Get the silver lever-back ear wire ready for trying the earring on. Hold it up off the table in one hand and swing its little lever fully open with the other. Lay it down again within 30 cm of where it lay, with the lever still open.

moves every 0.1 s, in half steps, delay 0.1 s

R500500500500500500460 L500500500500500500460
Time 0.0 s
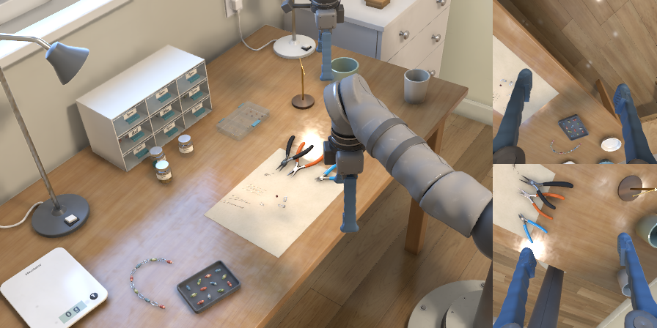C541 R537706575500600500503500600124e596655634 L536717458500600500497500400124e584665391

R490508492495504502460 L494504508499508502460
R474522478487510505460 L485512520498522504460
R450540460474518511460 L471522538497540507500
R427558441463526515460 L456532553495558511460
R413570429455530520460 L449538565495570513460
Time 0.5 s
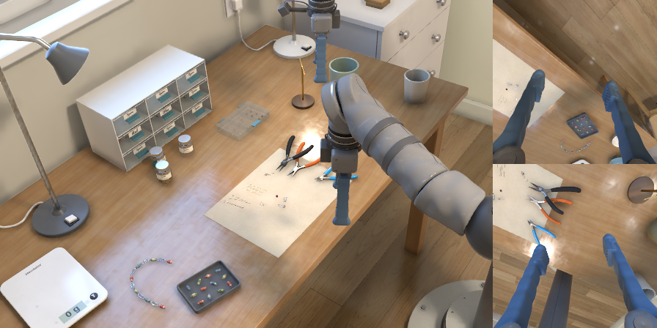C541 R531711570496599489510511599084e595660632 L533720463497600499480499402084e582668396

R404576423451534523460 L444540572494576515460e474564574
R400576422451534525460 L441542573494580515460
R399576421449536524460 L443542576496580516460
R399576421449536524466 L441542575496580516460
R398576423449536524500 L443544576496580516473
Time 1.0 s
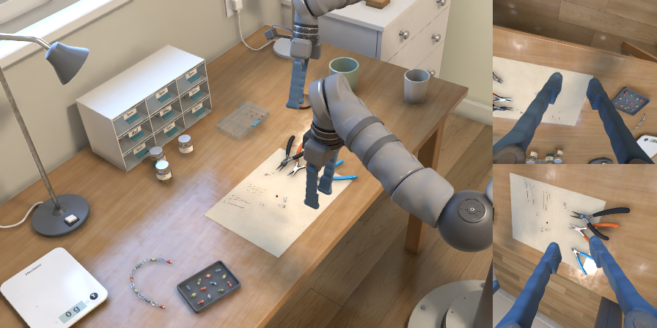C541 R512726555477589461528544585044e595678628 L521728477488599500434492426023e577680411

R398576423449536524500 L443542576495580517500
R398574423448536526500 L443542576495580517500
R400576424448538526500 L443542576495580517500
R400574424450538527500 L443542576495580517500
R403578425453536524500 L443542576495580517500
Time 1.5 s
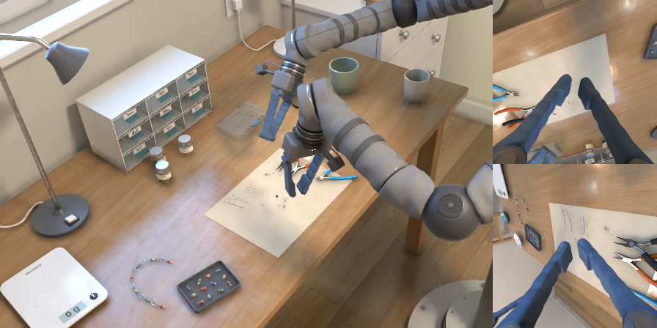C541 R493741540453567442536574557010e597697616 L510736492479598506406482471012e576689425

R408580425459530520500 L443542576495580517500
R420578432470524516500 L443542576495582517500
R436570441 L442542578495582517500
R457552458 L443540576495582517500
R476532475 L443540576495580517500
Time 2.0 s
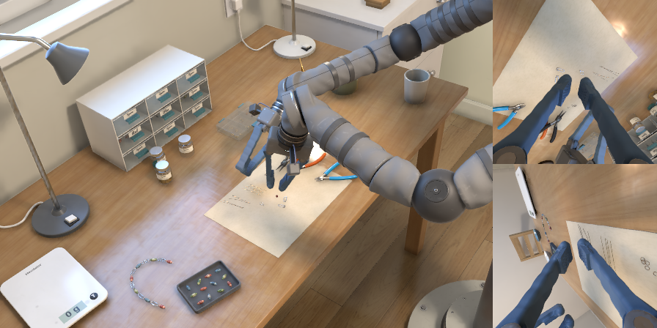C541 R478754528440551438536586536010e595708600 L500744505476596514406473520012e575692436

L444544572495578517500
L448554567496576516500
L458560554496562514500
L469564537
L483552521500518506500
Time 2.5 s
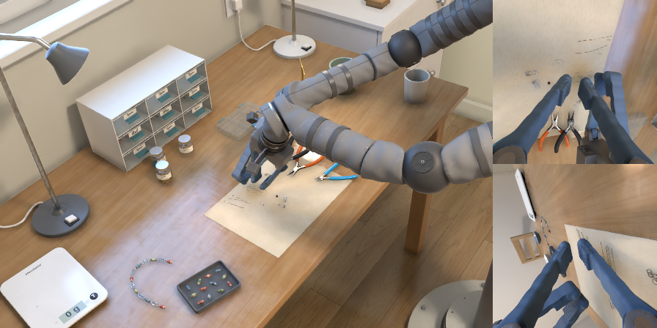C541 R476757525438550439535587535010e594709594 L490755519477594523431467565012e573689456

hold
hold
hold
L498502499
hold
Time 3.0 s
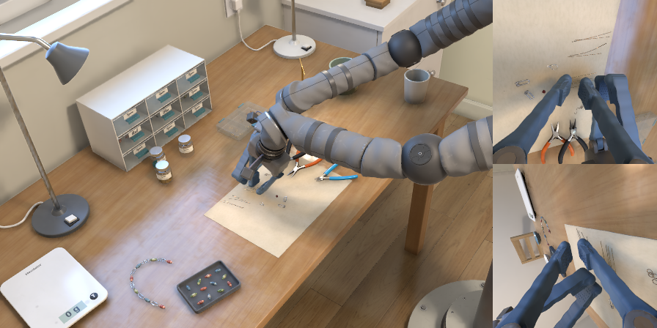C541 R476757525438550439535587535010e594709594 L489759520476594524434466567012e574689459

hold
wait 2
R499502497 L498502495
R496504494 L495504491
R495506491 L494506489
R493506491 L494506489
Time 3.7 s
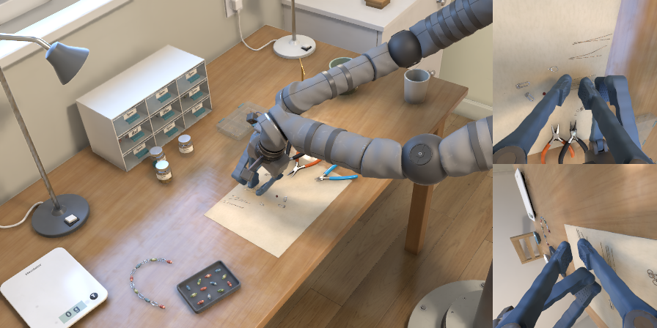C541 R476757525439550439535587535010e593709593 L488760519476594524434466567012e574689459

R492508492 L493506491
R492510492 L491508490
R492510492 L491510490
R492512492 L493512491
R492510492 L493512491
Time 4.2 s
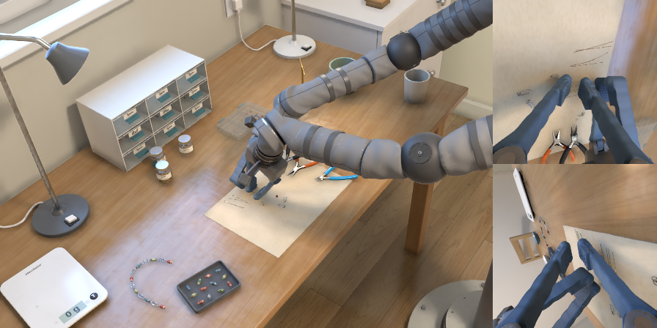C541 R475759523439550439535587535010e592709589 L487762517476594524434466567012e574689459

R492512492 L495512491
R496510494 L495510496
R498510499 L499510497
L500508500
R500506500 L500506500
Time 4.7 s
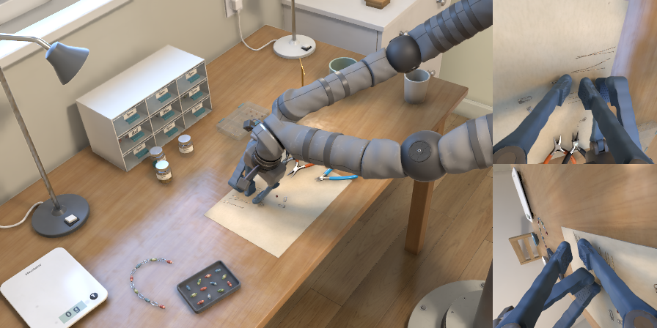C541 R474761522438550439535587535010e591709587 L486764516476594524434466567012e574688460

hold
R500506500 L500504500
L500504500
R500504500
R500504500 L500504500
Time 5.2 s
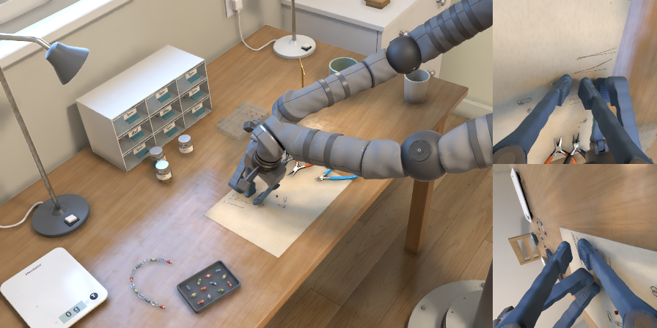C541 R474762522438550439535587535010e591709586 L486764516476594524433466566012e574689461

R501504498 L500504500
R500504500 L499504502
R500504500 L499504502
R500504500 L500506500
R500504500
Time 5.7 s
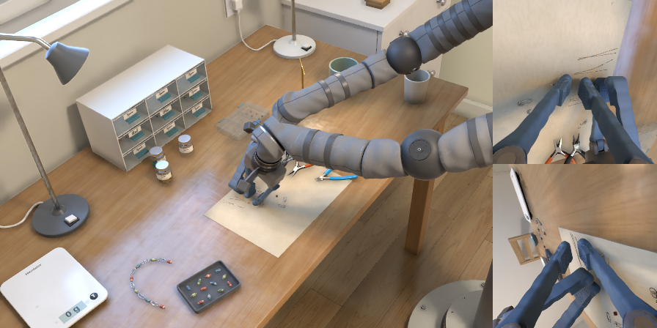C541 R474762522438550439535587535010e591710586 L486765516476594524434466567012e574688462

R500500500 L500500500
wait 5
L502502501
R498504499
R498506499 L503504499
R498508499
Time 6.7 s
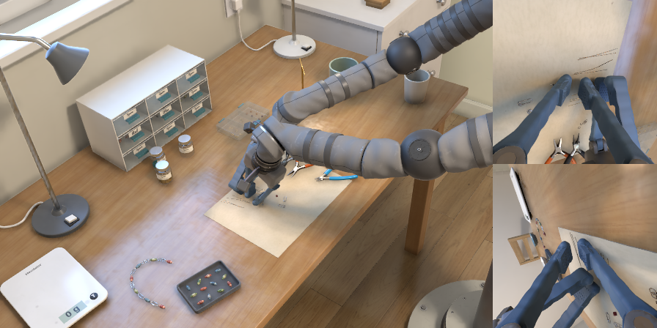C541 R474763522438550439535587535010e591710585 L486765516476594524433466566012e574689461

L504504495
L508504492
R502506501 L514504486
L519504480
L527504472
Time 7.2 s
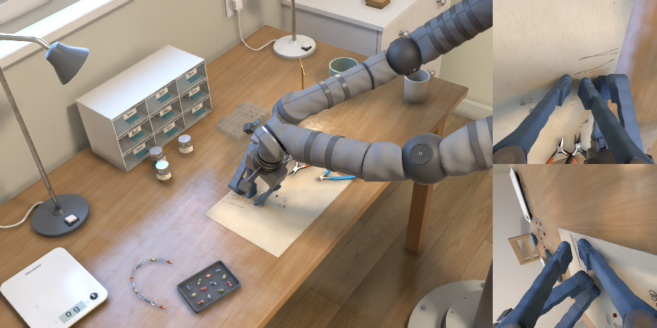C541 R474763522438550439535587535010e591710585 L487765516476594524434466566012e574691457

L534504464
L539504458
L542504457
L542504457
L542504457
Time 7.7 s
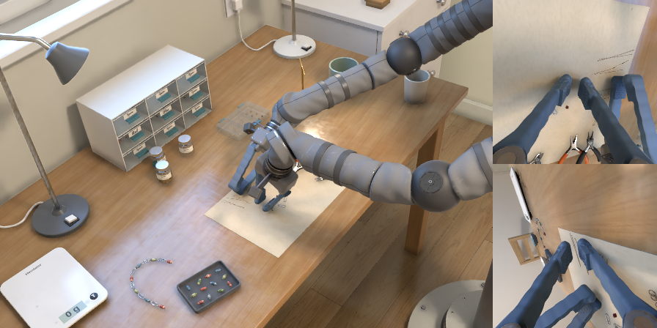C541 R474763522438550439535587535010e591710585 L493765510475594524434465566012e577697446

L542504457
L542504457
L542504457
L542504457
L543504455
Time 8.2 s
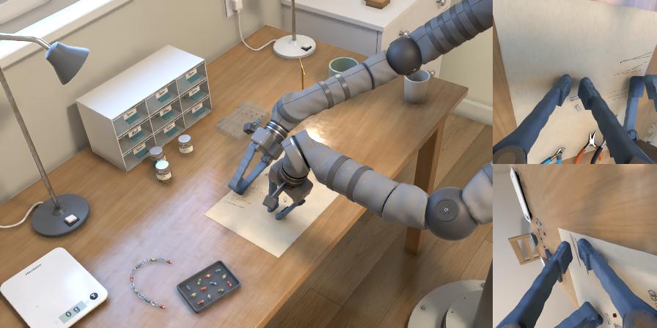C541 R474763522438550439535587535010e591710585 L502765501475594524434465566012e582702430

L543504455
L542504457
L541504459
L537504463
L530504469
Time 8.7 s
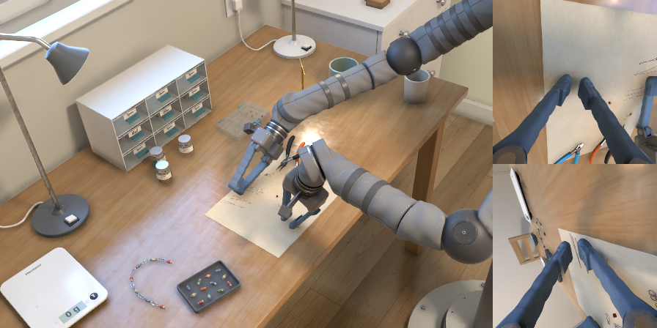C541 R474763522438550439535587535010e591710585 L509765494475594524434465566012e586704421

L526504474
L523506477
L521506476
L521506476
L521506476
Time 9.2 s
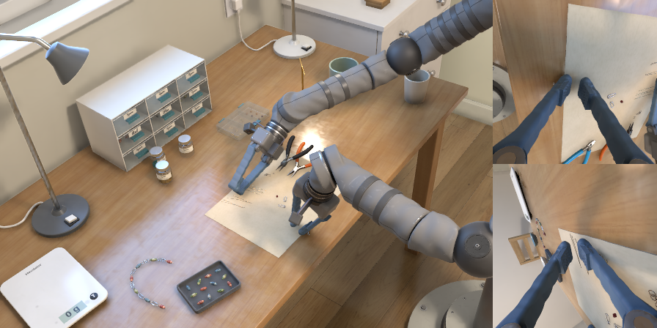C541 R474763522438550439535587535010e591710585 L514765488475594524434465566012e590705414

L523506477
L523506475
L526506474
L520506478
hold
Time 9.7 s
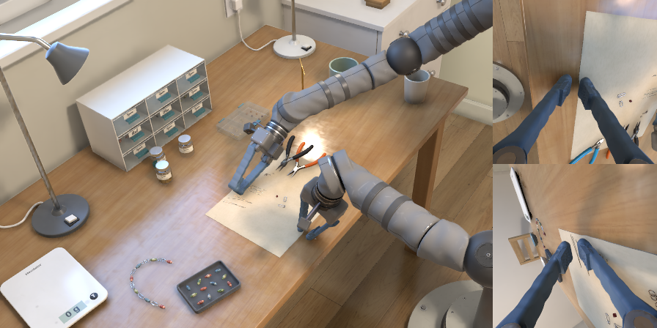C541 R474763522438550439535587535010e591710585 L519765484476594524434466566012e593705408

hold
hold
hold
hold
R502484505 L501502498
R508464506501498498500 L501500498
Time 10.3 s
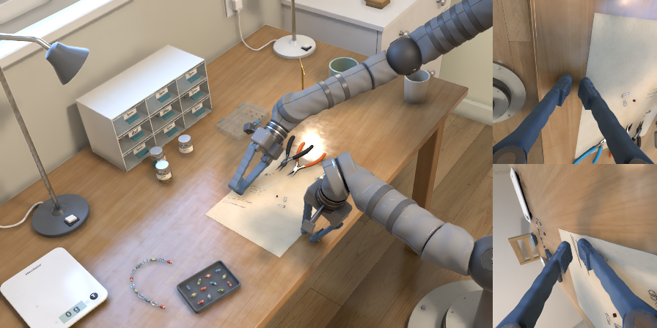C541 R474763522438550439535587535010e591710585 L520765483476594524434466566012e594705407

R522446498505490498500 L501496498
R537440483512480498500 L501490498
R553452466522466498500 L504476495
R565464453529452497500 L509462489504502502496
R575478440536442496500 L522456474515508511500
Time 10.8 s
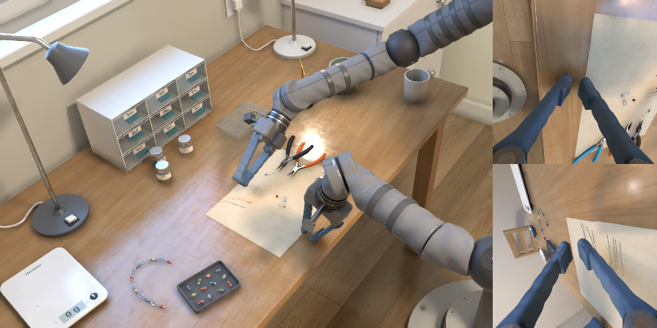C541 R479754520446555436531583545010e591706593 L520763482476594524434466567012e594704406

R579486435539436495500 L531458461531514519500
R584492433541434495500 L543470449543520527500
R585494431541434495540 L547480439552524532500
R584496433541434495540 L551486435554526536500
R583494431541436495540 L553488431556526536500
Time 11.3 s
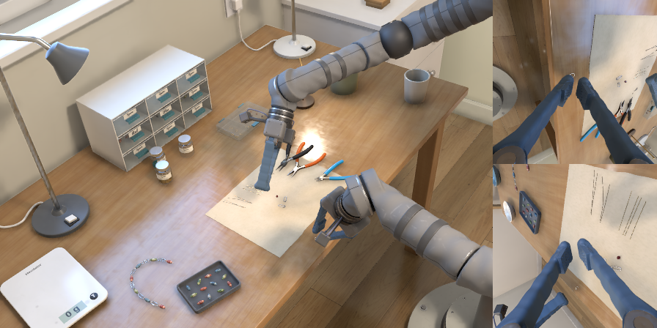C541 R495751507475573437508567574010e583698589 L527757474468582548447443563006e614704386

R582494432542436494540 L551488430557526539500e638496428
R582494434542436494540 L550490428557526539500e635524463
R581494434542434494540 L550494428557524539500e626552498
R581496436541434495500 L551500430557522539500e615578537
R577502435541436495500 L556508439558518537500e601600570
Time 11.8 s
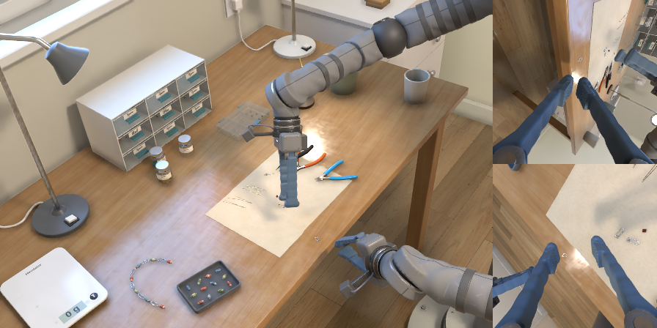C541 R511750494502589454474544586059e576688573 L538755461464549579475413542006e639709378

R571510432539440495500 L561520447557514535500e583608597
R562528428529456497500 L559532462551508528500e564600607
R553542425 L555540477543504522500e541582599
R540552430 L538534492529502514500e522554572
R529552441 L522522500
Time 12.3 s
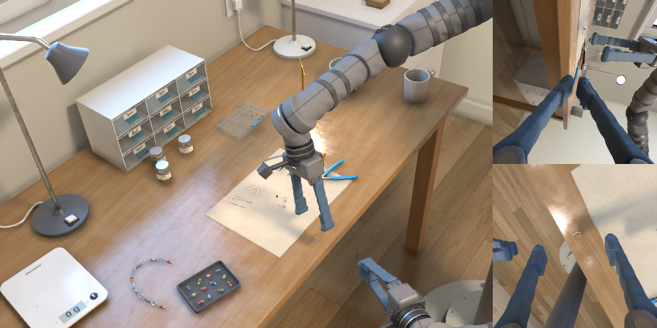C541 R524754480515596476448528580090e575684551 L548760452464512592496401511006e652727396

R517536459
R508520480500500500500 L504504502
hold
hold
hold
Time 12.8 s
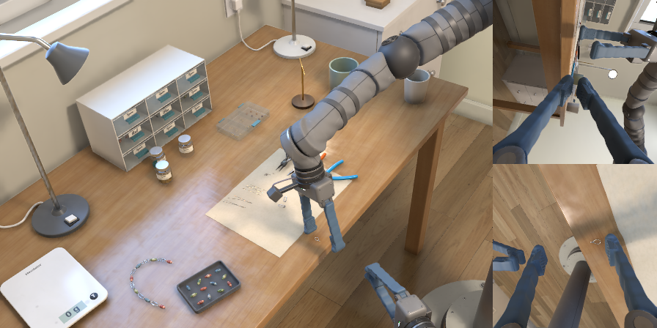C541 R527760474515596477447528580090e577686545 L550762452464507593498400506006e652728398

hold
R504500491
R509502484
R512502477
R514502476500498500500
R510504482
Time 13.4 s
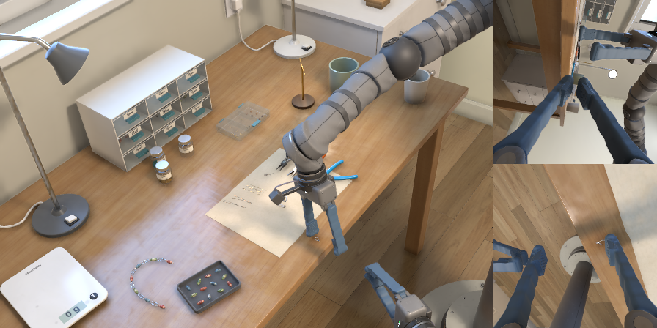C541 R529760471515596477447528580090e578686543 L550762452464507593498400506006e652728398

R506508490
R502510496
R501510498
R501508498
R500508500
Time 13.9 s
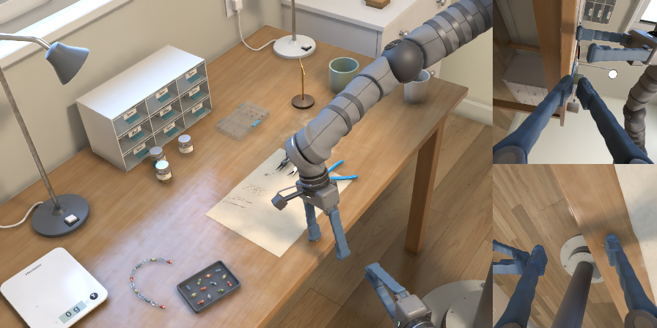C541 R529762469515596477446528580090e579686542 L550762452464507593498400506006e652728398

hold
hold
hold
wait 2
R501502503
R508502508
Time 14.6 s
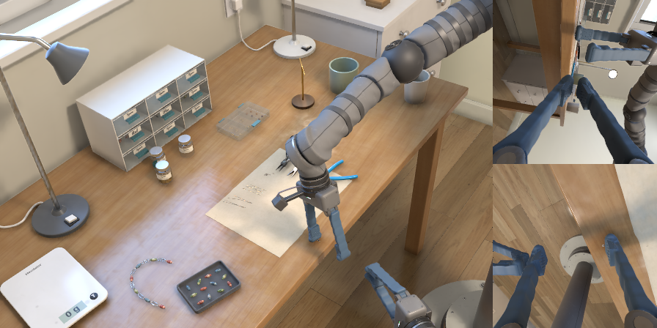C541 R529762469515596477446527580090e579686542 L550762452464507593498400506006e652728398

R515502515498502499500
R524502525
R532502533
R538502538501502498500e494520578
R543504542501504498500
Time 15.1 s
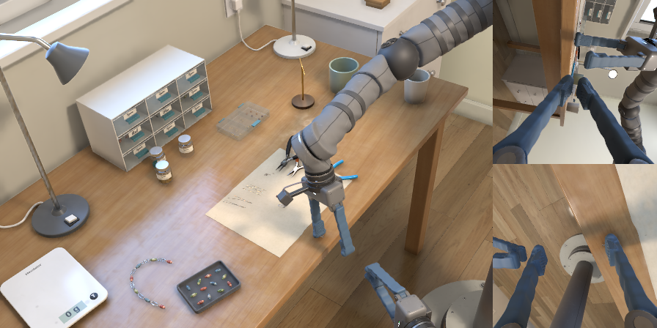C541 R534762474514596477447527580090e578690552 L550762452464507593498400506006e652728398

R544502544 L498500506
R548502546499504497500 L496502509e498510514
R549502549 L493502517e496514524
R551502549499502497500 L493502523e495518533
R550502547499502497500 L491504527503500499500e493518532
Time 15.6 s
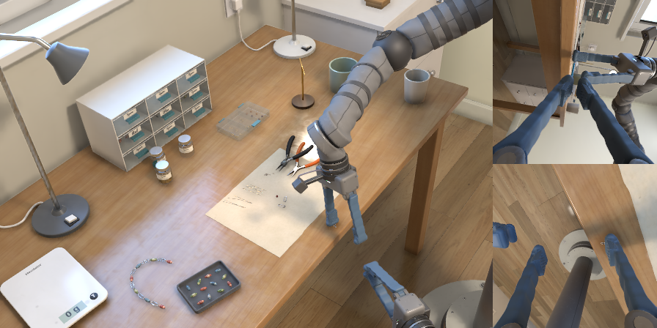C541 R543762483514596476449527582090e578694568 L550762454464507593498400506006e651730401

R549502544501504498500 L490504528e492518534
R543502542 L489504526502500501500e491516533
R538502538 L489504526e490516535
R534502534499502497500 L491504527e490516535
R530502528 L490502528502502501500e490516535
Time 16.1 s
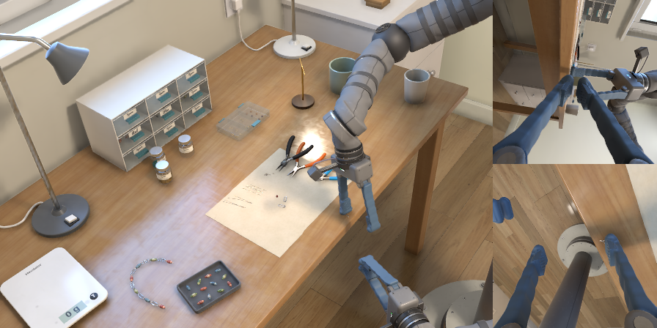C541 R551762491513596476451527583090e580695580 L548763459464505593498400505006e650733407

R520502519 L490502528e490514535
L490504528e490514535
L489504526e490514535
R502500501 L489504526e490514535
R500496500 L488502528e489512537
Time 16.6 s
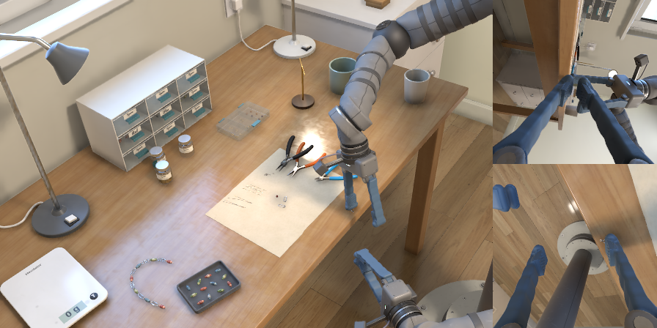C541 R554762493514596476451528583090e581696584 L546764465465505594499400504006e648736414

R497492501 L490504528502500501500e489512537
R493488506493504497500 L490504528e489510537
R489486511484508491500 L491504527e487510536
R483482519473512487500 L492502525e490508535
R477480525466514482500 L492502518e490508530
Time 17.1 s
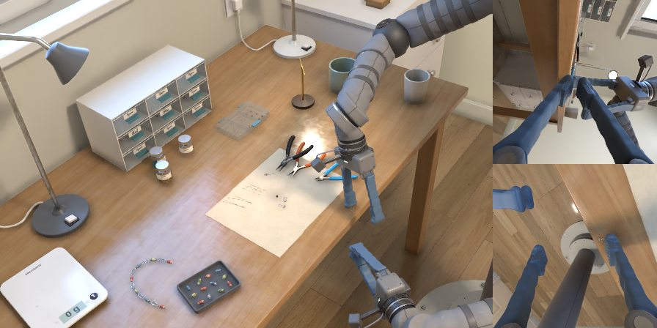C541 R553761494516595471454533583090e581696586 L544764470465503594499400503006e646738420

R476478527466514482500 Le493504521
R479482524471512486500
R488488514480508492500 L499500502500502500500
R494494508489504495500
hold
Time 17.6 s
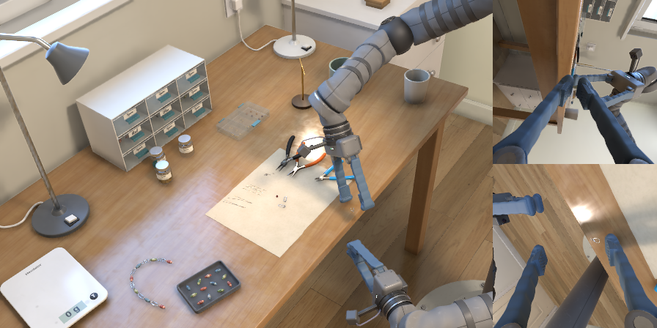C541 R549757498522585452465553577090e587700595 L543764472465503594499400503006e645739424

L500500500500500500500
R500500500
hold
R501500498500502500500
R502500490500510500500
R504502480500520500500
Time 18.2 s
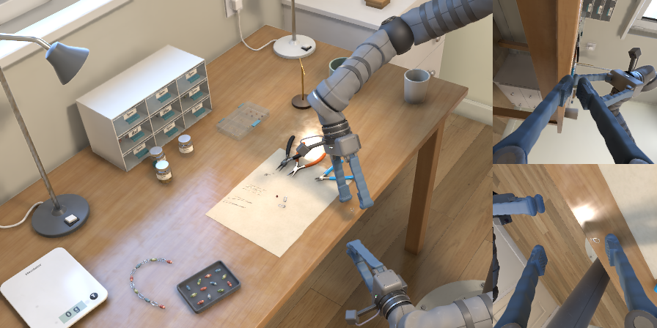C541 R549757498521585451466553577090e587700595 L543764472465503594499400503006e645739424

R505502472500528500500
R506502470500530500500
R505504478500522500500
R503508488
R500510496
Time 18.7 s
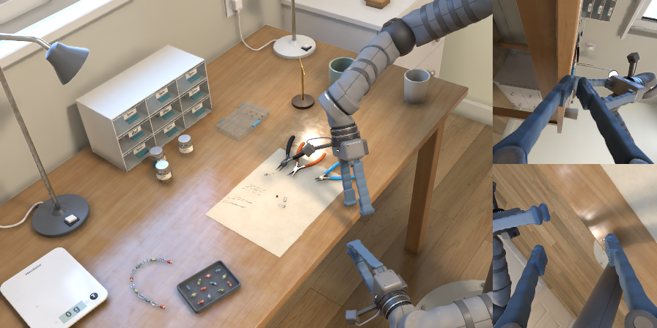C541 R550758494513585449479553582090e588702596 L543764472465503594499400503006e645739424

R499510497
R500508500
R500508500
hold
hold
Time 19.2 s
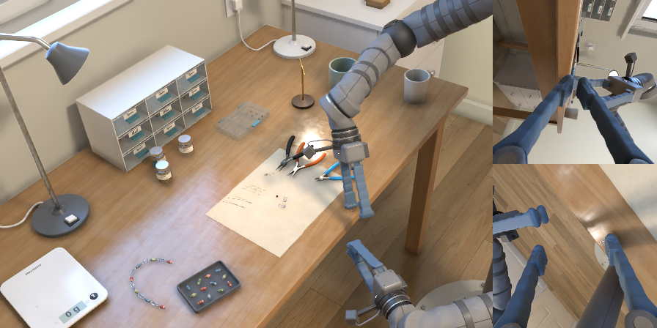C541 R550759493513585448479553582090e589702596 L543764472465503594499400503006e645739424

R500504500
L501502503
L508502512
R500502500 L514504523502500501500
R503502499500498500500 L526504537
R508502497500494500500 L532506548
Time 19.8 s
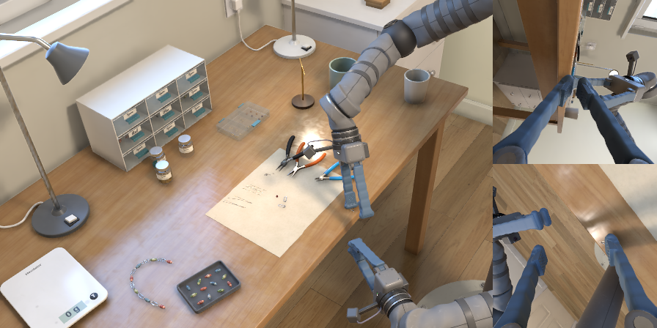C541 R550759493513585449479553582090e589702596 L544765474466503594499400503006e646739425

R513502495500488500500 L539506557504498502500
R518502492498484499500 L541506563
R521502491498480499500 L539506564
R523502492498476499500 L534506564504500502500
R523502492498476499500 L534506564
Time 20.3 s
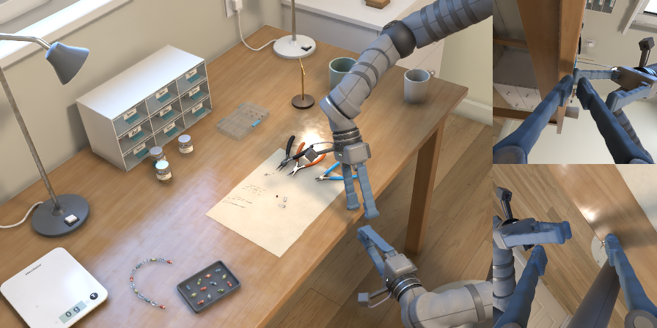C541 R553759492518585450471553580090e588702594 L552766486465501594500400501006e655741433

R523502492500476500500 L530504564
R518502492 L521504559
R514502493500490500500 L510502548
R508502497 L504500532
R505502498
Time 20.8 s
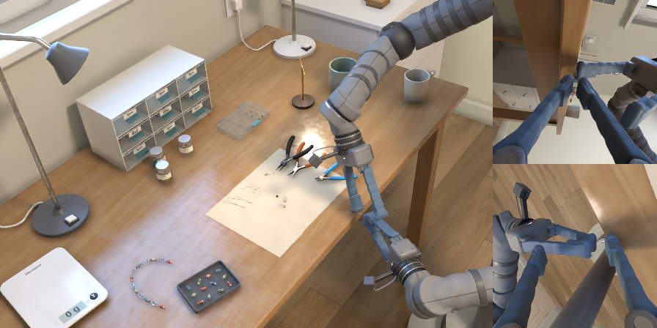C541 R556759491523585453462553576090e587702592 L556767496465500594500400500006e659742439

L501500507
hold
hold
R503502499499500497500
hold
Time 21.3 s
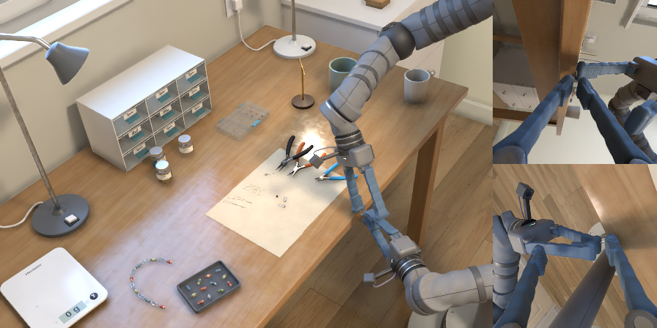C541 R556759491523585453462553576090e587702592 L556767498465500594500400500006e659742441

hold
R500502500
hold
L499500502
L498498504
L495498507
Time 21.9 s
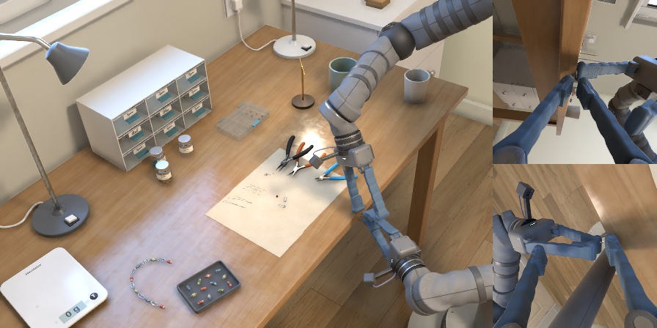C541 R556759491524585453462553576090e587702591 L556767498465500594500400500006e659742441

L492498508
L490500509
L491500507
L493500506
L494500504
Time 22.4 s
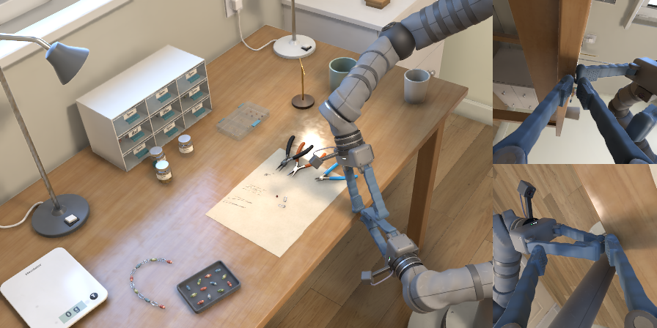C541 R556759491524585453462553576090e587702591 L555766499465500594500400500006e658742442

hold
hold
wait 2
L500500500500500500494
hold
hold
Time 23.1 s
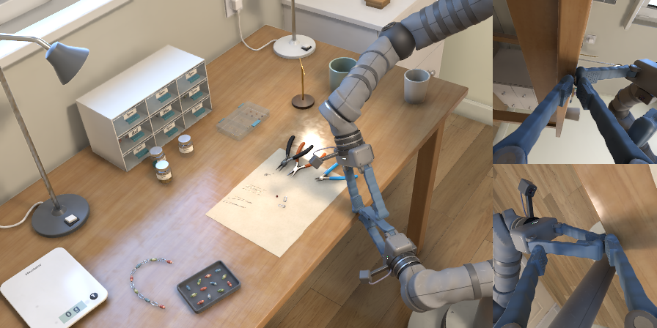C541 R556759491524585453462553576090e587702591 L554766500465500594500400500006e657742442

hold
hold
L500500500
hold
hold
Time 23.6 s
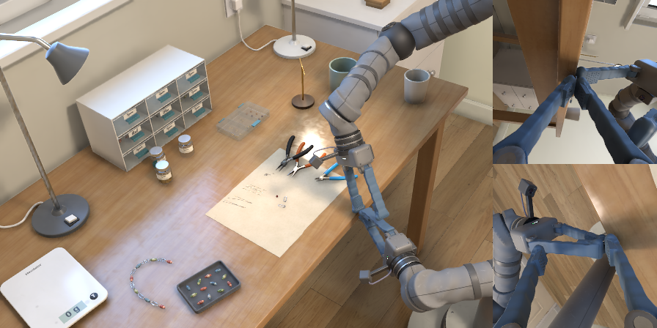C541 R556759491524585453462553576090e587702591 L554767500465500594500400500000e657742442

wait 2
R500500500 L500500500
R499498502 L500502500
R497492503
R493484506 L500500500
R491476507 L501490498
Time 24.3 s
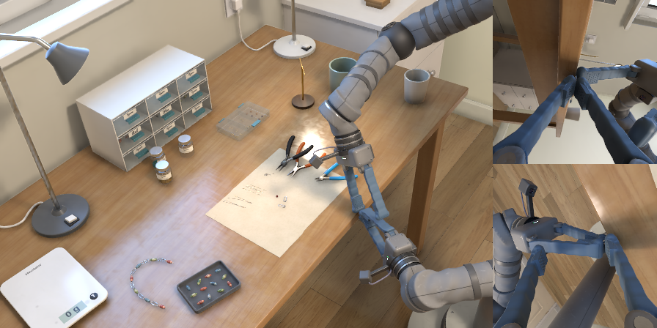C541 R556759491524585453462553576090e587701592 L554767500465500594500400500000e657742442

R491470507 L500480500
R489462511 L497470501
R486456514501498498500 L493462506
R482454518505494493500 L486460512
R480456522511488485500 L480460516
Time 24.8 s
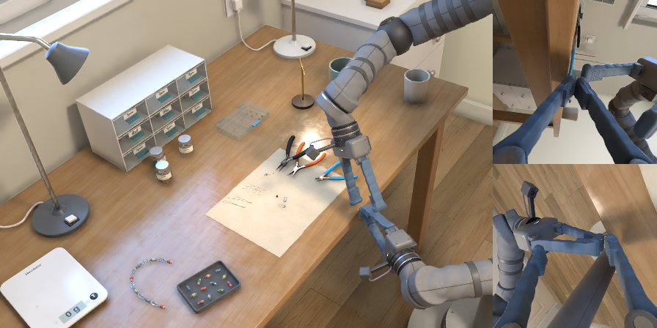C541 R554753493524585453462553576090e585698593 L554763500465500594500400500000e658742441

R477462529516482476500 L474466522
R475466535519478471500 L470468526
R471468538519478469500 L466470529
R471470538519478469500 L466472529
R474472532518480473500 L468476524
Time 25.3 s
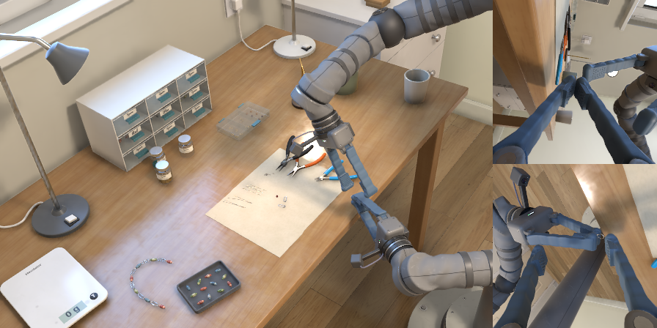C541 R549745499543583466462552577090e576685582 L548755505465500594500400500000e653742443

R478476526516484478500 L474480520
R486484518510490487500 L484488513
hold
hold
hold
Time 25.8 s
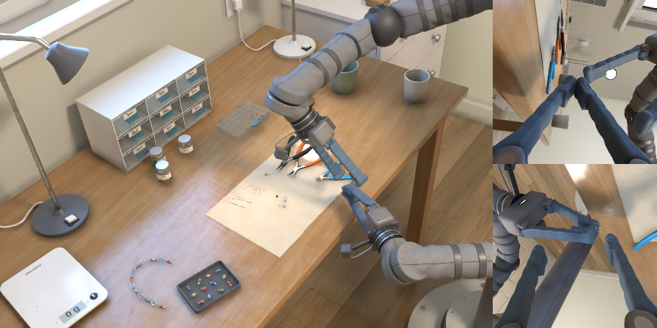C541 R546741504556580476461550577090e572679573 L544752508465500594500400500000e650742444

hold
R505504493 L500500500
R508508486
R512512481
R512514481
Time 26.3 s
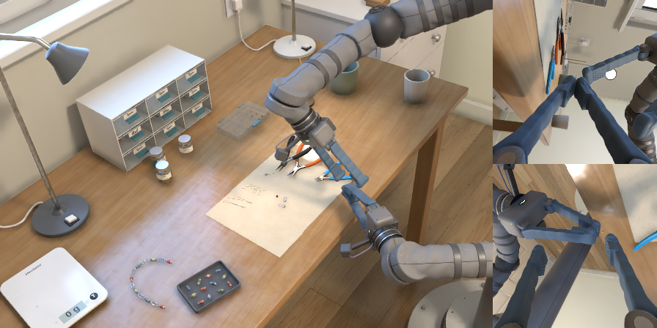C541 R547742502556580476461550577090e572680572 L544752508465500594500400500000e650742444

R511514483
R510512487
R506510492
R502510494
hold
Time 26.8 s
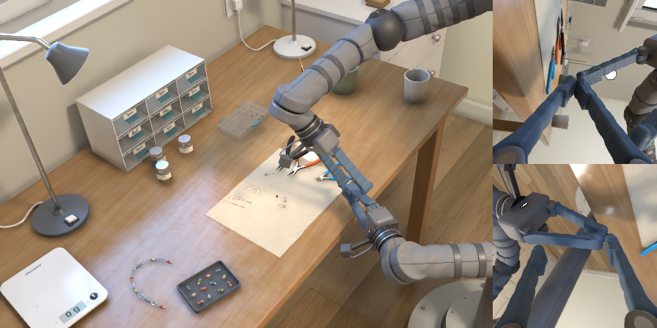C541 R548744500556580477461550577090e573682571 L544752508465500594500400500000e650742444

hold
hold
hold
R504502502500490500500
R505502504500482500500
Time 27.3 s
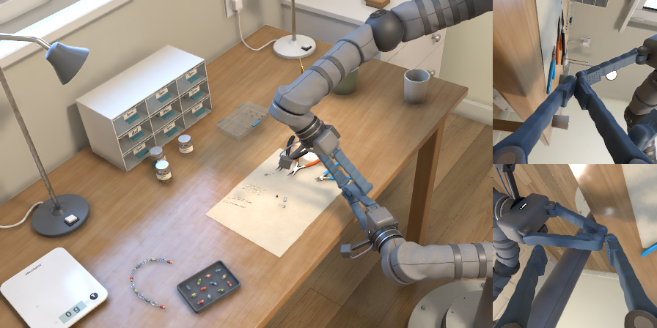C541 R548745500556580477461550577090e573682571 L544753508465500594500400500000e650742444

R505502504498476499500
R505502504498472499500
R506502507498468499500
R506502507500464500500
R506502507500460500500
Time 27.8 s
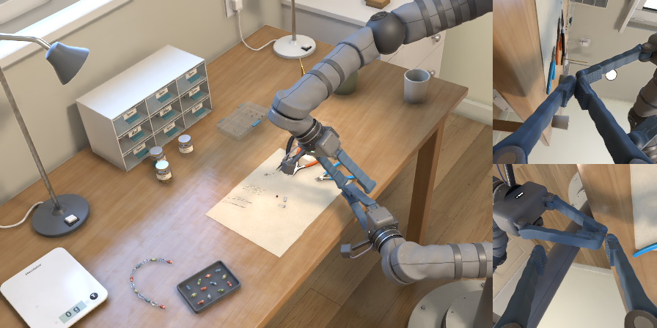C541 R549744501559580488447550569090e572680564 L544752508465500594500400500000e650742444

R505502509498458499500
R505502509498458499500
R504502510498456499500
R504502510500456500500
R504500510500456500500
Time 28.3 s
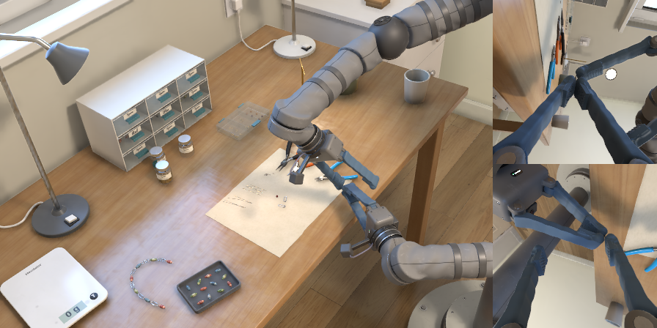C541 R550745502560580503431550553090e572678556 L544752508465500594500400500000e650742444

R504500510500456500500
R504500510500458500500
R502500510500458500500
R501500509500458500500
R500500511501456498500
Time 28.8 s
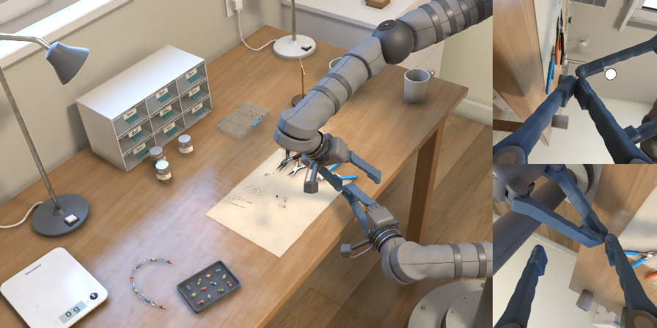C541 R551745505556580522418549529090e574677547 L544752508465500594500400500000e650742444

R500500511501458498500e502484475
R497496507500468500500e499480482
R492490503e497478486
R482486501e500482480
R478486502
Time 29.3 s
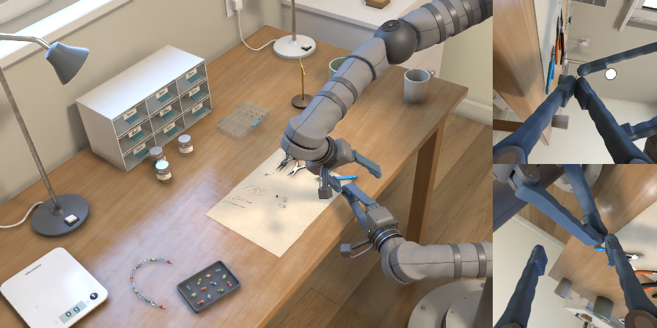C541 R550744506551580533414550512090e574674543 L544752508465500594500400500000e650742444

R480490500
hold
hold
hold
hold
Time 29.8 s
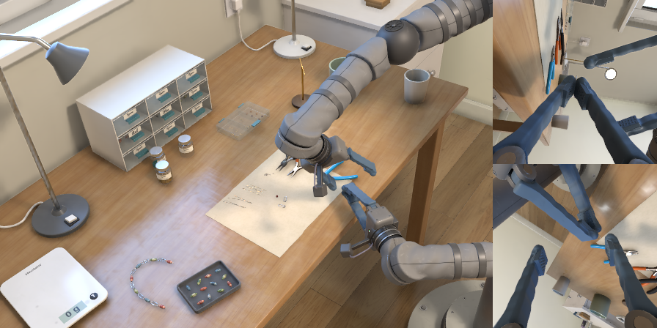C541 R547742506551580533414550512090e574672540 L544752508465500594500400500000e650742444

hold
R501500498500510500500
R502500496500522500500
R504500495500540500500
R506500492500552500500
R506500490498560499500
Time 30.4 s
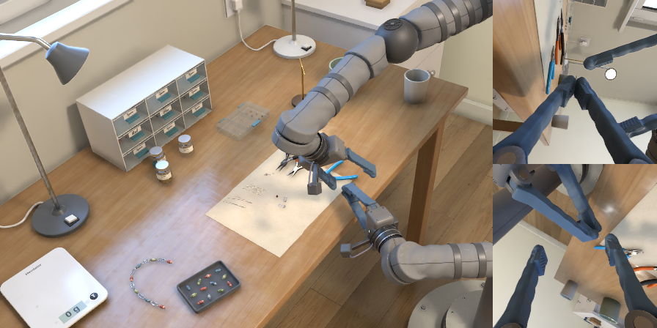C541 R548742505555580524417549526090e573672544 L544752508465500594500400500000e650742444

R505500487498562499500
R503502488498564499500
R502502486501564498500
R500504485501564498500
R500504485498562499500
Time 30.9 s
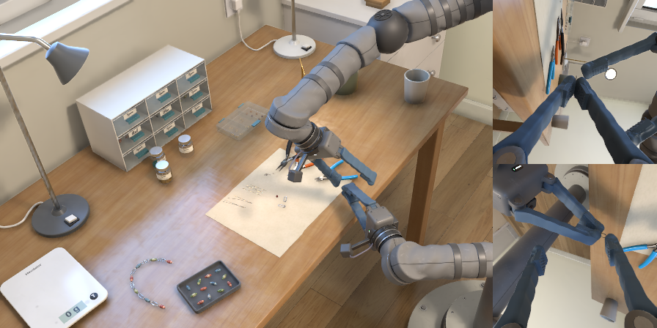C541 R549743503560580499436549559090e571674557 L544752508465500594500400500000e650742444

R498502488498556499500
R498502490498546499500
R499504491500532500500
R502506490500518500500
R503510493
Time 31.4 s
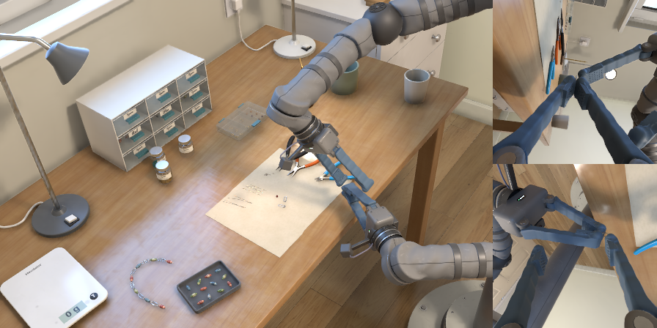C541 R548743500557580481455550575090e571676569 L544752508465500594500400500000e650742444

R502512496
R501510498
hold
hold
hold
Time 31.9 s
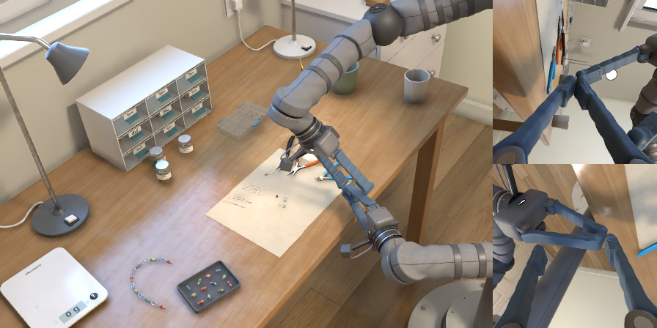C541 R549745500557580480457549575090e571676569 L544753508465500594500400500000e650742444

R502504501498492499500
R503504503498484499500
R505506504498476499500
R506506507500470500500
R506506507500468500500
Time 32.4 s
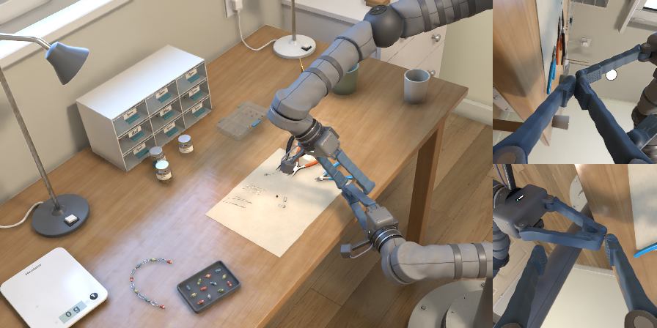C541 R549745501559580486450549571090e571676565 L544753508465501594500400501000e650742444

R506504507498466499500
R506504507498466499500 L501496503502500501500
R506504507498468499500
R505504504498476499500
hold
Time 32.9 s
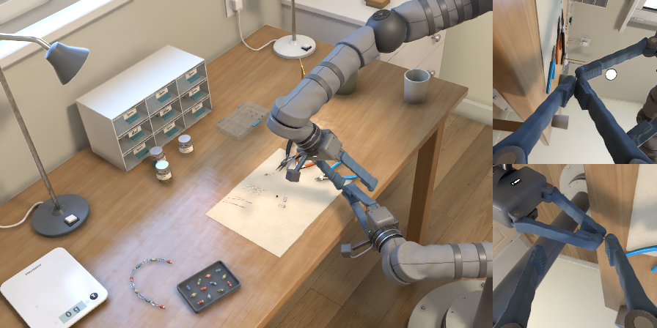C541 R550745502560580498436549559090e571675558 L545752508465500594500400500000e651742444

hold
hold
hold
R502496501
R499490502499502497500
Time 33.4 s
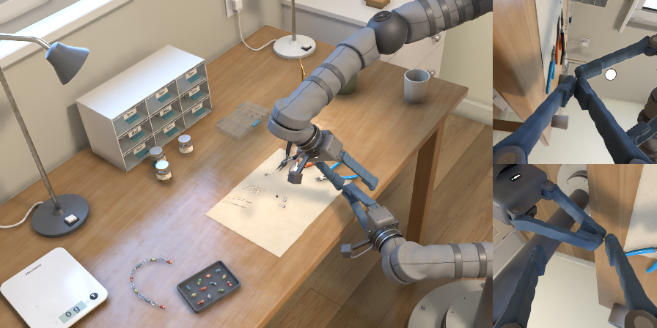C541 R550745502560580500435549557090e571675557 L545752508465500594500400500000e651742444

R496488498499520497500
R494490493500540500500
R494496489500556500500
R493502486500560500500 L500502500
R495508487498548499500
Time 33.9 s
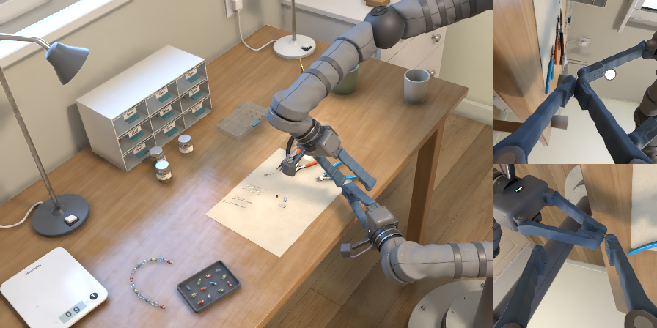C541 R549744501558580485451549572090e571676566 L544752508465500594500400500000e650742445

R498512490498530499500
R500514494
R503514497500498500500
R507512503500474500500
R512510507500450500500
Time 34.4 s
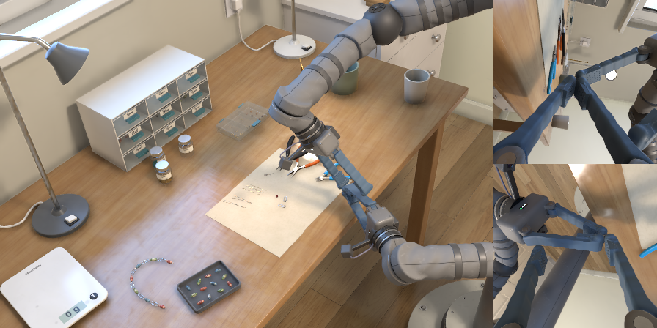C541 R548745500556580479458549576090e571677570 L545753508465501593499400500000e651742444

R514506512499434497500
R513504516499426497500
R511502515499430497500
R507500514498440499500
R507500509498458499500
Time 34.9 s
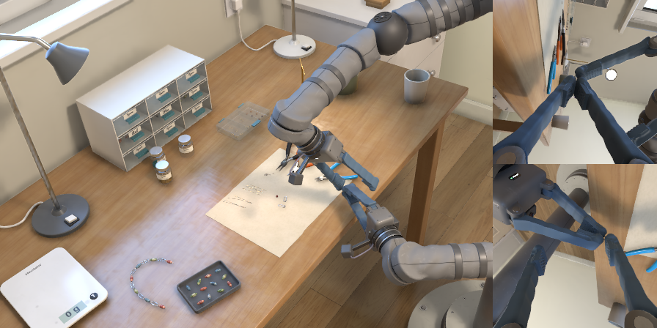C541 R550745502560580503432549555090e572675556 L545753508465500593500400500000e651742444

hold
hold
hold
hold
hold
hold
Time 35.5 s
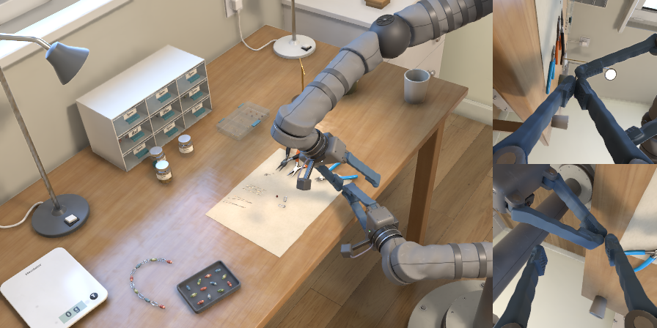C541 R550745503559580511425549545090e572675552 L544752508465500594500400500000e650742444

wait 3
R499496497499506497500
R497490497499518497500
R492486492499540497500
R491488490498562499500
R489494485498578499500
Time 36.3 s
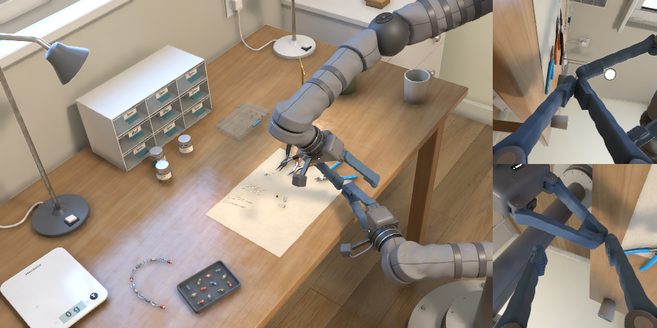C541 R550744502560580501434549556090e571675556 L544752508465500594500400500000e650742445

R491500481498580499500e497506607
R494504482498562499500e501508581
R497506486498538499500
R499510491
R502512494
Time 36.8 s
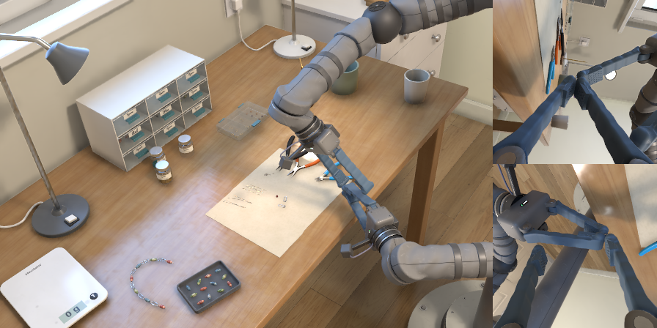C541 R548744500556580478459550577090e571676570 L544752508465500594500400500000e650742444

R503510497500502500500
R503508497
hold
hold
R507504503499478497500
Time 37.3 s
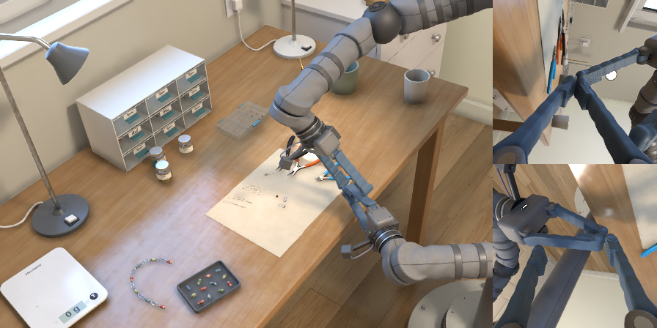C541 R548745499555580477461549578090e571676571 L545753508465500594500400500000e651742444

R510504506499462497500
R510504506498462499500
R507504503498474499500
hold
hold
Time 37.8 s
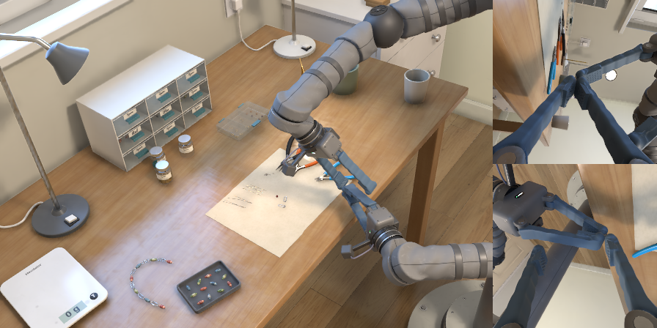C541 R549745500559580487448549570090e571676564 L544753508464500593500400500000e651742444

hold
hold
R506504502498484499500
R507504505498472499500
R507504505498472499500
hold
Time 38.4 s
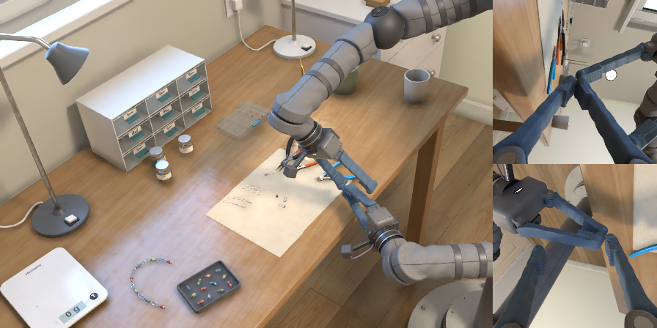C541 R550745501559580492443549566090e571675561 L544753508464500593500400500000e651742444

hold
hold
hold
R506502502499482497500
R507502505499470497500
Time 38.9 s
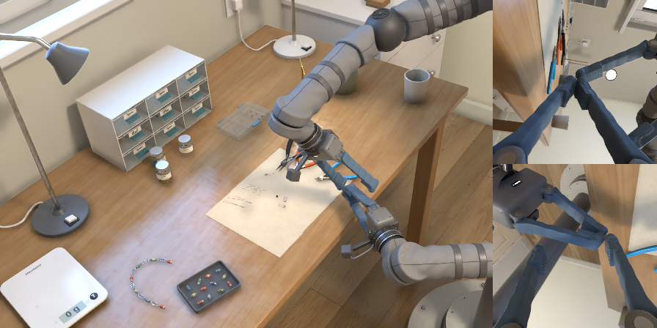C541 R550745501560580495439549563090e571675560 L545753508464500593500400500000e651742444

R507502505499472497500
R504502502496480498500
hold
R503504499
hold
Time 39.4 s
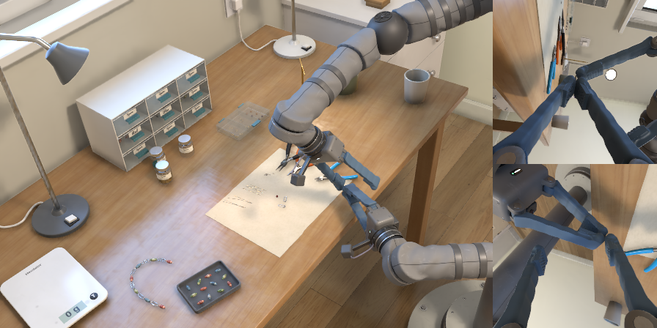C541 R550745502560580503432549554090e571675555 L545753508465500594500400500000e651742444

hold
R500494500499502497500
R497488501499510497500
R493486497501534498500
R490488492500558500500
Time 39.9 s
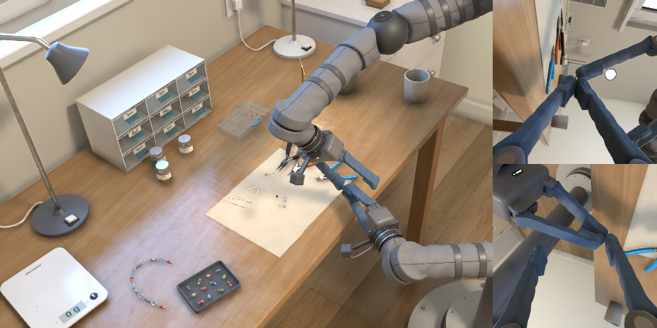C541 R550744502560580500435550557090e571674557 L544752508465500594500400500000e650742445

R489494485500572500500
R490500483498572499500
R492508484498558499500
R495512487498540499500
R498518490498528499500
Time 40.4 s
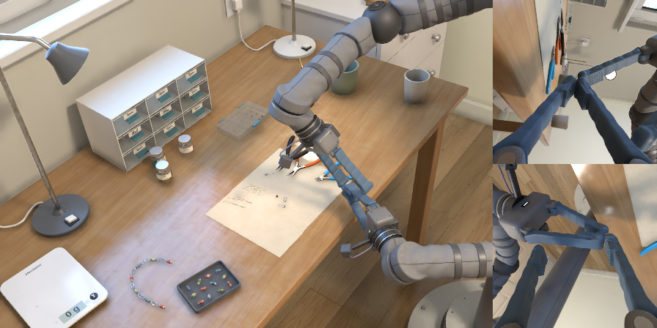C541 R548744499555580475464550579090e571676573 L545753508465500594500400500000e650742444

R499520491
R505518498498492499500
R512514503498466499500
R516510509498448499500
R515508511498442499500
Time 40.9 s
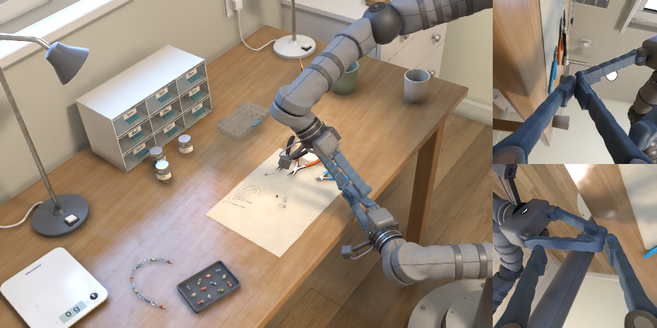C541 R549746499556580478459549577090e571677570 L545753507464501593499400501000e651742444

R511508509498456499500
hold
hold
hold
R503506499
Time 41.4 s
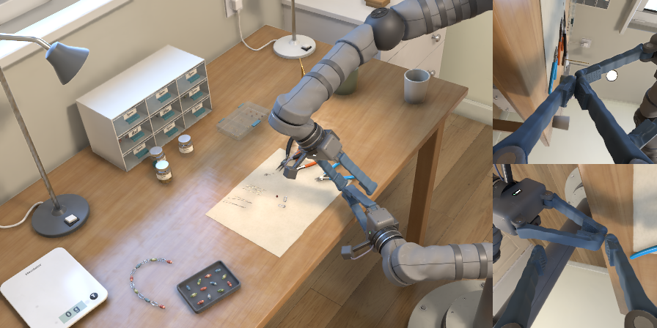C541 R550746500559580489446549569090e571676563 L544753507464501593499400501000e651742444

hold
R503506499496494498500
R506506502496480498500
R508504506496466498500
R509500510498454499500
R506498511499450497500
R505498509499460497500
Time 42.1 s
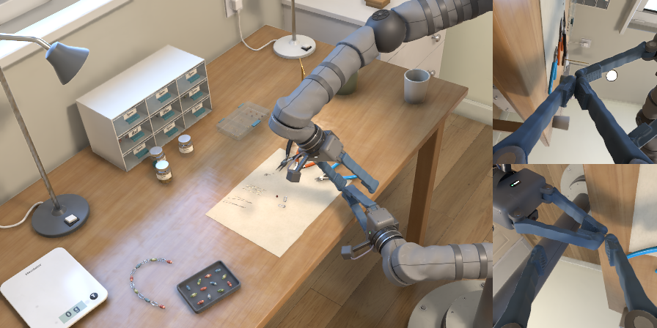C541 R550746502560580499436549559090e571675557 L544753507464501593499400501000e651742444

hold
R502502501496488498500
hold
hold
hold
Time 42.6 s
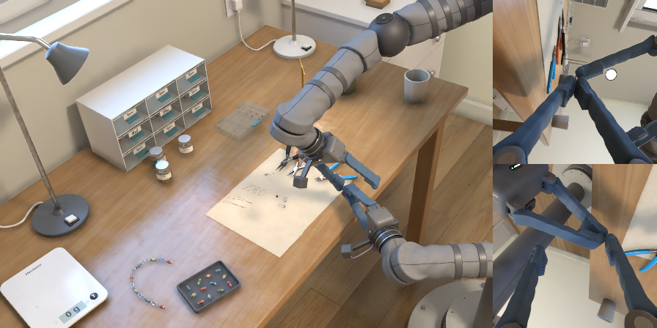C541 R550745502560580506429549550090e572675553 L545753508465500594500400500000e650742444

R499494502499496497500
R493486506
R483474510498504499500
R473468513498512499460
R472474514491522501460
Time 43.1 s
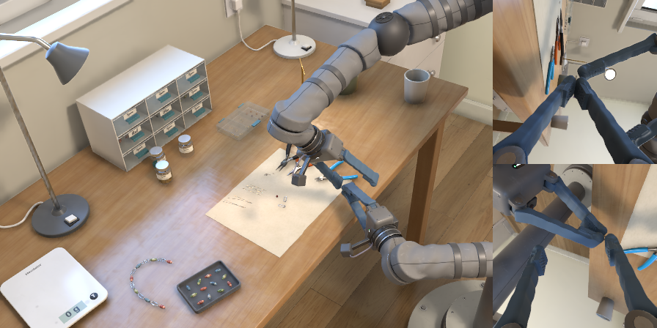C541 R548742504560580505430550551090e571673554 L544752508465500594500400500000e650742445

R476484510483530499460
R478494510474542500460 L500498500
R476496510463554500460 L497494501
R472496510458560502460 L497488503
R469494511454564502460e533548661 L494484504
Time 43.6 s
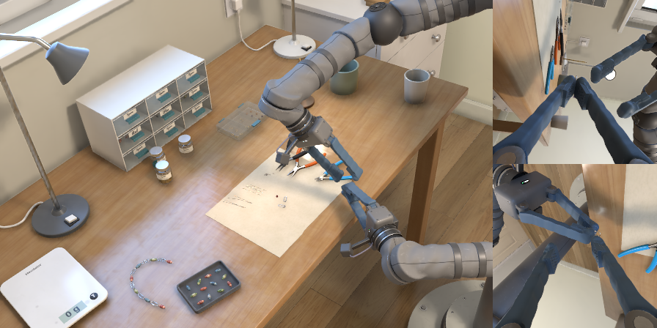C541 R544740505557578474446559559050e571677573 L544751508465500594500400500000e650742444

R468494510454566502460 L493482506
R467494512454566502470 L493480506
R467494512454566502500 L493480506
R468492515454566502500 L493478506
R468492515454566502500 L493480506
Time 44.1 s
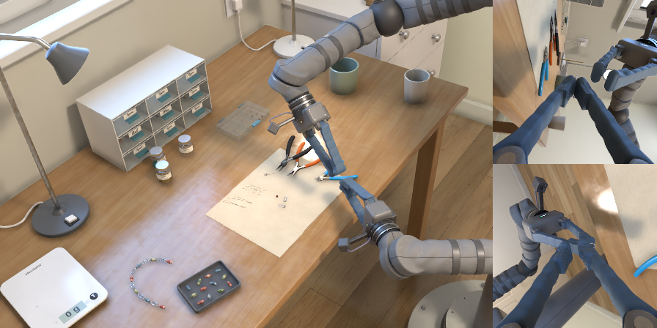C541 R538739507534564431471577557009e583688601 L543748509465500594500400500000e649742444

R465492516452566502500 L493480506
R465492516452566502500 L493480506
R464492518454566502500 L493480506
R464492518454566502500 L493480506
R464490520454566502500 L493480506
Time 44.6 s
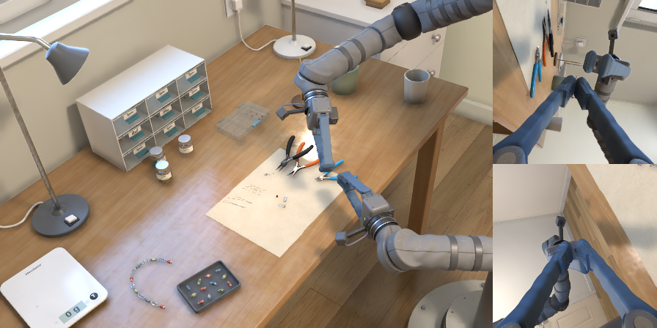C541 R531737510497538408491592538008e602703616 L541744510465500594500400500000e648742444

R465492522454566502500 L494482504
R466492520454566502500 L494486504
R470496516454566502500 L497490503
R477502508455564503500
R490512494464550502500
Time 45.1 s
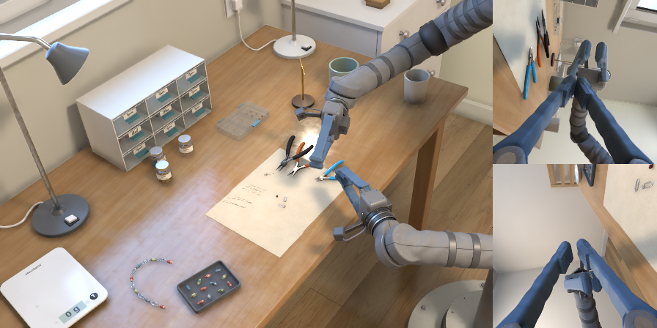C541 R525736513456509411500600510008e624721615 L541741511465500594500400500000e647742444

R500522478478532502500 L500500500
R510526465
R517526459
R518518466
R516512476
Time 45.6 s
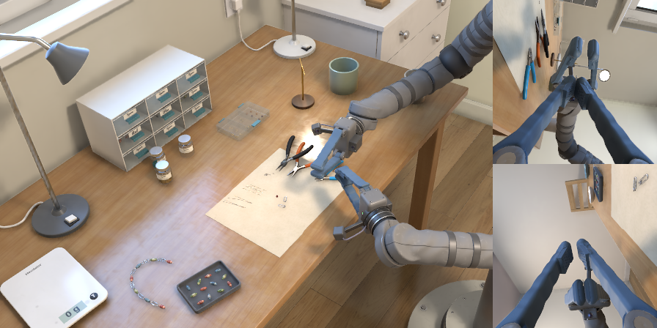C541 R526740508444500417500600500008e633730606 L541741511465500594500400500000e647742444

R511504485
hold
hold
hold
hold
R497498501503504493540
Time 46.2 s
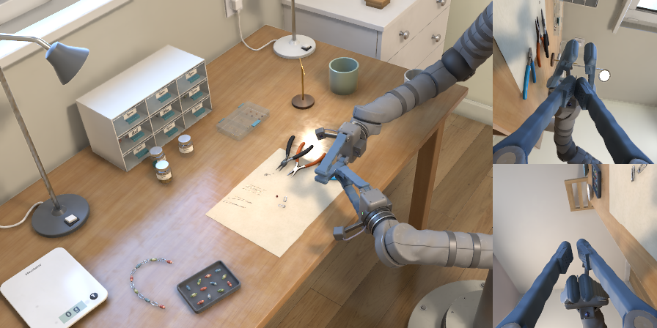C541 R528741506444500417500600500008e635731604 L541741511465500594500400500000e647742444

R495496502505508487540
R493494501510514482540
R493490501511516479540
R492488503511520474540e367356601
R491492511512522470540
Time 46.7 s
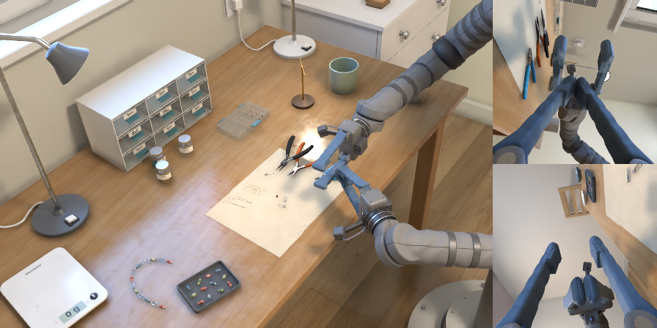C541 R527740505440508421508600504050e627723613 L541741511465500594500400500000e647742444

R490500520516526466500
R488506523519526465500
R489504521520526463500
R490502518520524463500
R491498511518522466500e421394482
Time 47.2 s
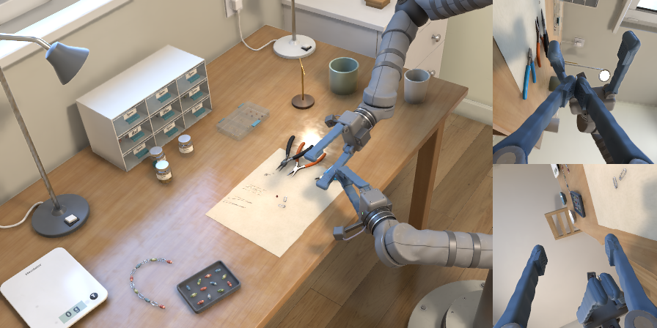C541 R525738507431527433529595509090e602695624 L541741511465500594500400500000e647742444

R494498508517518470500e430404475
R496498505513514479500e445424477
R500500500e465452481
R503500493e480478485
R505498489
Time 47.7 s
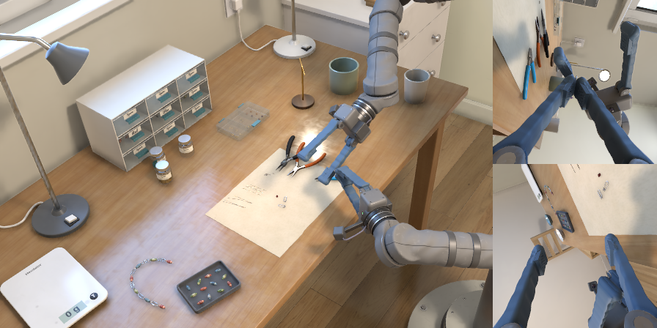C541 R523738509430546445548587513090e589677620 L541741511465500594500400500000e647742444

R505498489
R503498493
hold
hold
hold
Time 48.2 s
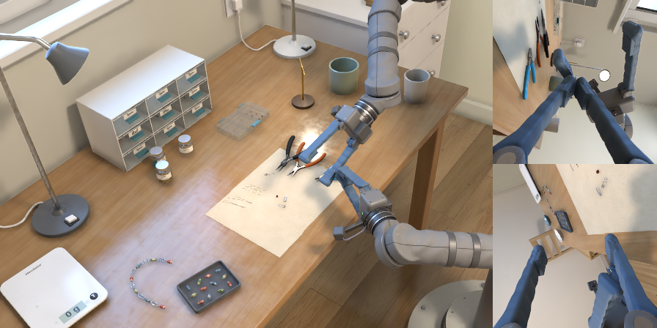C541 R524737508431547445548587513090e588677619 L541741511465500594500400500000e647742444

R503496499495500496500
R503494499490500494500e500490504
R503492499489500491500e500486506
R500492500e497484503
R500492500495500496500e496484500
R498490499e494484500
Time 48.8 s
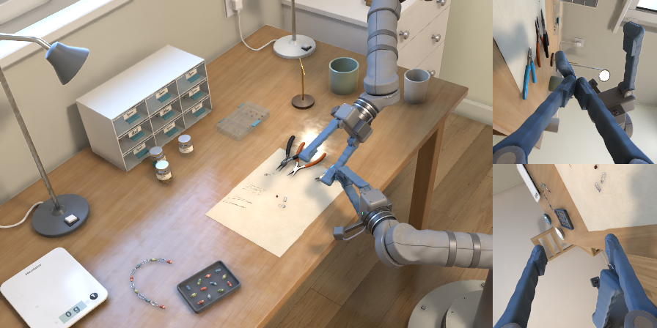C541 R524736507432547443551585509090e588675620 L541741511465500594500400500000e647742444

Re496488500
hold
hold
R500496500
hold
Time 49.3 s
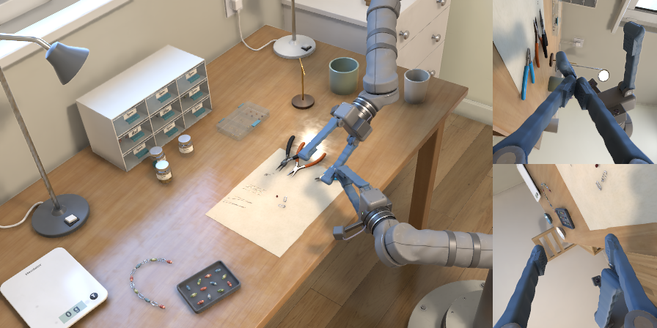C541 R524736507432546443551585508090e588674620 L540740511464499593501400499000e647742444

hold
R498498499
R494498498
R493498495e490488492
R492498494e489486491
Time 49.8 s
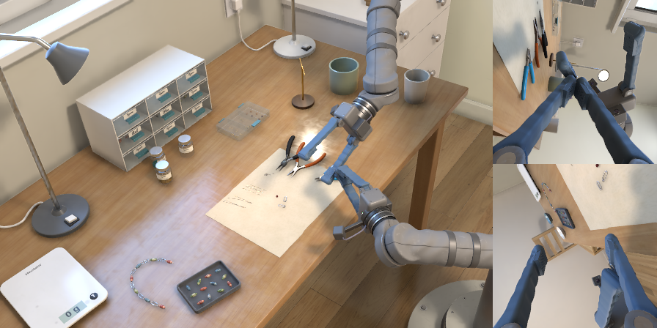C541 R524736507432546443551585508090e588674620 L540740511464499593501400499000e647742444

hold
R493496497
hold
hold
hold
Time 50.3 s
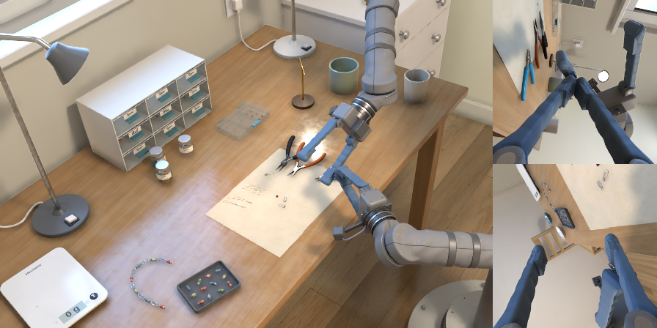C541 R524736507433547442552585509090e586673619 L540740511464499593501400499000e647742444

hold
R496496494500492500500e493480497
R498496488502482501500e489466495
R499496482501472503500e485456494
R500496480501468503500
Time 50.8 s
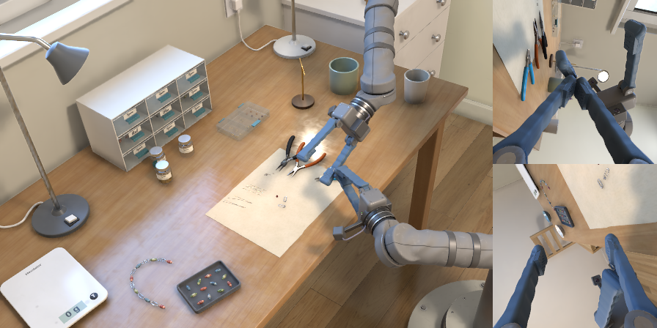C541 R524736506436547439551585512090e585669618 L540740511464499593501400499000e647742445

R500498485502476501500
hold
hold
R497496497500498500500
hold
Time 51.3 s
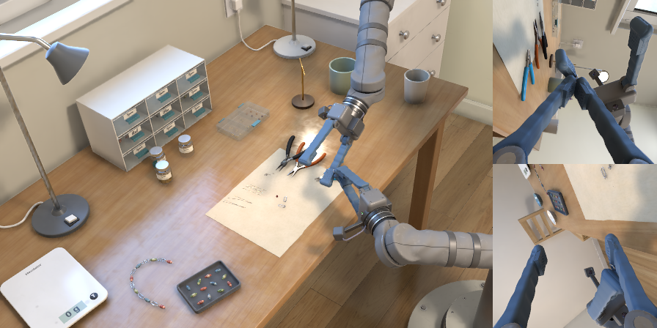C541 R524736504444547432548586519090e584666618 L540740511464499593501400499000e647742444

hold
hold
R499496491503486503500e489478491
R503496482508470508500e485466485
R509496473510458513500e482462482
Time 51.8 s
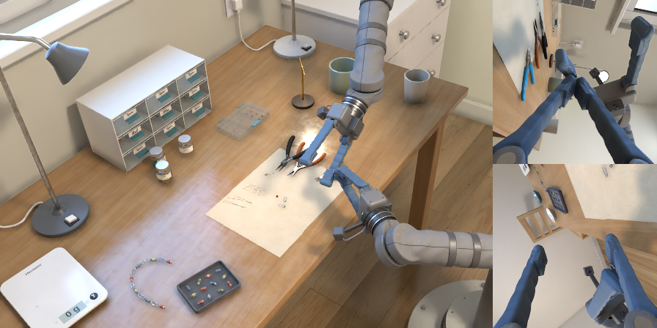C541 R525735503448546429545586523090e584664618 L540740511464499593501400499000e647742444

R512496472512454514500e485472483
R510498480509466510500e488482486
R505498487
hold
hold
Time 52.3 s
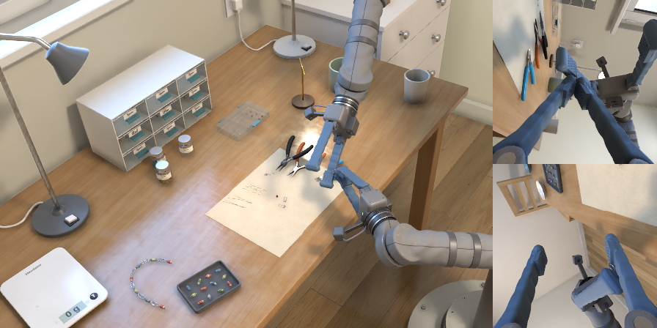C541 R527735500460547421534587536090e582661616 L540740510464499593501400499000e647742444

hold
R497496497500500500500
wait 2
R497498497
R499500497
hold
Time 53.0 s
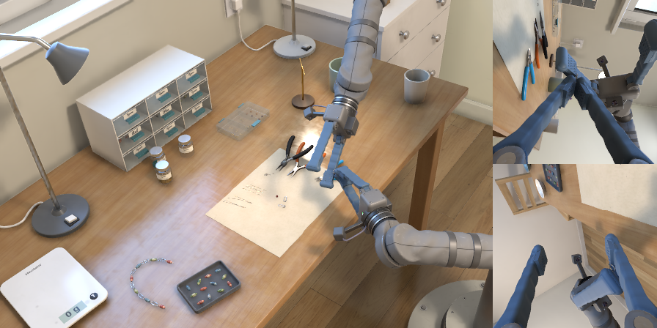C541 R527735500461548421533587536090e582661616 L540740510464499593501400499000e647742444

R499500497
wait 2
R501502503500498500500
R503504503500494500500
R509504499498482504500
R513504495498470506500e525562519
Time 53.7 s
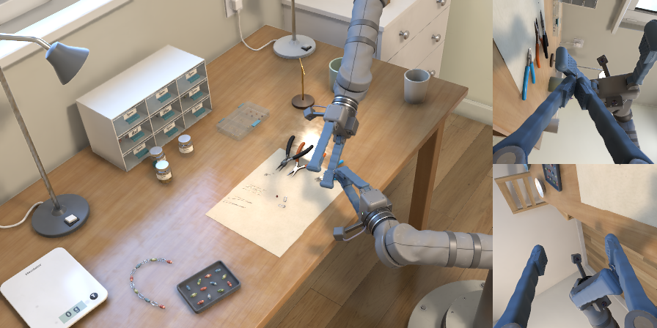C541 R527736500462547421532587537090e582662616 L540741511464499593500400500000e647742444

R516502492499460508500e532584518
R518502492498456510500e533590509
R518502494500456511500e527584498
R519500495499454513500e520574489
R522498494496454514500e513566479
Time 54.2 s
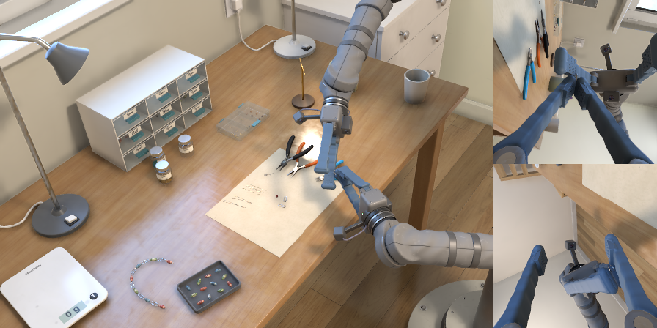C541 R530736498483545412516589542090e588678618 L541741511465500594500400500000e647742444

R521498496497456512500e507558473
R516498498498468510500
hold
R506500500499492502500
hold
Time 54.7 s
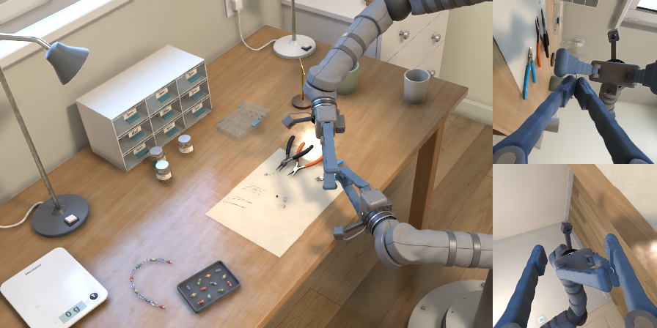C541 R534735497500543410499590543090e589686615 L541741511465500594500400500000e647742444

hold
hold
R495500502495510496500e513516505
R490498504490520492500e527530513
R484496508485530489500e538540522
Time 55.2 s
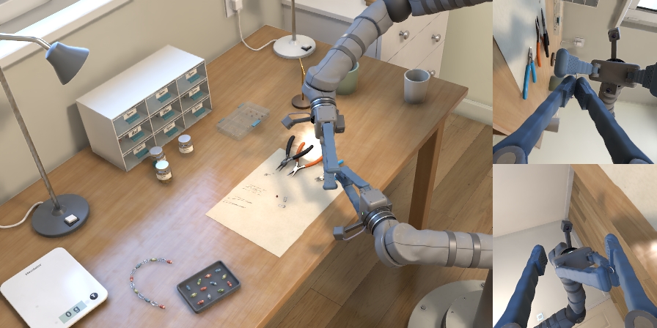C541 R533735497500542409501591542090e590688615 L541741511465500594500400500000e647742444

R480494511480538490500e545538527
R479492513479542489500
R480492516476544490500
R482492518475546492500
R483492519473546491500
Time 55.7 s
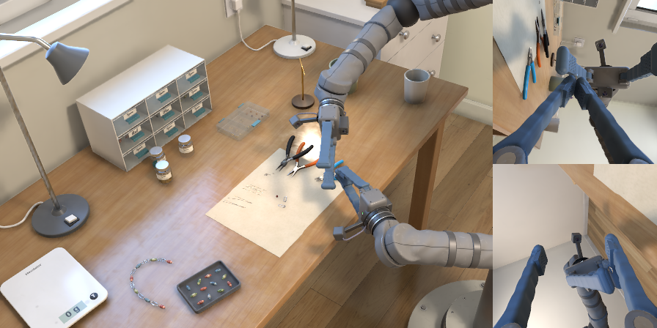C541 R530734499481532407516594529090e597693620 L541741511465500594500400500000e647742444

R485494520474544494500
R487494516478538495500
R490496513486526498500
hold
hold
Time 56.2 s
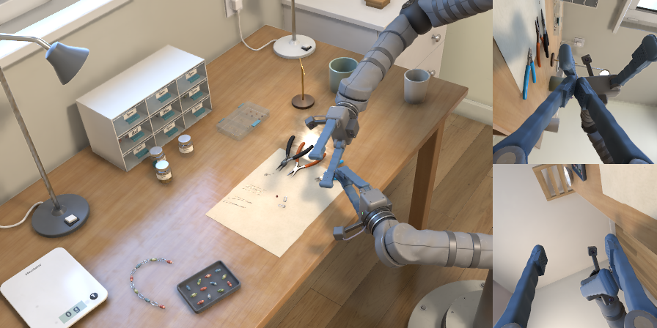C541 R527733503456519412525596508090e608703623 L541741511465500594500400500000e647742444

hold
hold
R503498499
hold
R503494499
R503492497500498500500
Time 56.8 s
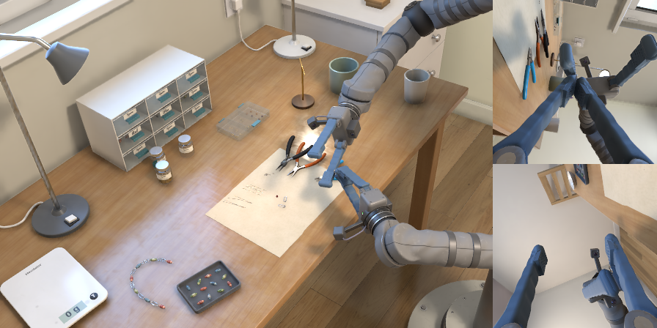C541 R527733503455518412525597507090e609703623 L541741511465500594500400500000e647742444

R506492492502488501500
R508494486503474503500
R512494481503460508500
R516494478504454512500e480520459
R520494478505450515500e477522451
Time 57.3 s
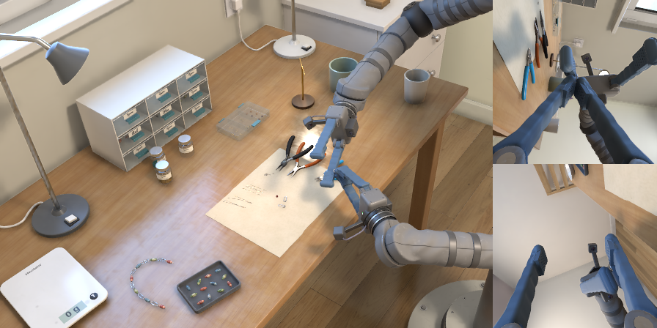C541 R529732501467518407521597512090e607705620 L540740511464499593501400499000e647742444

R521494481504452517500e477524447
R515496485502464512500e481518457
hold
R504500495
hold
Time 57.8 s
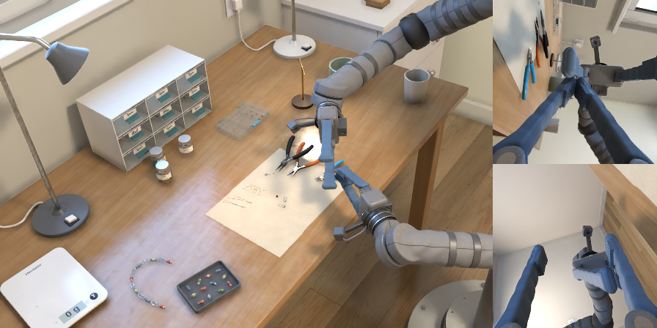C541 R532732498490518402509598517090e604708612 L540741511464499593500400500000e647742444

hold
hold
R499504502503504499500
R497510503505508498500
R491514505510518491500
R486516507517526485500
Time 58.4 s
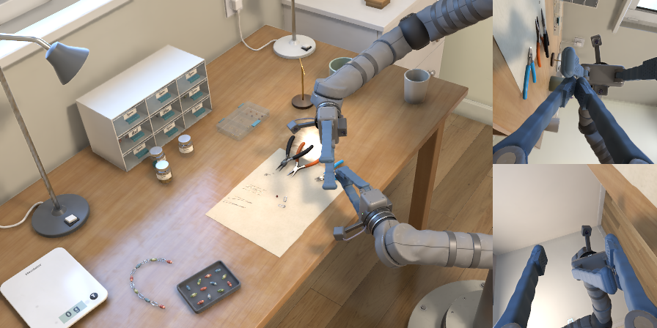C541 R532732498489519403510598518090e604708613 L541741511465500594500400500000e647742444

R483516510519532480500
R483514510519534480500
R485514511518534477500
R486510512517534479500
R489506511515528480500
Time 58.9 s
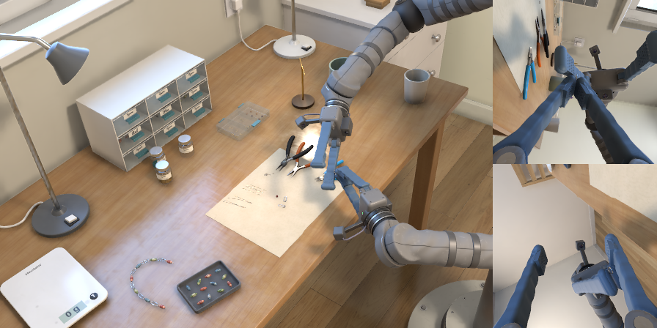C541 R528736500471536411530592527090e598694621 L541741511465500594500400500000e647742444

R494502504511522485500
R493500506509516489500
R495496507506510492500
R497492507
R497492507e482450492
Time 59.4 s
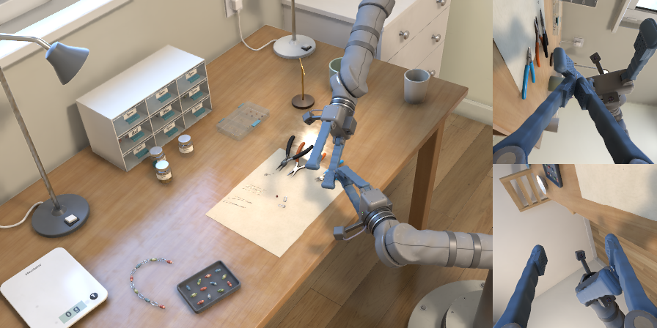C541 R527736501464542417539588528090e587670620 L541741511465499594500400500000e647742444

Re489468495
Re492480494
Re496490498
Re498494499
Re498494499
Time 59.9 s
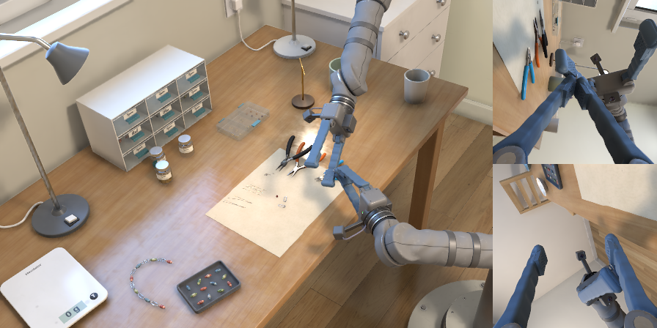C541 R527735501464543417540587528090e585667620 L540740511465499593501400499000e647742444

Re500494500
Re500496500
Re500496500
Re500496500
Re500496500
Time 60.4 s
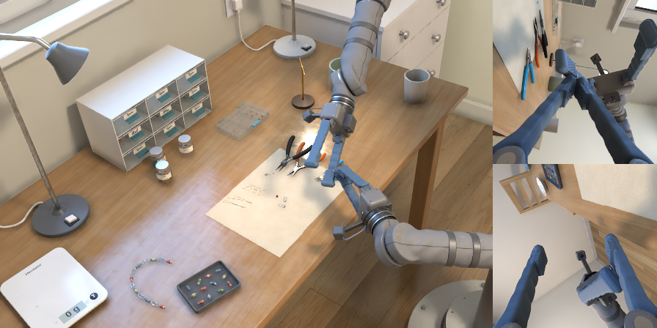C541 R527735501464543417540587528090e585667619 L540740511464499593501400499000e647742444

Re500496500
Re500496500
Re500496500
Re500496500
Re500496500
Re500496500
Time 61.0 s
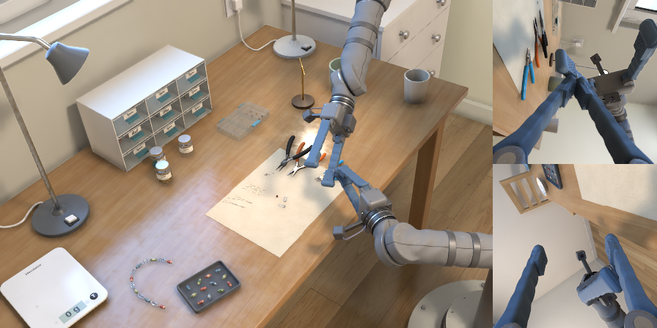C541 R527735501464543417540587528090e585666619 L540740511464499593501400499000e647742444

Re500496500
Re500496500
Re500498500
Re500498500
Re487470490
Re487470490
hold
R498498495502496501500e480460476
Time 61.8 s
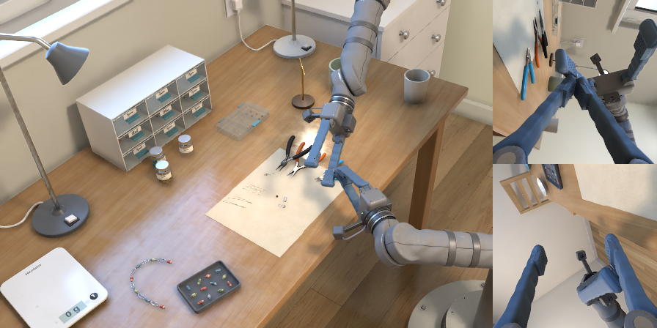C541 R527735501464543417539588528090e584664618 L540740511464499593501400499000e647742444

R500498489500488500500e469442461
R502496486497482503500e462434450
R504492484493478506500e468448452
R507490488487478510500e481480468
R508488490484480513500e493506486
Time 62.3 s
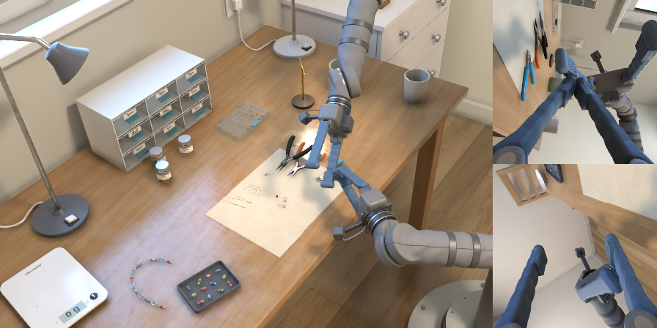C541 R527735500470540413535589529090e579655611 L540740511464499593501400499000e647742444

R507490494487486510500e499514497
R504494495
hold
hold
hold
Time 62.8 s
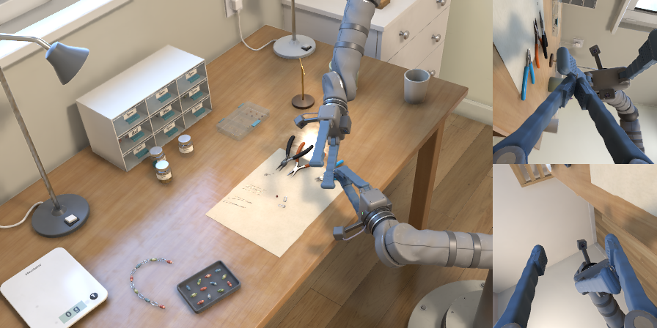C541 R528734499475533409528593526090e579657611 L540740511464499593501400499000e647742444

L503506503
hold
R503496493501490503500e494492489
R509496489502476510500e486486472
R518494484503462514500e479484461
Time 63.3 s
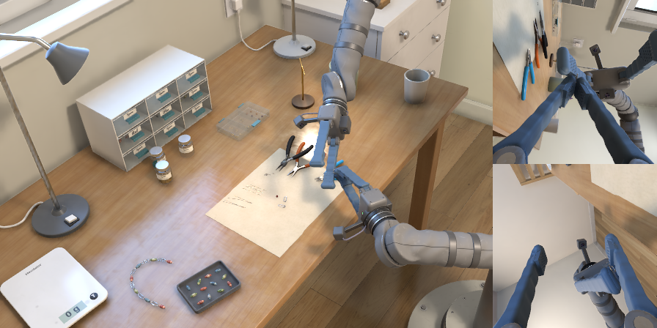C541 R529734498478533408525593527090e578656610 L540740511464499593501400499000e647742444

R523496481503454519500e478490458
R521496485505460515500e484496465
R515498491502472510500
hold
hold
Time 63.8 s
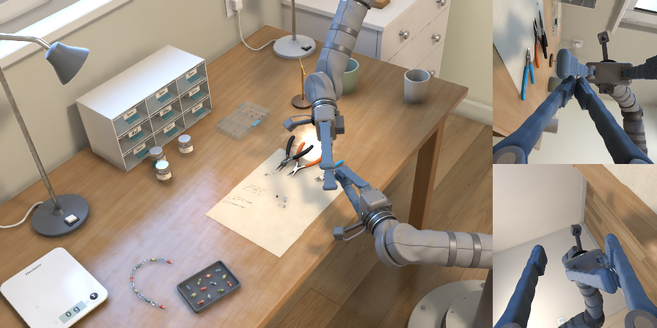C541 R532733496497533406509594533090e575655604 L540740511464499593501400499000e647742444

hold
hold
R502498496502498501500
R508498492501488507500e498504495
R517496490500474515500e496514490
R524496488500464522500e495522485
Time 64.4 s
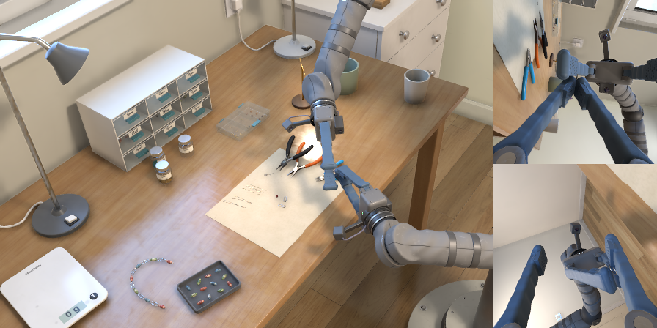C541 R533733496500533406506594533090e575656603 L540740511464499593501400499000e647742444

R526496489499460523500e493522480
R521498491499470517500
R514498493499482508500
hold
hold
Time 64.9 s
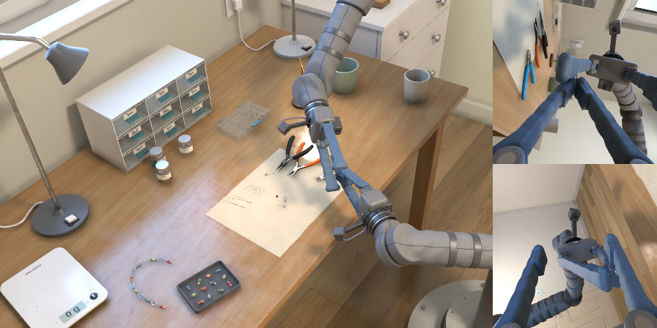C541 R536733495515534407489594532090e574659601 L540740511464499593501400499000e647742444

hold
hold
R507496494498494506500
R509496493497490512500
R509496493497490512500
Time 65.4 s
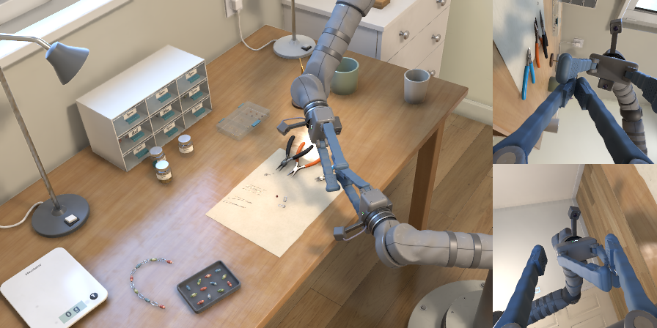C541 R537733495516533407487594532090e574659601 L540740511464499593501400499000e647742444

hold
hold
hold
hold
hold
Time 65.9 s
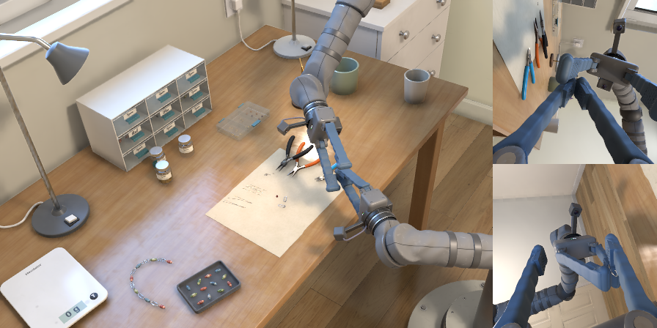C541 R538733495518533408481593530090e574660600 L540740510464499593501400499000e647742444

R503502499
R501504503
R498508504
R495510502500500500500
R487510501503500503500
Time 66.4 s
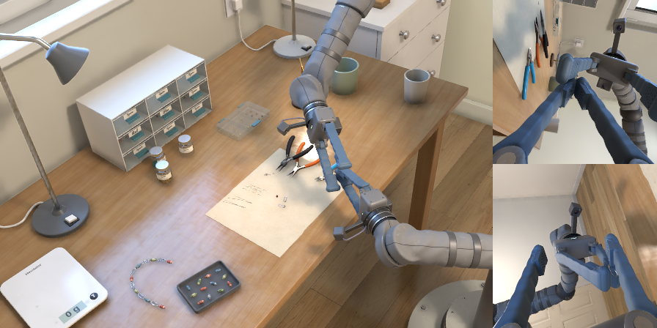C541 R537734496518533407481594530090e574660600 L540741511464500593500400500000e647742444

R480506502507500505500
R474500506510504506500
R472492510515506506500e498472504
R469484513519508506500e500460511
R465478516524510506500
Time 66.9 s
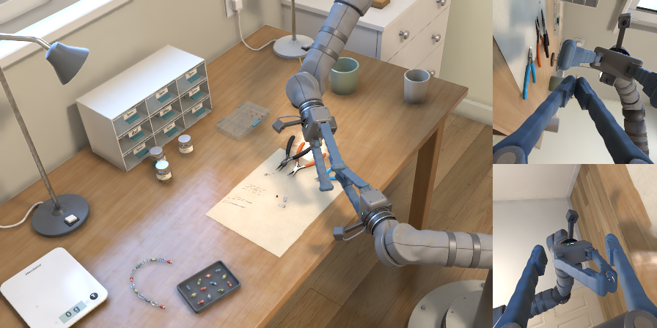C541 R533733497515540410479591537090e573657600 L541741511465500594500400500000e647742444

R465478516524510506500
R470480514520510504500
R481488509514506504500
hold
hold
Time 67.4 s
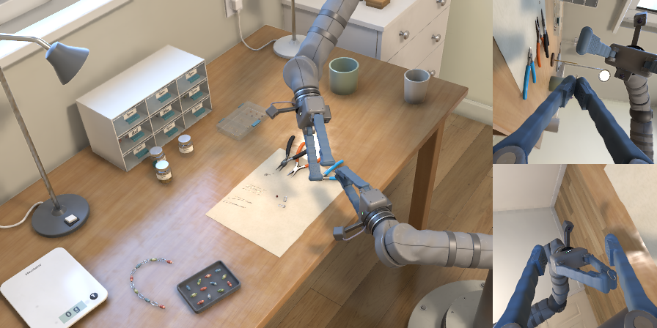C541 R528730499509551415479585548090e573648599 L541741511465500594500400500000e647742444

hold
hold
R486504492499498493500 L498502499493500497500
R473508482495494487500e485542457 L496502500485502494500
R457514469490492476500e479576426 L494504500475502492500
R445518460486488470500e478604396 L494504500468504489500
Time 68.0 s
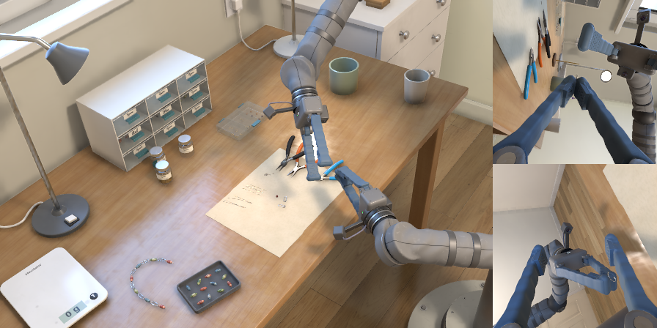C541 R525730498512550414481586547090e571652594 L540741511465504594498400504000e646742442

R445518460486490470500e486618377 L494506500462504486500
R450518464487490473500 L493504497460502486500
R465512475491494481500 L491504496459502485500
R480506485494498489500 L491506496456502486500
L491506496460502486500
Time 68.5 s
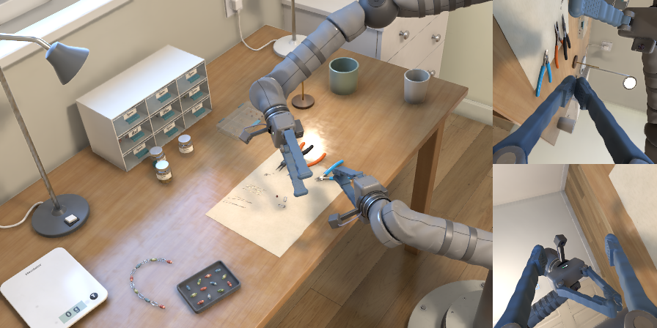C541 R516734491527540412494592540090e570672570 L539742511468531590490405529000e638740434

L493504497466502488500
L493504495475502492500
hold
hold
L500500500
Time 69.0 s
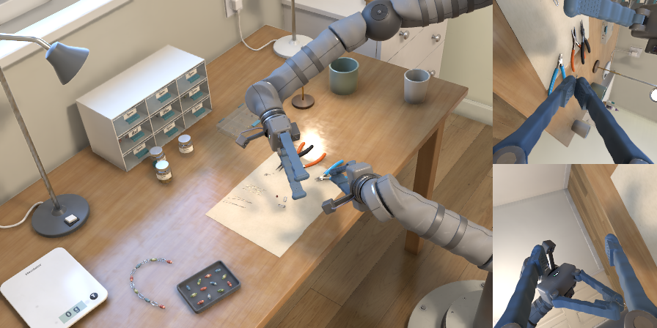C541 R515734490527539412495592539090e570673569 L537743510472549582484413547000e630737429

hold
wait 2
R500498504 L500500500498500499500
R503492523 L493506497493498497500e490498504
R506484548 L483512493485496494500e474492504
R513472583 L472522490474494489500e454484502
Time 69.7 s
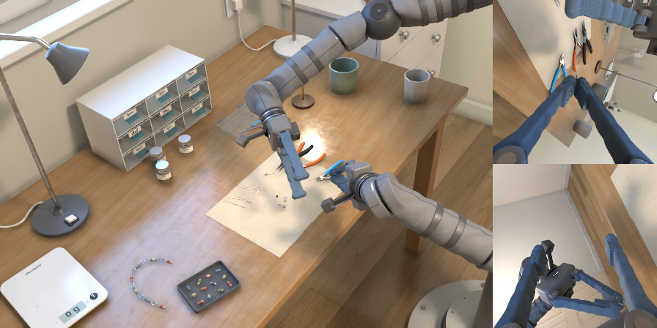C541 R515733492527539412495592539090e570671573 L537743510472552581484414549000e629736430

R517462609 L464528487465494485500e435476501
R521456626 L458532482459492485500
R523454631e525456623 L456534482457492484500
R525454634 L453538478455492483500
R523454631 L452542480457492484500
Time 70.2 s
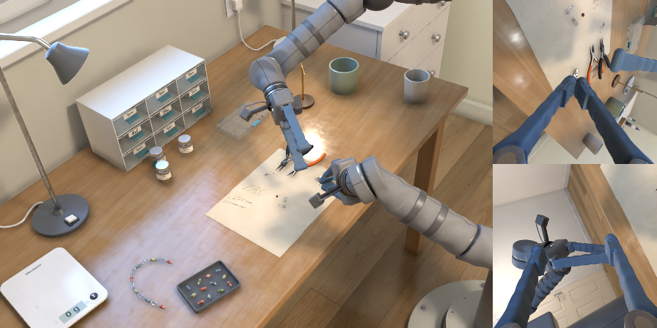C541 R518727511526539412495592539090e572663592 L531748508475569568475428564000e618732430

R521460617 L453548483464492487500
R517466594 L454556485475494492500
R511478561 L459558489
L466554492
L477542497
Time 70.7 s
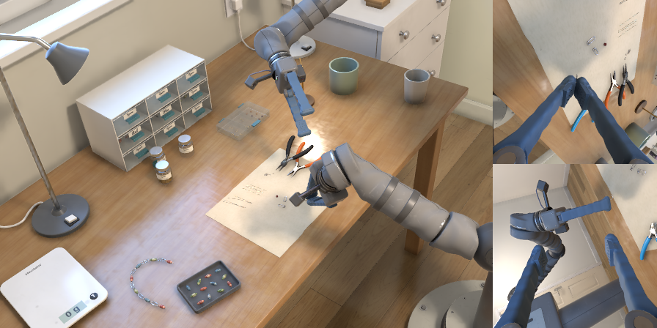C541 R522719533526539412495592539090e578656609 L521759504479584549466446577000e605726434

R501500503 L487528499
L496518500
L498512499
hold
L500504500
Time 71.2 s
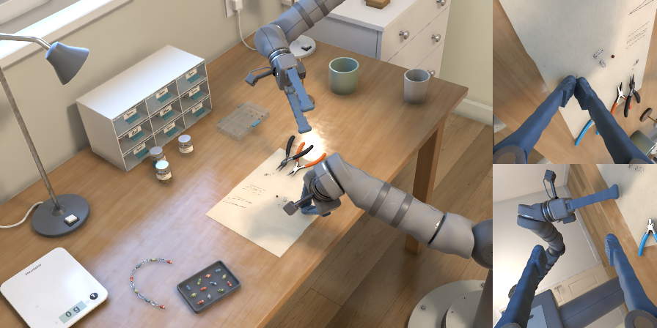C541 R522719534527539412495592539090e578656609 L519764504478584549466446577000e606726435

hold
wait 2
L500500500498500499510
L500500500498500499503e501502507
L501498498
hold
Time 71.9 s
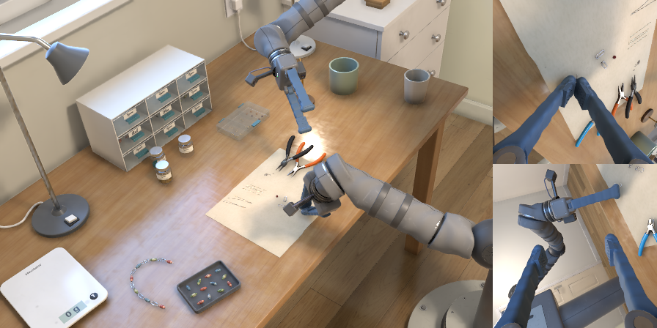C541 R522719534527539412495592539090e578656609 L519765504478585548466447578001e605726435

L503502493
L503500493
L505498489
L506498485
L507490483
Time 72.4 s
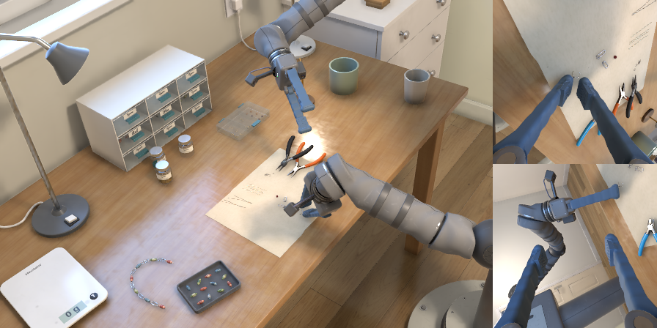C541 R522719534527539412495592539090e578656609 L519764503479585548466447578008e606727435

L508480482
L508464480502500501532
L513448475
L512436472
L512428470e488486471
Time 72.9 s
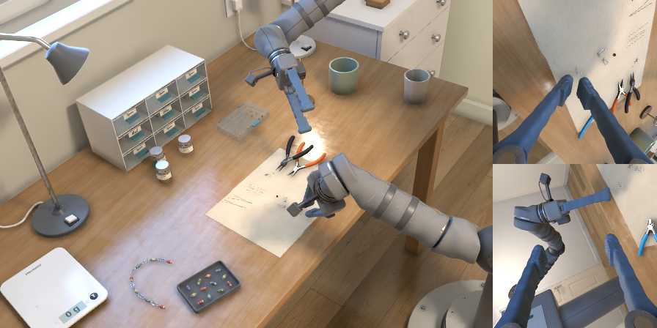C541 R522719534527539412495592539090e578656609 L521760499478585549466447578008e607726431

L512432472
L510440476
L509458484
L504476491
hold
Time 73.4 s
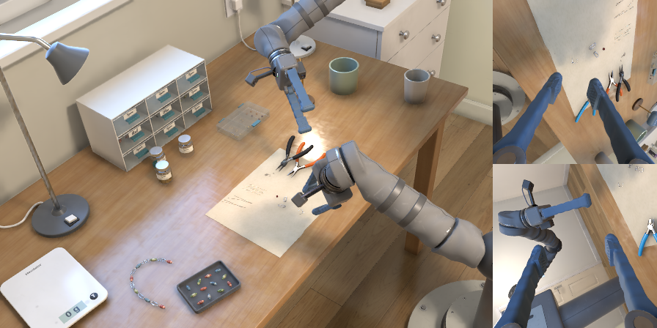C541 R522719534527539412495592539090e578656609 L523747494478584549466446577040e605724425

hold
hold
hold
hold
hold
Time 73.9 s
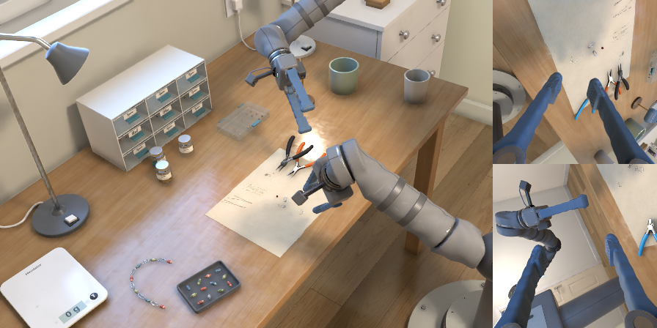C541 R522719534527539412495592539090e578656609 L523746494478584549466447577040e605723425

hold
hold
hold
hold
hold
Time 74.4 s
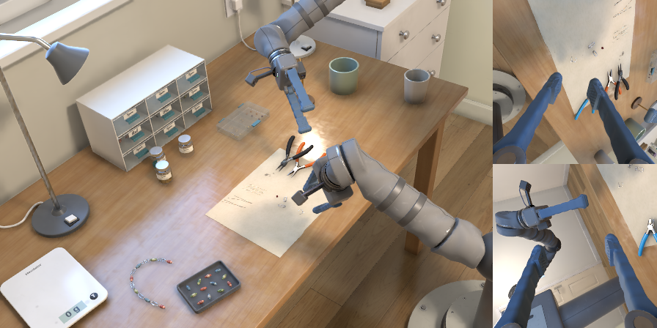C541 R522719534527539412495592539090e578656609 L523746494478584549466446577040e605723425

done
